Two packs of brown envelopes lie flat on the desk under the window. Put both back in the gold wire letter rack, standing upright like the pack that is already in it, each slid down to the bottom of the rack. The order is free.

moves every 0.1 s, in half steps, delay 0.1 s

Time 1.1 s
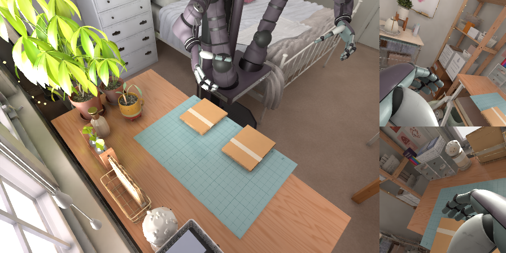C551 R530633424588531463454532417114t515476637i521609641m504609641r487610636l472611618e528608551 L658639476428548450442499581114t515524637i521391641m504391641r487390636l472389618e641606606

hold
R500496500 L500496502
R500486500e500488500 L500486502e500488500
R500472502e500472500 L500472500e500472500
R500458502e500456500 L500458500e500456500
R500446502e500450500 L500446500e500450500
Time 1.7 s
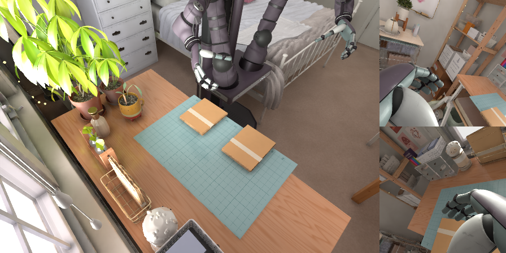C551 R530631424588531463454532417114t515476637i521609641m504609641r487610636l472611618e528606551 L658637476428548450442499581114t515524637i521391641m504391641r487390636l472389618e641604606

R500438500e502448500 L500438502e500448500
R500436500e502448500 L500436502e498448500
R500442500e502448500 L500442502e500448500
R500446502e500448500 L500446500e500448500
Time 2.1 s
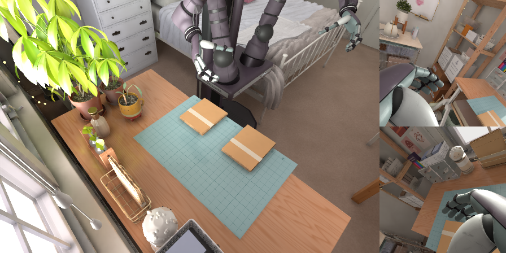C551 R530621424588531463454532417114t515476637i521609641m504609641r487610636l472611618e529597551 L658627476428548450442498581114t515524637i521391641m504391641r487390636l472389618e641596606

R500448502e500448500 L498448500e500448500
R500450502e498448500 L500450500e500448500
R500446500e500448500 L500448500e500448500
R500446500e500448500 L500446500e500448500
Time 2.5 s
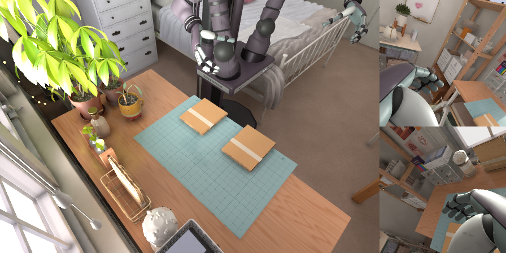C551 R530612424588531464454532417114t515476637i521609641m504609641r487610636l472611618e529588551 L658618476428548450442499581114t515524637i521391641m504391641r487390636l472389618e641587606

R500448500e500448500 L500448500e500448500
R500450502e500448500 L500448502e500448500
R500448502e500448500 L500448502e500448500
R499448502e500448500 L500450502e500448500
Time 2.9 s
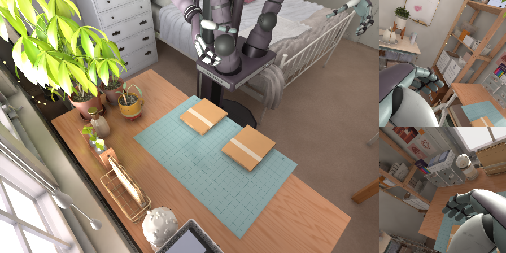C551 R530603424588531464454532417114t515476637i521609641m504609641r487610636l472611618e529579551 L658609476428548450442499581114t515524637i521391641m504391641r487390636l472389618e641577606

R498450500e498448500 L500452502e500448500
R500458500e498448500 L500458500e502448500
R500470500e498460500 L500470500e502458500
L498484500
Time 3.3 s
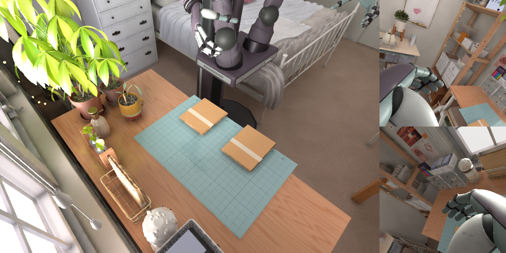C551 R530594424588531463454532417114t515476637i521609641m504609641r487610636l472611618e529570551 L658600476428548450442499581114t515524637i521391641m504391641r487390636l472389618e641568606

hold
hold
hold
R485536481496512491500t500504502i500495500m500495500r500495500l500496502
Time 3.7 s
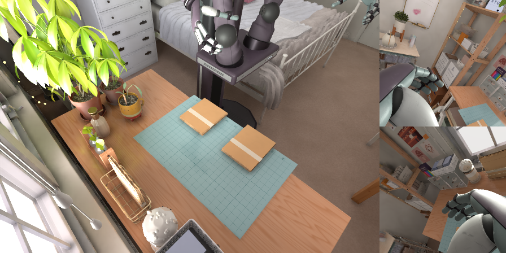C551 R530592424588531464454532417114t515476637i521609641m504609641r487610636l472611618e528567551 L658598476428548450442498581114t515524637i521391641m504391641r487390636l472389618e642566606

R472574461494526483500t500509502i500489500m500489500r500489500l501492503
R463606447492536477500t500511502i500489500m500488500r500488500l500490502
R460614446495540479500t500507502i500499500m500499500r500495500l500496500 L500498500
R461616450498542482500t500519503i500493501m500497500r500496500l500496499
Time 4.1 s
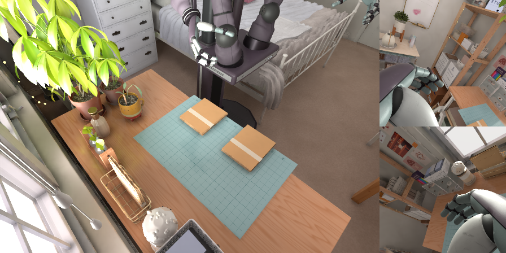C551 R526604417584521450446534423098t515486640i521598641m504598641r488599636l472601621e525568549 L658598476428548450442499581114t515524637i521391641m504391641r487390636l472389618e642566606

R462618454503544485500t500504500i500495500m500495500r500495500l500496500
R465618459507546488500i500496500m500495500l500495500
R466618463510546491500t500494498i500497499m500495500r500496500l500496500
R468616471517546494500i500499500m500499500
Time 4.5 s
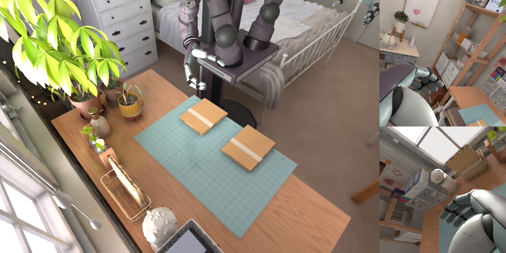C551 R518624407571514431432540439088t515492640i521594641m504595641r488594636l472596621e515569543 L658598476428548450442499581114t515524637i521391641m504391641r487390636l472389618e642566606

R472614478522544497500t500511502i500493500m500496500e401546464
R474608488529542499500t500502500i500499500m500498500e434528456
R479600497531538499500t500508501i500494500m500497500e475506446
R480594509535534500500t500495498i500502500m500500499e524474439
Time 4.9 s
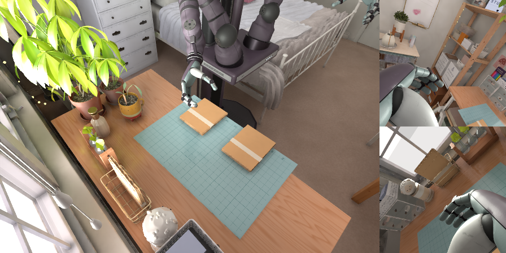C551 R512644403551523417420548464080t515496641i521590641m504591641r488592636l472594621e498576538 L658598476428548450442499581114t515524637i521391641m504391641r487390636l472389618e642565606

R481586517537530499500m500501500e547462439
R482576527541528498500m500501500e550466451
R483568533541524498500
R485558539543520498500
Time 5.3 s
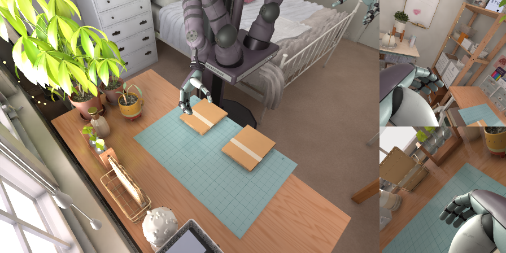C551 R508660406536541416416554491084t515493639i521591641m504592640r488592636l472594621e503572528 L658598476428548450442498581114t515524637i521391641m504391641r487390636l472389618e642565606

R487552540543518498500
R490544542545516497500
R493540541545516497500
R495534540545516497500
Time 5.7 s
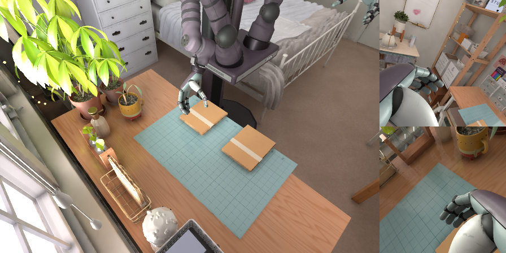C551 R505670413527562426417554514084t515492639i521591641m504592640r488592636l472594621e505571524 L658598476428548450442499581114t515524637i521391641m504391641r487390636l472389618e642566606

R497530538545518497500
R497528538545518499500
R498526535545516499500
R498524535545516499500
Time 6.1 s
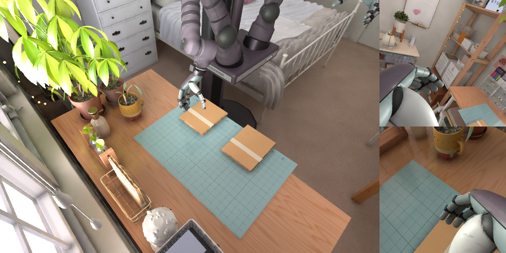C551 R504677421521579443420548537084t515492639i521591641m504592640r488592636l472594621e506570518 L658598476428548450442499581114t515524637i521391641m504391641r487390636l472389618e642566606

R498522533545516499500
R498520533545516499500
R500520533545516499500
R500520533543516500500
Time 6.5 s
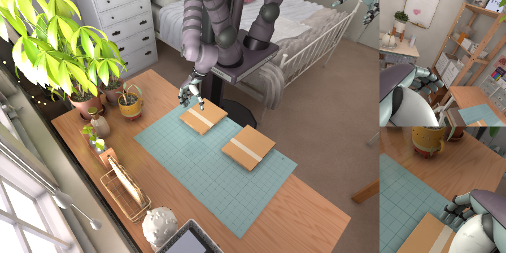C551 R503682428517592465425535556084t515492639i521591641m504592640r488592636l472594621e511569508 L658598476428548450442499581114t515524637i521391641m504391641r487390636l472389618e642566606

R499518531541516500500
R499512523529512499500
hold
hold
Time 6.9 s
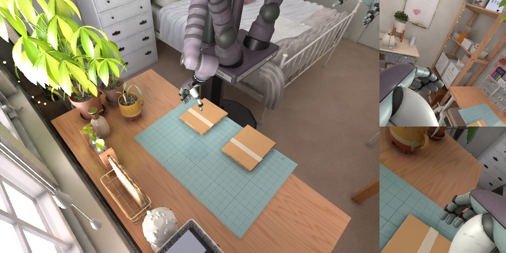C551 R503685433515598484431521569084t515492639i521591641m504592640r488592636l473594621e519569496 L658598476428548450442498581114t515524637i521391641m504391641r487390636l472389618e642566606

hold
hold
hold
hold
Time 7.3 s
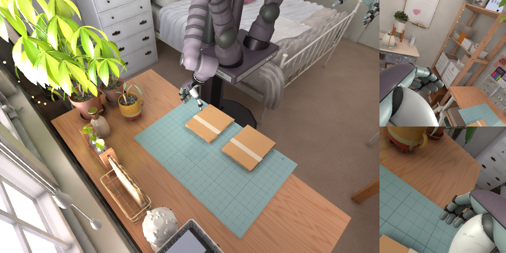C551 R503685433515598485431521569084t515492639i521591641m504592640r488592636l472594621e519569495 L658598476428548450442498581114t515524637i521391641m504391641r487390636l472389618e642566606

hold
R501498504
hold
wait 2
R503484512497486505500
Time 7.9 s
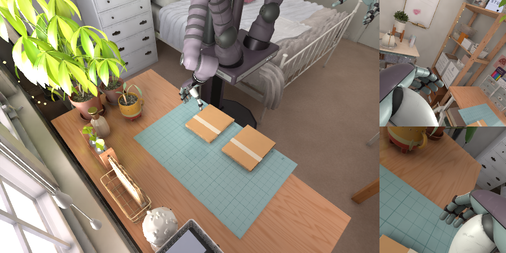C551 R503685434515598485431521569084t515492639i521591641m504592640r488592636l473594621e519569495 L658598476428548450442498581114t515524637i521391641m504391641r487390636l472389618e642566606

R505470519494470510500
R506462525490460511500
R504462524490456509500
R501468520489456507500
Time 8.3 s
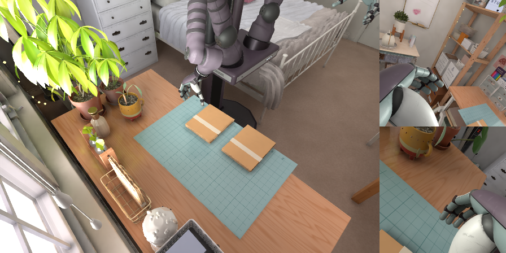C551 R503681436513598484419520556084t515492639i521591641m504592640r488592636l472594621e514569504 L658598476428548450442498581114t515524637i521391641m504391641r487390636l472389618e642566606

R500472516489454505500
R499478515490454502500
R497482513492454500500
R496484509493456498500
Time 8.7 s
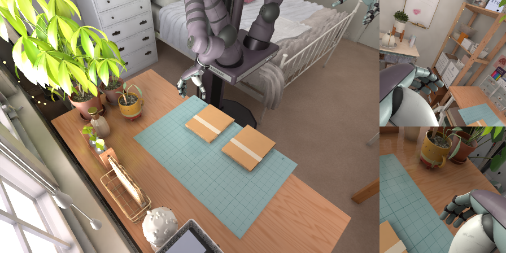C551 R504676439516597481407521530084t515492639i521591641m504592640r488592636l472594621e505571518 L658598476428548450442498581114t515524637i521391641m504391641r487390636l472389618e642566606

R494488508493456496500
R493492504492456494500
R490496502494454491500
R489498497496454491500
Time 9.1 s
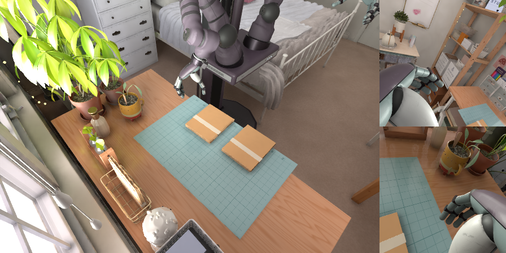C551 R503674440523596483403524503084t515492639i521591641m504592640r488592636l473594621e498575529 L658598476428548450442498581114t515524637i521391641m504391641r487390636l472389618e642566606

R490500492496454493500
R490504484497454495500
R490508476499456494500
R491516463501456496500e458532479
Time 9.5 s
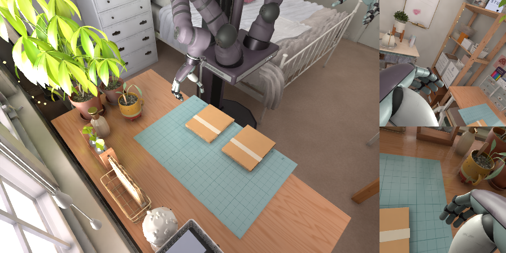C551 R501675438532594489407528475084t515492639i521591641m504592640r488592636l473594621e492581535 L658598476428548450442499581114t515524637i521391641m504391641r487390636l472389618e642566606

R491524453504454499500
R495530437505454503500
R499532430506456509500
R506530424508458515500
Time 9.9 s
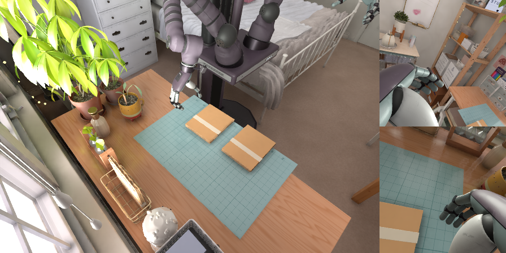C551 R500679430534594501418530452084t515492639i521591641m504592640r488592636l472594621e485586529 L658598476428548450442499581114t515524637i521391641m504391641r487390636l472389618e642566606

R513526427507460519500
R522522429508462523500
R525518434506466525500
R520508454503476520500
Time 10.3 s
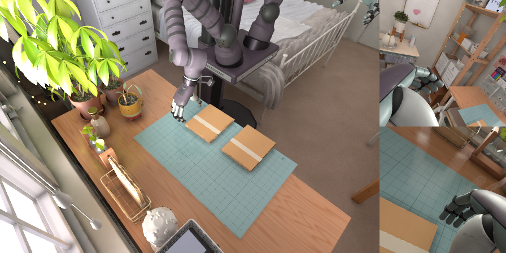C551 R502684418522597513429525434084t515492639i521591641m504592640r488592636l472594621e486585511 L658598476428548450442499581114t515524637i521391641m504391641r487390636l472389618e642566606

hold
hold
hold
hold
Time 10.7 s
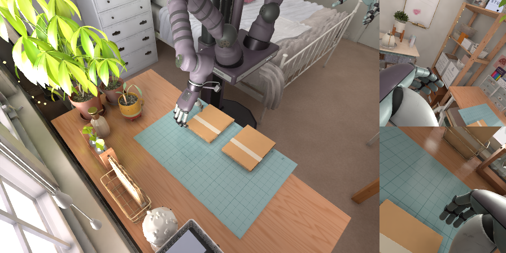C551 R503685414514598515433521429084t515492639i521591641m504592640r488592636l472594621e489584503 L658598476428548450442499581114t515524637i521391641m504391641r487390636l472389618e642566606

R503526505
R506550507
R512558514
R519544518500502500500
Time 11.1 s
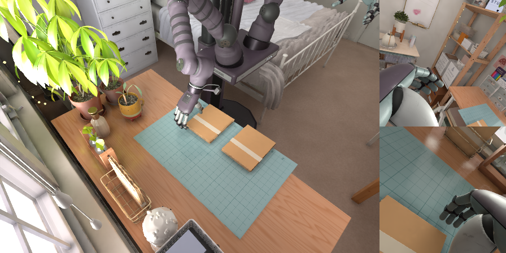C551 R504691414514598515433521429084t515492639i521591641m504592640r488592636l472594621e490584501 L658598476428548450442499581114t515524637i521391641m504391641r487390636l472389618e642566606

R525524525500506500500
R530510532500510500500
R534500537500514500500
R538498538500518500500
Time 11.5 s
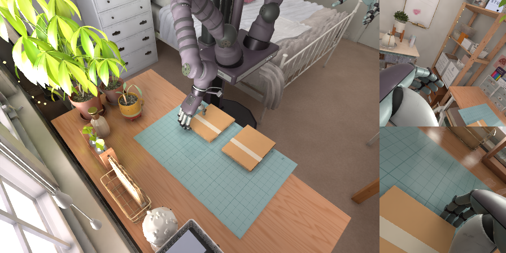C551 R508695418515598515430521432085t515492639i521592641m504592640r488592636l472594621e492583499 L658598476428548450442498581114t515524637i521391641m504391641r487390636l472389618e642566606

R540498540500520500500
R540494536499520502500t500502500r500499500l500499500
R528470520492514510500t500501500i500499500m500498500
R522446505485508522500t500503500i500496500m500496500r500497500l500497500
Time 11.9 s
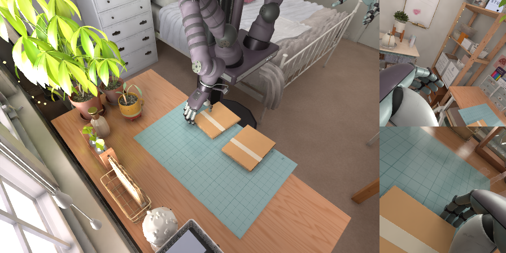C551 R514695424515598512422520440084t515493639i521592641m504592640r488592636l473594621e498578500 L658598476428548450442498581114t515524637i521391641m504391641r487390636l472389618e642566606

R541440507479504532500t500508501m500498500r500497500
R568448518474502537500t500518501i500492500m500496500r500495500l500496500
R591464529472500538500t501529499i500486499m500492499l500497500
R599474534470500538500t499500500i500498500m500498500r500495500l500495500
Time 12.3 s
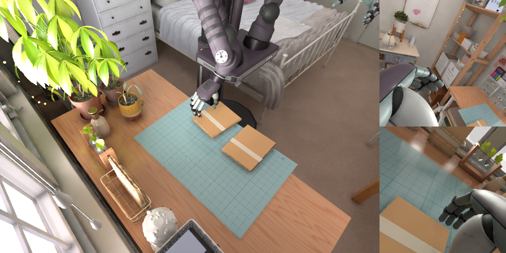C551 R522686425498600499419497441065t515506640i521585641m504588640r488587636l473590621e505573502 L658598476428548450442498581114t515524637i521391641m504391641r487390636l472389618e642566606

R595484535470498538500t500504499i500494499m500495499r500497500l500497500
R588490532468498539500t499486500i500502501m500500501r500496500l500496500
R577496531468496537500t500497500i500498500m500498501
R569502529467496535500t500494500m500497501r500497500l500496500
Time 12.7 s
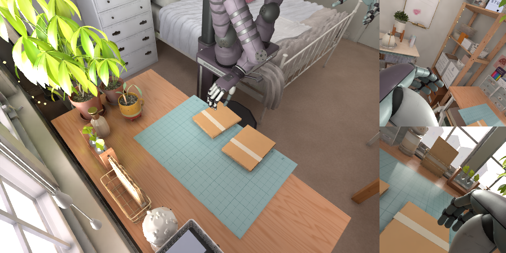C551 R536683430475595480423468444058t515508640i521579641m504583640r488583636l473585621e524568494 L658598476428548450442498581114t515524637i521391641m504391641r487390636l472389618e642566606

R560506527467496533500t500502500i500497500m500499500r500498500l500498500e706506468
R554510526465494533500t500500499i500499500m500496500r500497500l500497500
R549512523464494531500t500505499i500496499m500498499
R547516524464492531500t500501500i500499500m500495500r500497500l500497500
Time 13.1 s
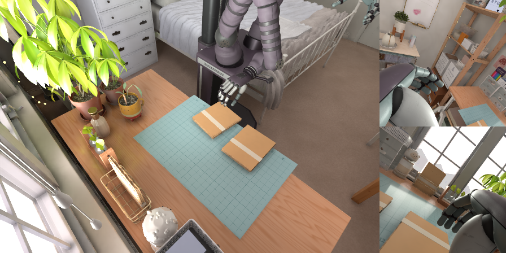C551 R546683433458582461434443451057t515507640i521577641m504580641r488580636l473582620e559568487 L658598476428548450442498581114t515524637i521391641m504391641r487390636l472389618e642565606

R543518523464492531500t500506500i500495499m500498499
R539520524464490531500t500500501i500499500m500496500r500496500l500497500
R534522523466490531500t500507500i500495500
R529524520466490529500t499500500i500499501m500496501r500496500l500496500
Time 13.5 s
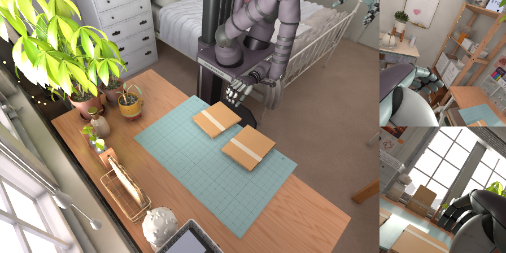C551 R553685436447562442449422463049t515511640i521574640m504576640r488576636l473579620e593581487 L658598476428548450442498581114t515524637i521391641m504391641r487390636l472389618e641565606

R525528519466488529500t500504499i500497500m500499500
R521530518466486529500t501513498i500492498m500496499r500497500l500496500
R514534517466486531500t500499500i500498500m500499500
R508536517466484531500t501508499i500493499m500494499r500496500l500496500
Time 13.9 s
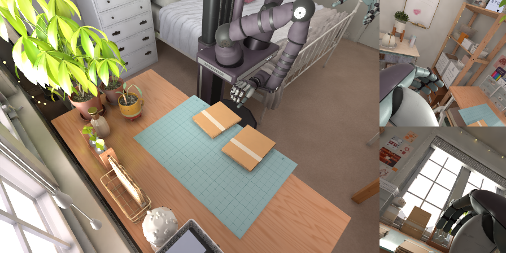C551 R558689438442538428467408478035t516520639i521567639m504572640r488572636l473575620e616604490 L658598476428548450442498581114t515524637i521391641m504391641r487390636l472389618e641565606

R499540515468482530500t499495501i500502502m500497501
R493542512468480530500t500505500i500499500m499500500r500496500l500496500e554672528
R485542508470478530500t499497501i500501501m500498501e539674532
R478540503470478530500t500505499i500497499m500499499r500497500l500497500e519676526
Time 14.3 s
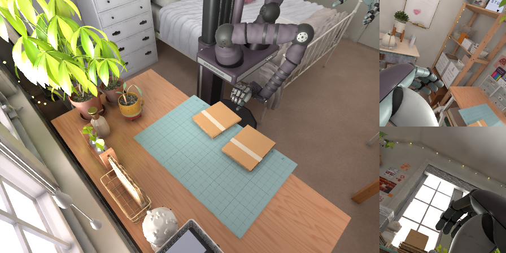C551 R558694440446512417486401495033t515520639i521567640m504569640r488568636l473570621e629633493 L658598476428548450442498581114t515524637i521391641m504391641r487390636l472389618e641565606

R467534498472476529500t500499500i500498500m500496500
R457528494476476528500t500505499i500498499m500499499
R466518494484482520500t500497501i500500501m500498501
hold
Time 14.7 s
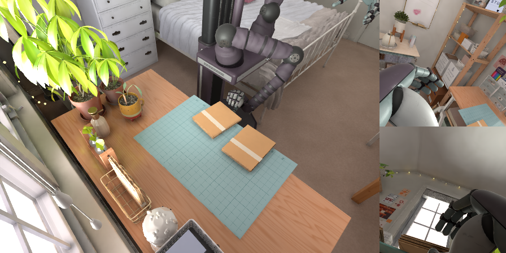C551 R554699439458489410504401511028t515522639i521564640m504566640r488566636l473568621e630662496 L658598476428548450442498581114t515524637i521391641m504391641r487390636l472389618e641565606

hold
Rt500499500
hold
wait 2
R498498499
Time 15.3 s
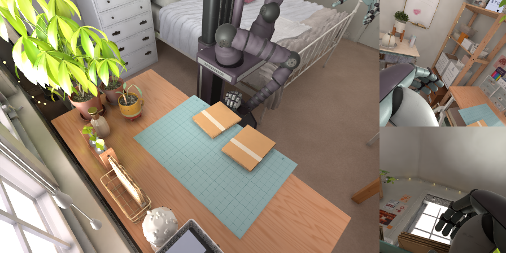C551 R552700439461486409506401513031t515519640i521565641m504565641r488566636l473568621e629669496 L658598476428548450442498581114t515524637i521391641m504391641r487390636l472389618e641565606

R495498497
hold
hold
hold
R484500494t500501500i500499500m500499500r500497500l500497500
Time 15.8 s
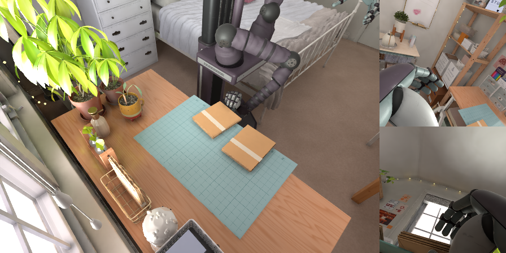C551 R552699438461486409506401513031t515519640i521565641m504565641r488566636l473568621e629669496 L658598476428548450442498581114t515524637i521391641m504391641r487390636l472389618e642565606

R470498485500498498500t500505499i500497499m500498499r500496500l500496500
R465492482497498497500t500504500i500496500m500496500
R470482485497500495500t500505499i500497499m500498499
R479466491494502491500t500501500i500499500m500498500
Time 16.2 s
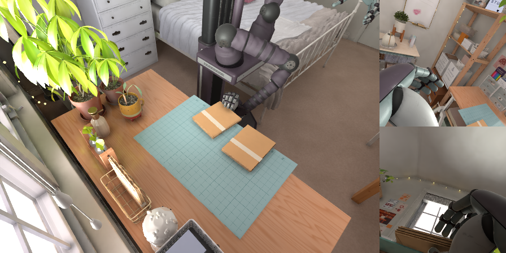C551 R548699436462486409505401513025t515523639i521562641m504562641r488562636l473564621e628672494 L658598476428548450442498581114t515524637i521391641m504391641r487390636l472389618e642565606

R486450495488504486500t500504499i500498499r500496500l500496500
R489440497486504483500t500508499i500496499m500498500
R489442497486504483500t501513497i500494498m500497499
R491458498491502488500t501512497i500495498l500499500
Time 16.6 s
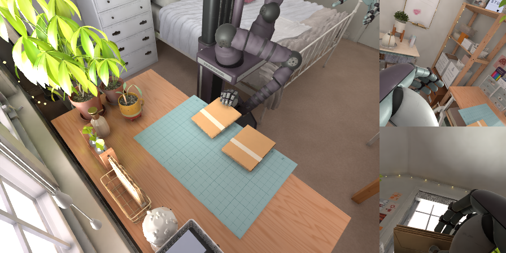C551 R545690435459484410497402519018t515527639i521558639m504560640r488558636l473561621e628666492 L658598476428548450442498581114t515524637i521391641m504391641r487390636l472389618e641565606

R496478499t501512497i499493498m500496499r500497500
R498490500t500510498i499492498l500499500
Rr500497500
Rt500511497i500491497m500497499r500497499
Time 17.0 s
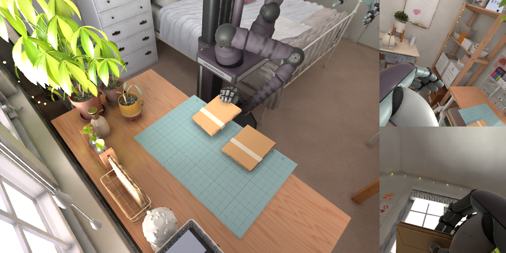C551 R545686435457483411493403522014t516529638i520558640m504558640r488557636l473561621e629661491 L658598476428548450442498581114t515524637i521391641m504391641r487390636l472389618e641565606

Rt500512497l500499500
Rt500513497
hold
hold
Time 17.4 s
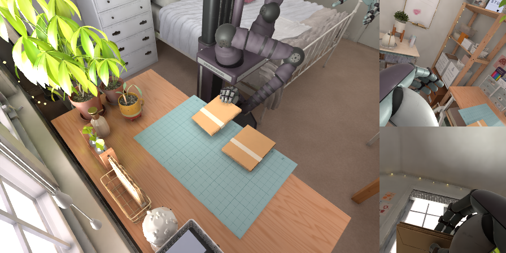C551 R545686435457483411493403522014t516529639i521558640m504557639r487556636l473560621e629661491 L658598476428548450442498581114t515524637i521391641m504391641r487390636l472389618e641565606

R482478484496500501500
R465458465494500499500
R448440449496498499500
R441432442498496500500
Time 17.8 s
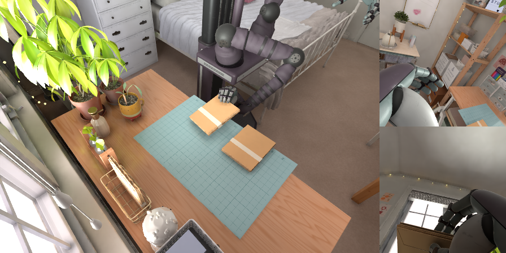C551 R541682431457481412493403524014t516529639i521558640m504557639r487556636l473560621e628660489 L658598476428548450442498581114t515524637i521391641m504391641r487390636l472389618e641565606

R433426438502492500500
R429424435506490499500
R424422432510488498500
R422420433512488497500
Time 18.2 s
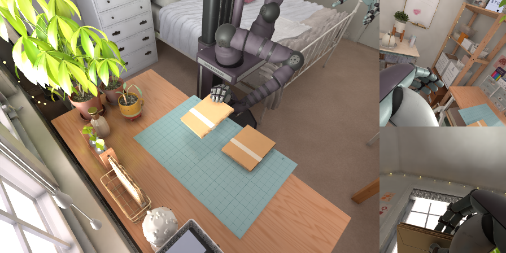C551 R530670419462483409491403522014t516529639i521558640m504557639r487556636l473560621e625660481 L658598476428548450442498581114t515524637i521391641m504391641r487390636l472389618e641565606

R421418431512488499500
R421420431512488499500
R421420431512488497500
R421420431514490497500
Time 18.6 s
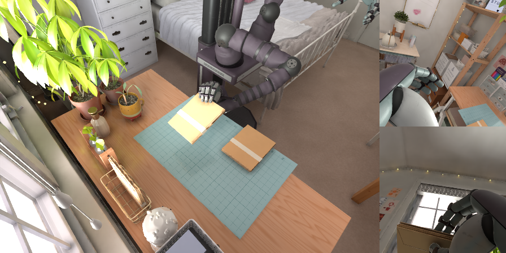C551 R517657406469491405489402513014t516529639i521558640m504557639r487556636l473560621e618660470 L658598476428548450442498581114t515524637i521391641m504391641r487390636l472389618e641565606

R421418431514490497500
R421418431514490497500
R421418431514490497500
R423418428516492496500e425470436
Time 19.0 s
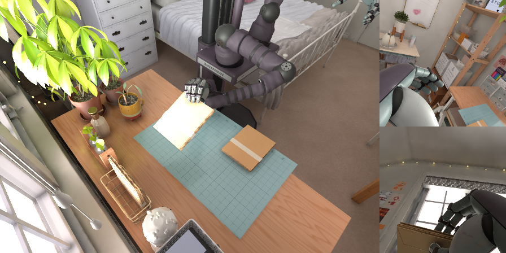C551 R504643393475500403486401504014t516529639i521558640m504557639r487556636l473560621e607657457 L658598476428548450442498581114t515524637i521391641m504391641r487390636l472389618e641565606

R423418428516492496500
R422420426517494494500
R422422426518494491500
R422422424521496487500e423434461
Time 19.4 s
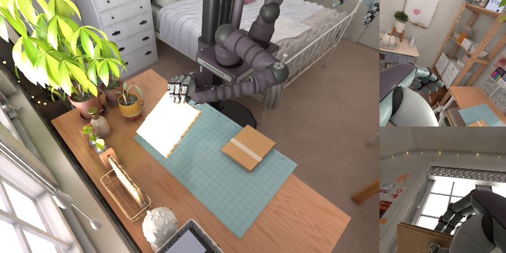C551 R491631380480511403483402493014t516529639i521558640m504557639r487556636l473560621e594651446 L658598476428548450442498581114t515524637i521391641m504391641r487390636l472389618e641566606

R421424422523496484500t499512497i499490497m500498500l500499500e424430467
R421426420526498481500e426424475
R420430417529500476500e423418482
R420434415531502474500e419412489
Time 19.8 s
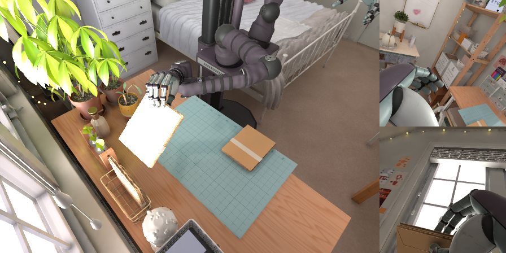C551 R478619365484527405474406478014t515529639i521557640m504557640r487555636l473559621e580639440 L658598476428548450442498581114t515524637i521391641m504391641r487390636l472389618e641566606

R420438415533504474500e417412496
R420444415533506474500e410414501
R422450416530508472500e405422507
R424458418528510473500e398430510
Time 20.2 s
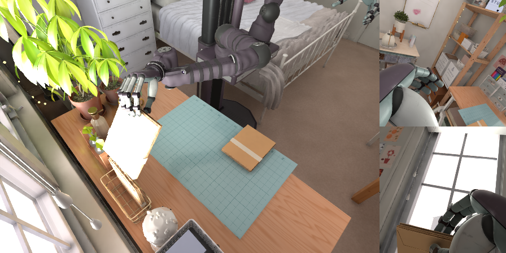C551 R464611350489548413458418460014t515528639i521557640m504556640r487555636l473559621e565624439 L658598476428548450442498581114t515524637i521391641m504391641r487390636l472389618e641566606

R429464420527512475500e392442514
R435470427525512477500e388456515
R456478453517510486500
R478484479
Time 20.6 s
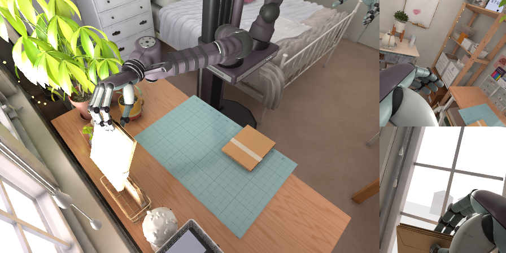C551 R452607336493563423444434450014t515528639i521557640m504556640r487555636l473559621e546613441 L658598476428548450442498581114t515524637i521391641m504391641r487390636l472389618e641566606

hold
hold
hold
hold
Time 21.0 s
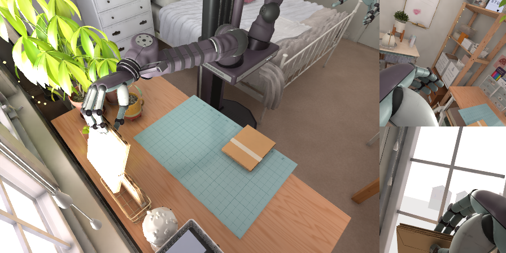C551 R450606335492565424442435450014t515528639i521557640m504556640r487555636l473559621e541611441 L658598476428548450442498581114t515524637i521391641m504391641r487390636l472389618e642565606

hold
R501496506
hold
hold
R501496506
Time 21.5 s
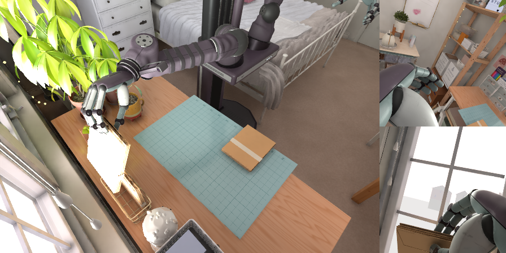C551 R450606335492565424442435450014t515528639i521557640m504556640r487555636l473559621e541611441 L658598476428548450442498581114t515524637i521391641m504391641r487390636l472389618e642565606

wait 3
R502522501497500495500
R504550499495500489500t499513496r500499500l500499500
R503574495497500486500e511530487
R499582496502500489500e506536484
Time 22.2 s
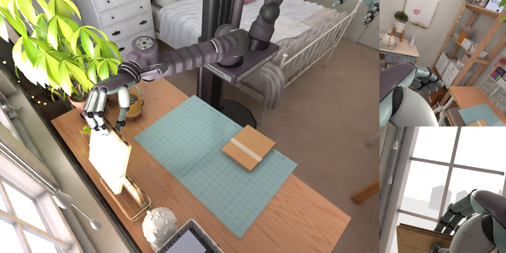C551 R451610335494564423440436451013t515528639i521557640m504556640r487556636l473559621e543612441 L658598476428548450442498581114t515524637i521391641m504391641r487390636l472389618e642565606

R497586497504500491500e503538485
R494588499506500492500e501536487
R494588501506500492500e499536488
R496588501508500492500e497534488
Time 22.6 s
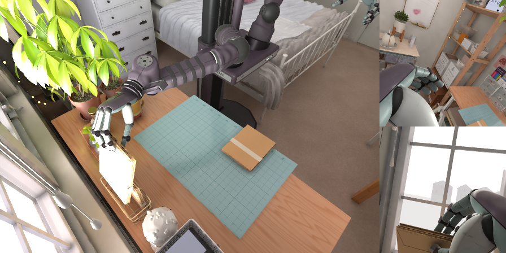C551 R451625333498566424437441450013t515528639i521557640m504556640r487556636l473558621e543618438 L658598476428548450442498581114t515524637i521391641m504391641r487390636l472389618e642565606

R496582499512500489500e490526492
R495576495515500484500e476516495
R483556488520498479500e446502505
R472538480524498473500e413496513
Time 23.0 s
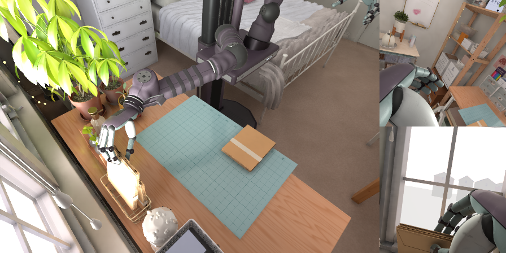C551 R450641333503570429433449446013t514528639i521557640m504556640r487556636l473558621e542623437 L658598476428548450442498581114t515524637i521391641m504391641r487390636l472389618e642565606

R465524476526498473500
R468522477523498476500
R473524484518500481500
R484526492512500489500
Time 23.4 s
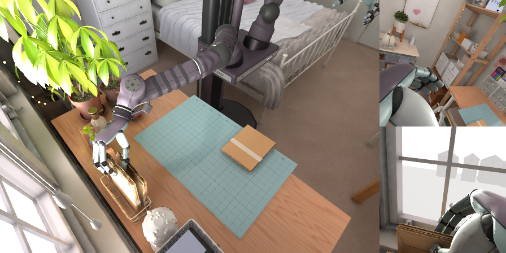C551 R446648329515579440427468439013t514528639i521556640m504556640r487556636l473558621e525624439 L658598476428548450442498581114t515524637i521391641m504391641r487390636l472389618e641566606

R493518498507500494500
R498508500t500510497i500493497m500499499
R498498500t500503499i500498499m500499500r500499500
R496494501t500499500i500501500m500501500r500501500l500501500
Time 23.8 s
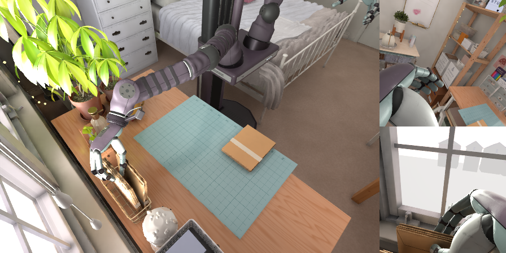C551 R444652327520581445426476438013t514528639i521556640m504556640r487556636l473558621e517627441 L658598476428548450442498581114t515524637i521391641m504391641r487390636l472389618e642566606

R496492501t500497500i500504500m500504500r500504500l500504500
R496492501t500497500i500505500m500505500r500505500l500505500
Rt500497500
Rr500504500l500504500
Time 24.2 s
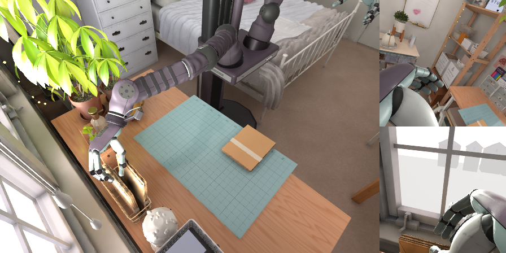C551 R443652327520581445426476438020t514525639i521560640m504560640r487559636l473562621e515628441 L658598476428548450442498581114t515524637i521391641m504391641r487390636l472389618e642566606

Rt501498500
hold
hold
R508472508493500506500t500499501i500501501m500501501
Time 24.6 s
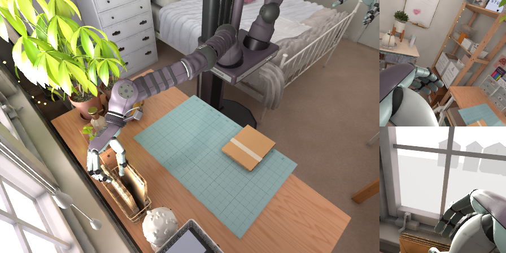C551 R443652327520581445426475438024t515522639i521562640m504561640r487563636l473566621e514628442 L658598476428548450442498581114t515524637i521391641m504391641r487390636l472389618e642566606

R514450515488500511500t500497501i500503501m500503501r500502499l500502500
R527428526487500513500t500497500m500503500
R535428535489500513500t500495500i500505500m500505500r500505500l500505500e587444493
R555436538487502515500t500491500i500509500m500510500r500509500l500509500e612444495
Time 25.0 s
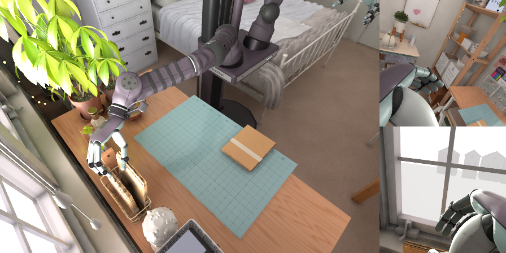C551 R446643329515579440428467439030t515520640i521564641m504564641r487565636l473568621e522623440 L658598476428548450442498581114t515524637i521391641m504391641r487390636l472389618e642566606

R575454539486504518500t500495500i500505500m500505500r500505500l500505500e635454498
R594488533485508522500t500486500i500513500m500514500r500514500l500513500e655484495
R603520524485510524500t500496500i500504500m500503500r500504500l500504500e663524493
R611544518490518525500t500486500i500514500m500514500r500514500l500513500e667556494
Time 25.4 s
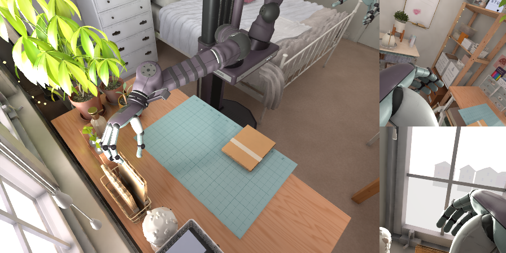C551 R458637334505574433430454445053t515508640i521576641m504577641r487577636l473579621e544614440 L658598476428548450442498581114t515524637i521391641m504391641r487390636l472389618e642566606

R615554517495524524500t500495500i500505500m500505500r500505500l500505500e668570506
R620556518505532519500t501487500i500513500m500513500r500513500l500513500e662560524
R618554521512536514500e646538541
R617552523519536510500e620496553
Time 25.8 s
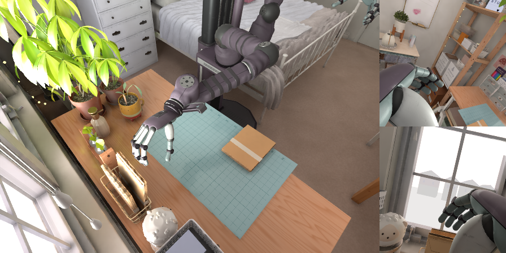C551 R477646337485572432429444456076t515497640i521588641m504588641r487588636l472591621e573624441 L658598476428548450442498581114t515524637i521391641m504391641r487390636l472389618e642565606

R616554527524534505500
R614554530529528501500
R613554534534522496500
R612550537537514491500
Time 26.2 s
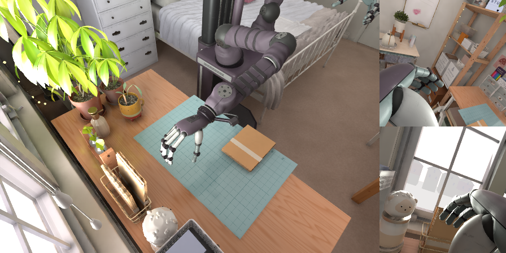C551 R496656343471580447423448463084t515493640i521591641m504591641r487592636l473594621e591620450 L658598476428548450442498581114t515524637i521391641m504391641r487390636l472389618e641565606

R610550539538506487500
R607548542541500482500
R605548542540496480500e424394541
R601546543539492476500e417410532
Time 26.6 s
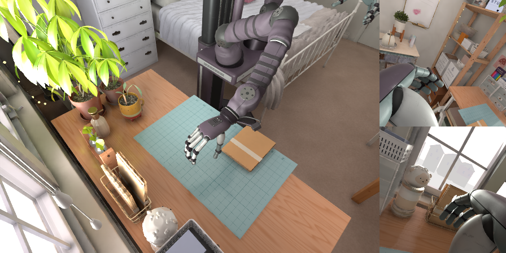C551 R514666350476592468418463457084t515493640i521591641m504591641r487592636l473594621e589600461 L658598476428548450442498581114t515524637i521391641m504391641r487390636l472389618e641565606

R597544544539488474500
R593544545537484473500
R589544544535482473500
R583544544533480474500
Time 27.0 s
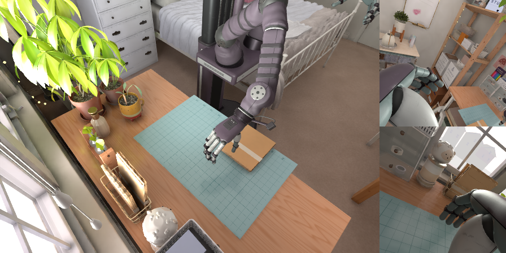C551 R532675359492599488418486445084t515493640i521591641m504591641r487592636l473594621e576587465 L658598476428548450442498581114t515524637i521391641m504391641r487390636l472389618e641565606

R578542541530478472500
R575540539530476472500
R569536537526476473500
R548524527518482479500
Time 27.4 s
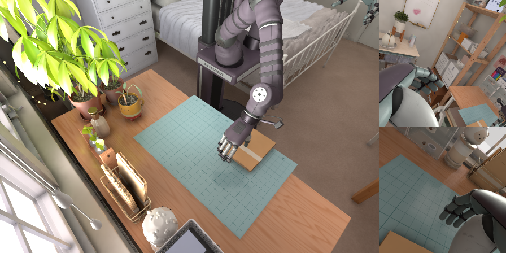C551 R547683367508599507426510434084t515493640i521591641m504591641r487592636l473594621e566583465 L658598476428548450442498581114t515524637i521391641m504391641r487390636l472389618e641565606

hold
hold
hold
R500498502
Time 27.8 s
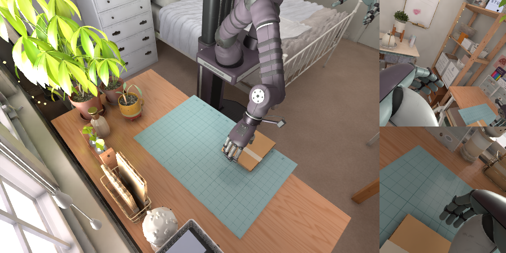C551 R552685370514598513431519430084t515493640i521591641m504591641r487592636l473594621e561582465 L658598476428548450442498581114t515524637i521391641m504391641r487390636l472389618e641565606

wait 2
R501528504
R503552505500500502500
R510558514
R518542522
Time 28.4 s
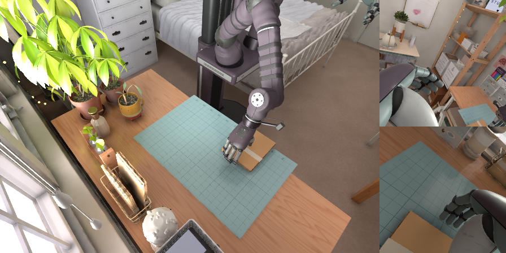C551 R552691370514598513431519431084t515493640i521591641m504591641r487592636l473594621e563584463 L658598476428548450442498581114t515524637i521391641m504391641r487390636l472389618e641565606

R528520532
R531502536498500500500t500499500r500499500l500499499
R523474525488494501500t500504500i500498499m500498499r500494500l500495499
R510452514475488500500t500509501i500495500m500497500r500498500l500498500
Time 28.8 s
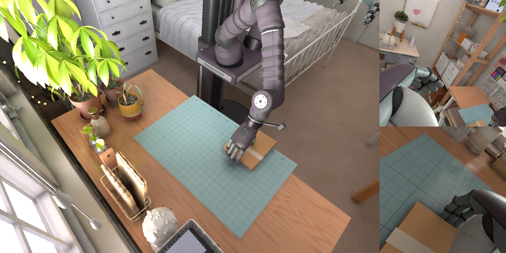C551 R557695375513598513431518430084t515492640i521592641m504592641r487592636l473593621e567584464 L658598476428548450442498581114t515524637i521391641m504391641r487390636l472389618e641565606

R505446511467480498500t500514501i500493500m500495500
R506458517466476494500i500494500m500495500r501500500l500500501
R513474521465472490500t500510499i500493499m500495499r500499500l500499500
R514482523464472488500t500493499i500501500m500499500r500497500l500497500
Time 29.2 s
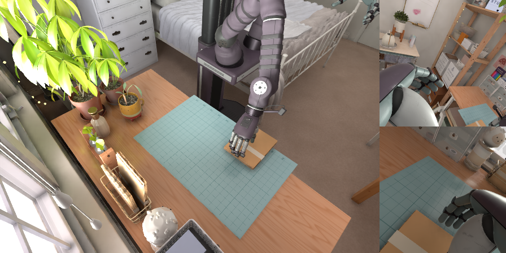C551 R558687376514599496440505420064t516506641i521584641m504586640r488589636l473591621e572578475 L658598476428548450442498581114t515524637i521391641m504391641r487390636l472389618e641565606

R514486523464472488500
R514486523464472488500t499492499i500502500m500500501r500497500l500497500
R516488523462472489500
R516490525462472489500i500499500r500497500l500497500e584560508
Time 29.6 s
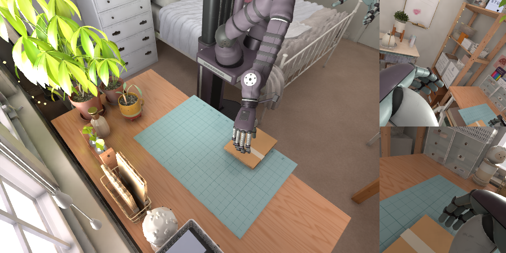C551 R561685379523595479454491411071t515499640i521585640m504585641r487586636l473588621e590582482 L658598476428548450442498581114t515524637i521391641m504391641r487390636l472389618e642565606

R517494527461476491500t500504500i500497500m500498499e577564504
R520496530459478493500t500503500m500497499r500497500l500497500
R525498533456482496500t500504501m500498500
R525498537454484499500t500502500i500498500m500497500r500497500l500497500
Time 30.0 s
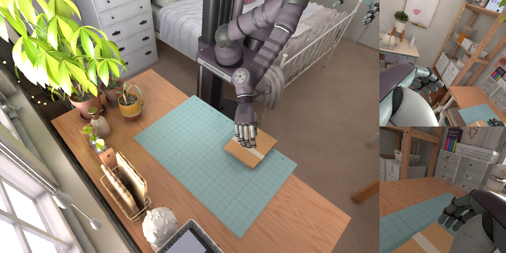C551 R565683383532586461467472410065t515502639i521582640m504582640r487583636l473585621e604592484 L658598476428548450442498581114t515524637i521391641m504391641r487390636l472389618e641566606

R528500540455488501500t500503500i500498500m500499500
R531502542453490503500i500497500m500496500r500497500l500498500
R534504545453494503500t500502500m500499500e559584513
R534506545454496505500t500502500i500497500m500496500r500497500l500497500e558588519
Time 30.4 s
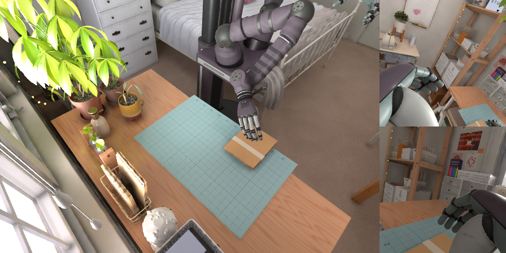C551 R571682388535573441474447419059t515506640i521579640m504579640r487580636l473582621e614605486 L658598476428548450442498581114t515524637i521391641m504391641r487390636l472389618e641566606

R536508547454500505500t500503500m500499500
R536510547454502507500i500497500m500496500r500497500l500497500
R536512547454502507500t500503500m500499500
R536516545455504509500i500497500m500496500r500497500l500497500
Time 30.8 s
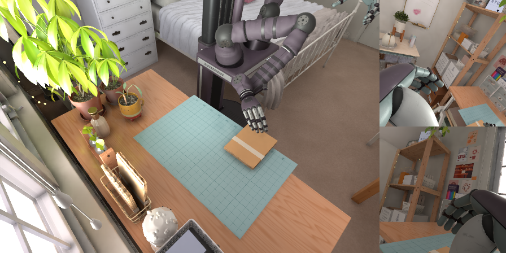C551 R577681395532555423477426437053t515508640i521576640m504576640r487577636l473579621e624619490 L658598476428548450442498581114t515524637i521391641m504391641r487390636l472389618e641566606

R533520543455504509500t500501500m500499500
R533524541457506508500t500506500i500496500m500498500r500496500l500496500
R530530540457508510500t500502500m500497500
R527536537458510512500t500499500i500499500m500499500r500495500l500495500
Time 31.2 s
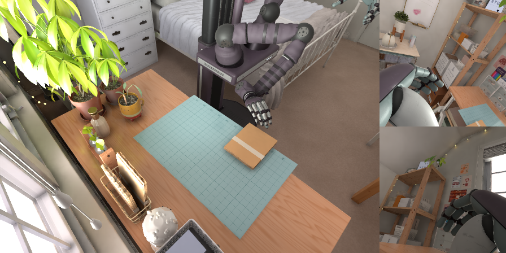C551 R583683402528533410481410461046t515513640i521572640m504574640r487573636l473576621e630633495 L658598476428548450442498581114t515524637i521391641m504391641r487390636l472389618e641566606

R523546534458512514500t500504500i500497500m500498500r500497500l500497500
R519552528458514514500t500502500i500495500m500495500r500496500l500496500
R511560520461516516500t500503500m500495500r500497500l500497500
R505562511461516516500t500504500i500496500m500495500r500497500l500497500
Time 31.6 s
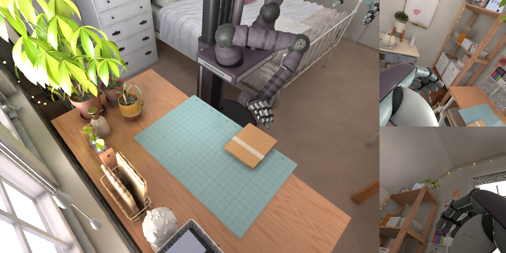C551 R587689407519511402487402487039t515515640i521568640m504570640r487568636l473571621e632647497 L658598476428548450442498581114t515524637i521391641m504391641r487390636l472389618e641566606

R490562494461516516500t500502500i500499500m500501500
R481560480464514515500t500507499i500497499m500499500
R479542480476510510500t500502500i500499500e475580475
Rt500507498i500496499m500496499e485544489
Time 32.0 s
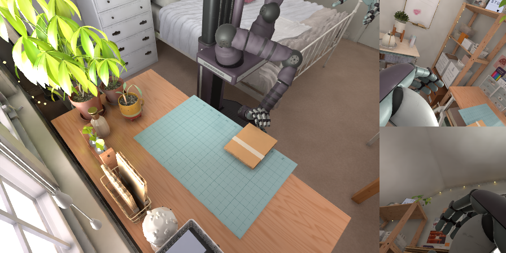C551 R585698406509489401497401511032t515520639i521565640m504568640r487566636l473569621e629665493 L658598476428548450442498581114t515524637i521391641m504391641r487390636l472389618e641566606

Rt500501500i500500501m500499500
Rt500498500i500501500m500499500
Ri500502501m500500501
hold
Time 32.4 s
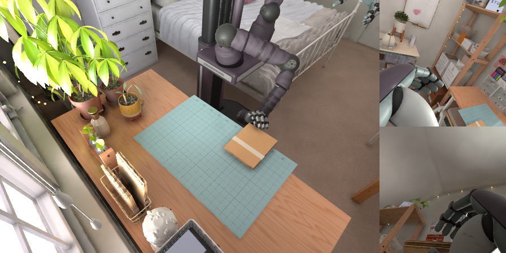C551 R584699405508486401498401514030t515520639i521564640m504565640r487566636l473569621e627671491 L658598476428548450442498581114t515524637i521391641m504391641r487390636l472389618e641565606

hold
R498500500
R498500499
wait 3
R487498491498498500500i500499500r500497500l500496500
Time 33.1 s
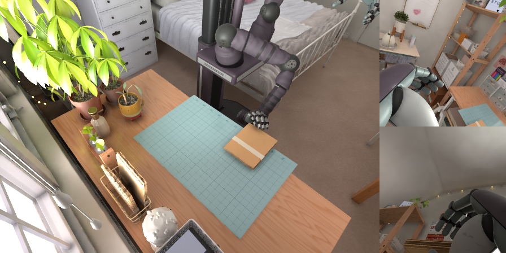C551 R584700405508486401498401514031t515519639i521565641m504565641r487566636l473569621e627671491 L658598476428548450442498581114t515524637i521391641m504391641r487390636l472389618e641565606

R477498481499498502500t500504500i500497499m500498499r500495500l500495500
R472498476i500496500m500496500r500496500
R472494478500498500500t500504499i500497499m500498499
R480480484496500491500t500501500i500499500m500498500
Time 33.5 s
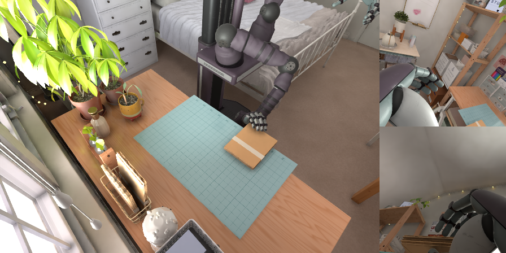C551 R581699402509486401499401514026t515522639i521562640m504563640r487562636l473564621e625673489 L658598476428548450442498581114t515524637i521391641m504391641r487390636l472389618e641565606

R488466493494502483500t500504500i500498500
R493454498492504475500t500510499i500495499m500498500r500496500l500496500
R492450500491504473500m500498499
R491450498489504472500t501510497i500496498m500498499
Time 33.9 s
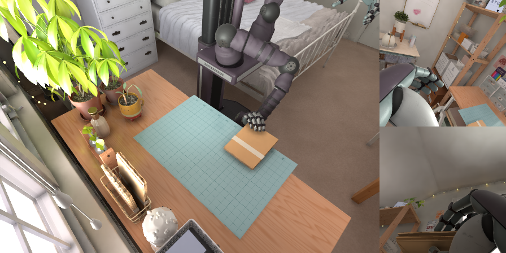C551 R579695400508482402491402517019t515526639i521559640m504561640r487561636l473563621e625669486 L658598476428548450442498581114t515524637i521391641m504391641r487390636l472389618e641565606

R491452496489504474500t501509497i500496498m500498499
R493466498491504482500t501511497i499493498m500496499r500497500l500498499
R496480499i499492498m500497500r500496500
Rr500497499
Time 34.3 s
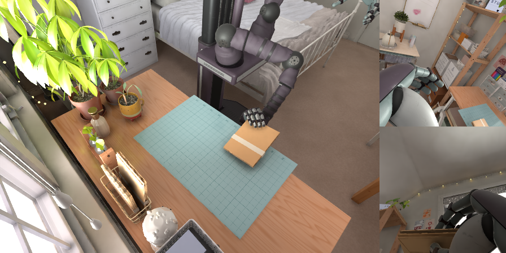C551 R577687400502476403477405523014t516530638i521558639m504559639r487558636l473561621e626661484 L658598476428548450442498581114t515524637i521391641m504391641r487390636l472389618e641565606

Rt500511498i500492498m500498500r500497499
Rt500512497
R498496500i500492497m500498499
Rt500513497i499491497m500497499
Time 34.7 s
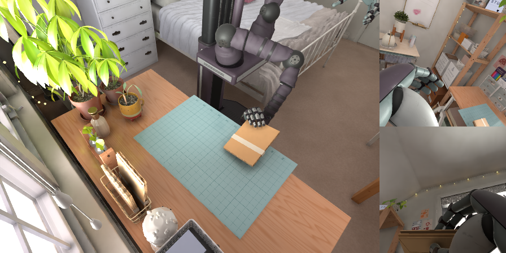C551 R577686400501476403476406523013t516529639i521557640m504557639r487556636l473559620e626660484 L658598476428548450442498581114t515524637i521391641m504391641r487390636l472389618e641565606

hold
hold
hold
R481476490502500500500
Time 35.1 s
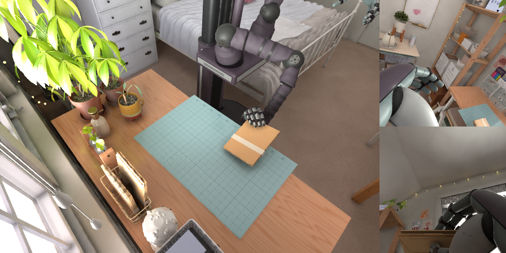C551 R577686399501476403476406523013t516529639i521557640m504557639r487556636l473559620e626660484 L658598476428548450442498581114t515524637i521391641m504391641r487390636l472389618e641565606

R460450479504500499500
R439430468506498499500
R427424464508498500500
R418420460512498499500
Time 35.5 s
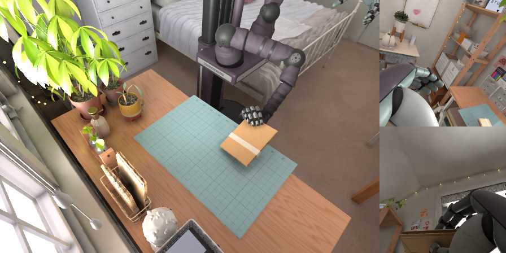C551 R572679396502478403475405521013t516529639i520558641m504556639r487554636l473559620e625656481 L658598476428548450442498581114t515524637i521391641m504391641r487390636l472389618e641565606

R410418458515498501500
R405418457516498500500
R401418456516498500500e468472454
R399420457514498499500
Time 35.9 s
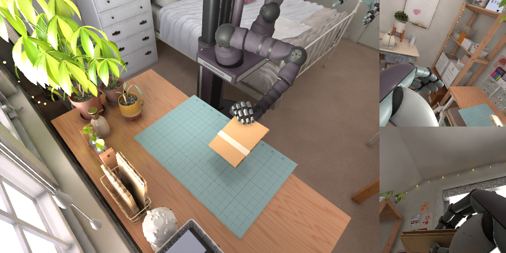C551 R557666388504486401475404513013t516529639i520558641m504556639r487554636l473559620e622649474 L658598476428548450442498581114t515524637i521391641m504391641r487390636l472389618e641565606

R398420455514498499500t498513496
R398422455512498499500
R396420455510498500500
R396424455508498500500
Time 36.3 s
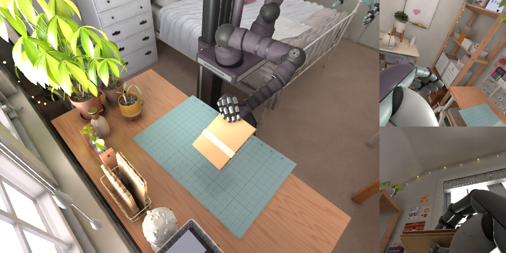C551 R540653380506495400474403503013t516529639i520558641m504556639r487554636l473559620e615644465 L658598476428548450442498581114t515524637i521391641m504391641r487390636l472389618e641566606

R398424455506498499500e433482438
R396426455506498499500
R396426455506500499500
R396426453508500498500
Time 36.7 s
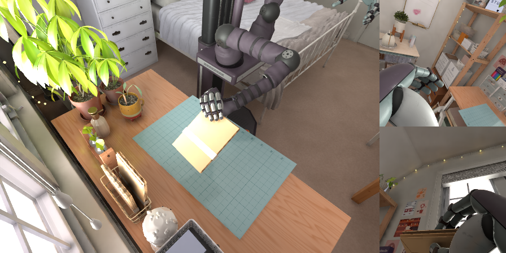C551 R523640371507500400474404498013t516529639i520558641m504556639r487555636l473559620e603641453 L658598476428548450442498581114t515524637i521391641m504391641r487390636l472389618e641565606

R396426453507498496500e416470450
R396428453510498491500e415466457
R394430452514498488500e415460463
R394430452519498485500e412454470
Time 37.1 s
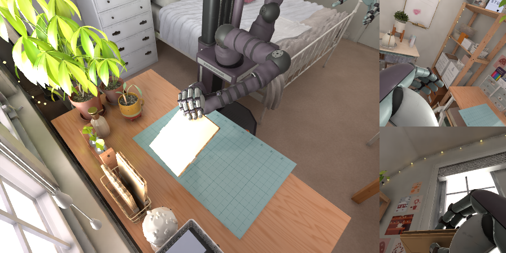C551 R504629363508505400471405493013t516529639i520558641m504556639r487555636l473559620e588635444 L658598476428548450442498581114t515524637i521391641m504391641r487390636l472389618e641566606

R393432450522498482500e412450476
R391434450526498479500e407442483
R391434448529498476500e403440489
R390438446533500474500e396440494
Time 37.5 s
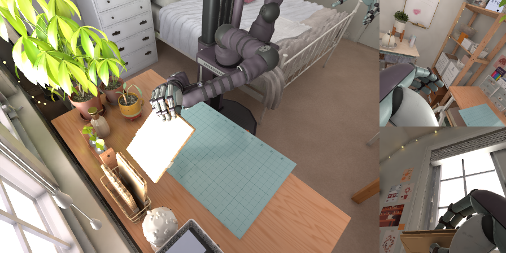C551 R486618353511517402462410480013t516529639i520557641m504556639r487555636l473559620e572627440 L658598476428548450442498581114t515524637i521391641m504391641r487390636l472389618e641566606

R392442446534500471500e391444500
R396448445536500471500e384450506
R398454446534500471500e375460510
R402460446534500471500e368472516
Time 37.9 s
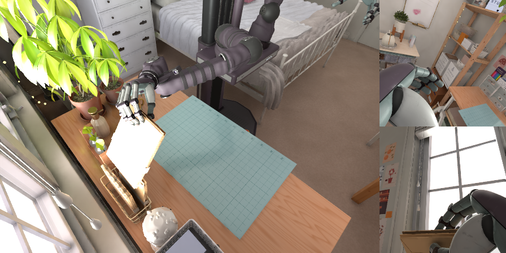C551 R467610344517535408448424462013t515529639i520557641m504556639r487555636l473559620e553617439 L658598476428548450442498581114t515524637i521391641m504391641r487390636l472389618e641565606

R412468451531502474500t498512496i500490496e369484520
R441476469520502483500e405496515
R470484487
R495492497504502499500
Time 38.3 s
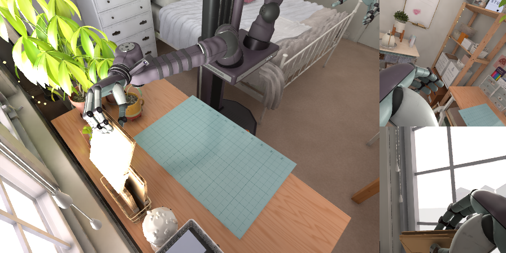C551 R452606335524548416437442449013t515529639i521556640m504556639r487555636l473559620e531613442 L658598476428548450442498581114t515524637i521391641m504391641r487390636l472389618e642565606

hold
hold
hold
R499496504498500500500
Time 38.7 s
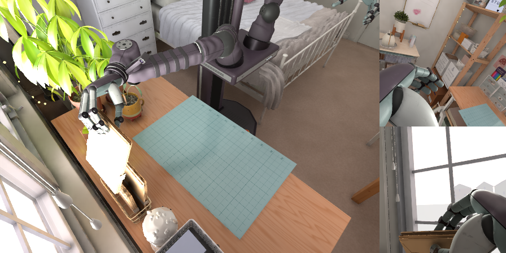C551 R451605334523550417436443448013t514528639i521556640m504556639r487555636l473559620e530613442 L658598476428548450442498581114t515524637i521391641m504391641r487390636l472389618e642566606

R501496504
R498512500497502497500
R497540497496504491500
R494566493495504487500
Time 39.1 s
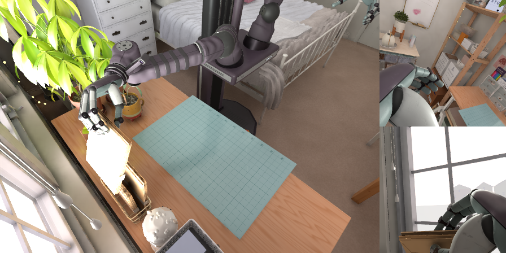C551 R451606334523549416435443449013t514528639i521556640m504556639r487555636l473559620e530614442 L658598476428548450442498581114t515524637i521391641m504391641r487390636l472389618e642566606

R494580491495504487500e506536484
R492586494499502488500e503540485
R493588498504502491500e503540485
R494590499508500490500e497536488
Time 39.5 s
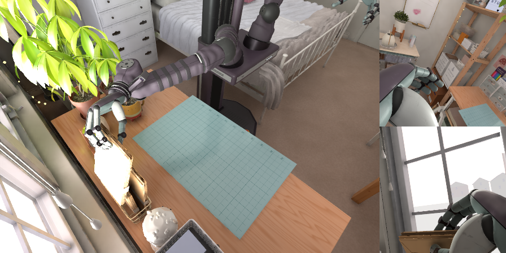C551 R450620332525545415430448451013t514528639i521556640m504556639r487556636l473559620e531619440 L658598476428548450442498581114t515524637i521391641m504391641r487390636l472389618e642566606

R496590499510498489500t500514496i499492497e491536490
R490586494511498487500e480534495
R485578489515498486500e467534498
R477566483518498481500e448532505
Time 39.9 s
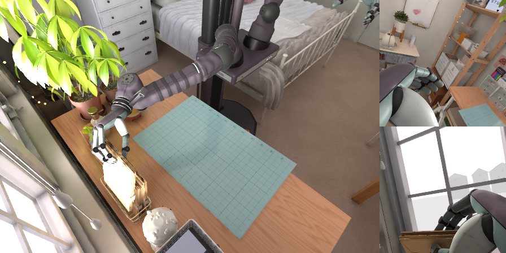C551 R449637331529549418427456448013t514528639i521556640m504556639r487556636l473559620e530625438 L658598476428548450442498581114t515524637i521391641m504391641r487390636l472389618e642565606

R472556480522498480500e433534510
R470546478522498480500
R472540480518498481500
R478534485513498487500
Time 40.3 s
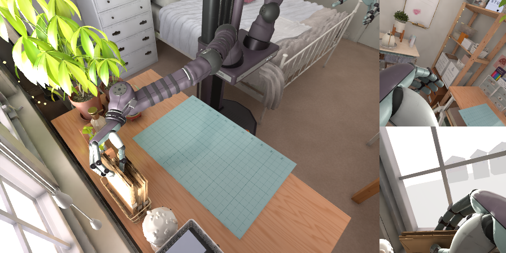C551 R445647327537555425424472442013t514528639i520556640m504556639r487556636l473559620e519631439 L658598476428548450442498581114t515524637i521391641m504391641r487390636l472389618e642565606

R483532490508500490500
R491524496505500495500
R496512499
Rt501507499i500496499m500499500r500499500
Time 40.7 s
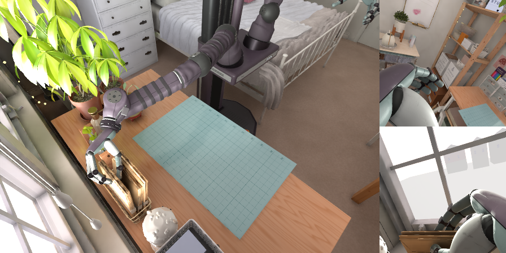C551 R442653325540556428423479440013t514528639i520556640m504556639r487556636l473559620e509636442 L658598476428548450442498581114t515524637i521391641m504391641r487390636l472389618e642565606

R500498500t501500500i500500501m500499500r500499500
R498496500t500498500i500502500m500502500r500502500l500502500
R496496501t500497500i500504500m500504500r500504500l500505500
R497494503m500504500l500504500
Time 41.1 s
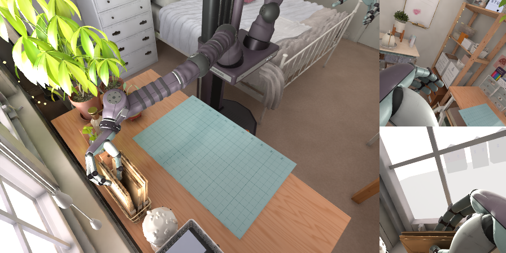C551 R442654325540557428423479440017t514526639i521558640m504557639r487557636l473560620e508637443 L658598476428548450442498581114t515524637i521391641m504391641r487390636l472389618e642565606

Rt500497500i500502500r500505500l500503500
Ri500501500m500501500l500502500
Ri500501500m500501501
Rt501499500
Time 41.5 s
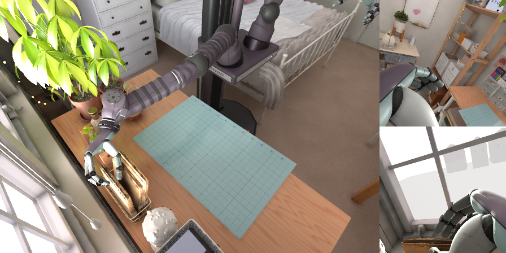C551 R441653325540557428423479440022t514523639i521560640m504561640r487562636l473565620e506638443 L658598476428548450442498581114t515524637i521391641m504391641r487390636l472389618e642565606

Rt501499500i500501500
Rm500501500
hold
R503496505
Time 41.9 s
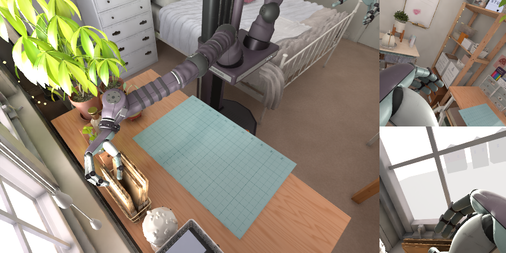C551 R441653325540557428423479440024t515522639i521561640m504562640r487563636l473565620e506638443 L658598476428548450442498581114t515524637i521391641m504391641r487390636l472389618e642565606

hold
hold
hold
hold
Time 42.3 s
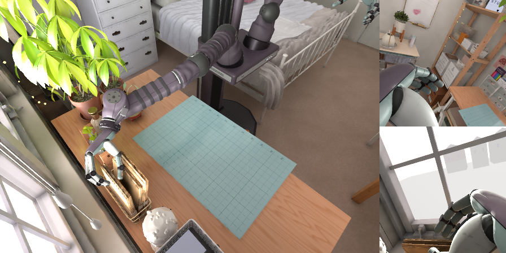C551 R442653325540557428423479440025t515522639i521562640m504562640r487563636l473565620e507637443 L658598476428548450442498581114t515524637i521391641m504391641r487390636l472389618e642565606

R504472507497500503500t500499500i500501500r501501499l500501500
R507448511494500508500t500496500i500504500m500503500r501503499l500503500
R515426519490500511500
R523422527490500511500t500494500i500506500m500506500r500506500l500506500e558448486
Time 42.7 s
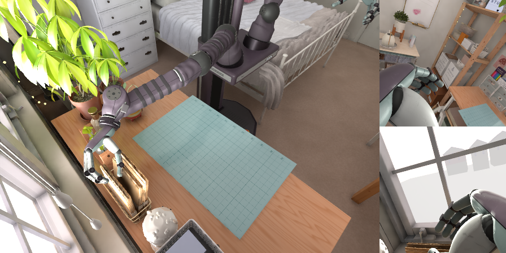C551 R442648325539556427423476441029t515520639i521564640m504564640r488564636l473567620e509635442 L658598476428548450442498581114t515524637i521391641m504391641r487390636l472389618e642565606

R537424540490500511500t500494500i500505500m500505500r500506500l500506500e580440483
R546430555492500508500t500494500i500505500m500506500r500506500l500506500
R558438570494500508500t500493500i500507500m500507500r500507500l500507500
R565448583495500505500i500505500e610422504
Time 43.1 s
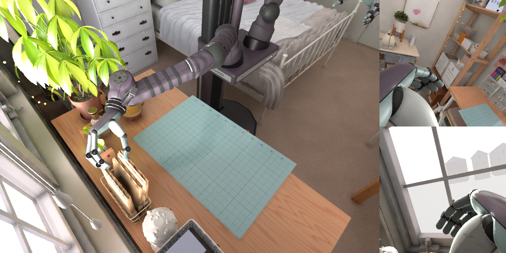C551 R448636332535554424425468443042t515513639i521570640m504571640r488571636l473574620e523624440 L658598476428548450442498581114t515524637i521391641m504391641r487390636l472389618e642565606

R572458594495498505500t500491500i500509500m500508500r500508500l500508500e610428512
R576464599r500506500e606434520
R576466603497498503500t500490500i500510500m501510500r500510500l500509500e603438526
R573470597r500507500l500507500e594446531
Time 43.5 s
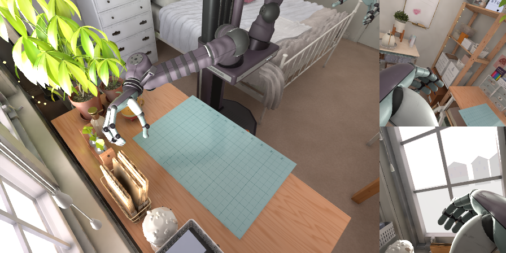C551 R462628350533552422425464444064t515503639i521581640m504581641r488582636l473584620e547608443 L658598476428548450442498581114t515524637i521391641m504391641r487390636l472389618e642565606

R552480570
R528490539m500501500
hold
hold
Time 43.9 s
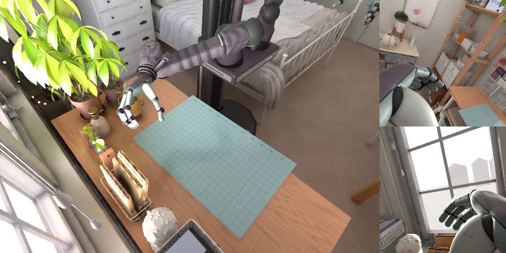C551 R469626358533552421426463444072t515498639i521586640m504586640r488586636l473589620e555604446 L658598476428548450442498581114t515524637i521391641m504391641r487390636l472389618e642566606

hold
hold
hold
hold
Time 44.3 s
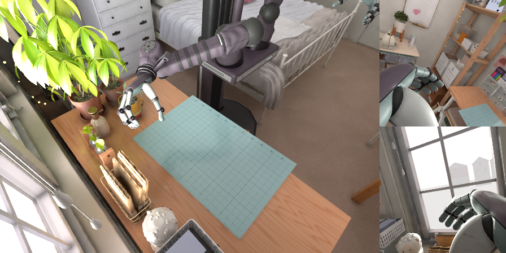C551 R469626358534552422426463444072t515498639i521586640m504586640r488586636l473589620e555604446 L658598476428548450442498581114t515524637i521391641m504391641r487390636l472389618e642566606

hold
hold
hold
hold
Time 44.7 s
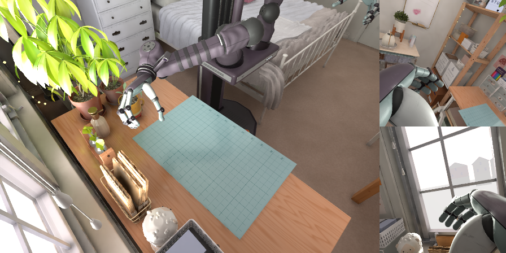C551 R469626358534552422426464443072t515498639i521586640m504586640r488586636l473589620e555604446 L658598476428548450442498581114t515524637i521391641m504391641r487390636l472389618e642566606

done
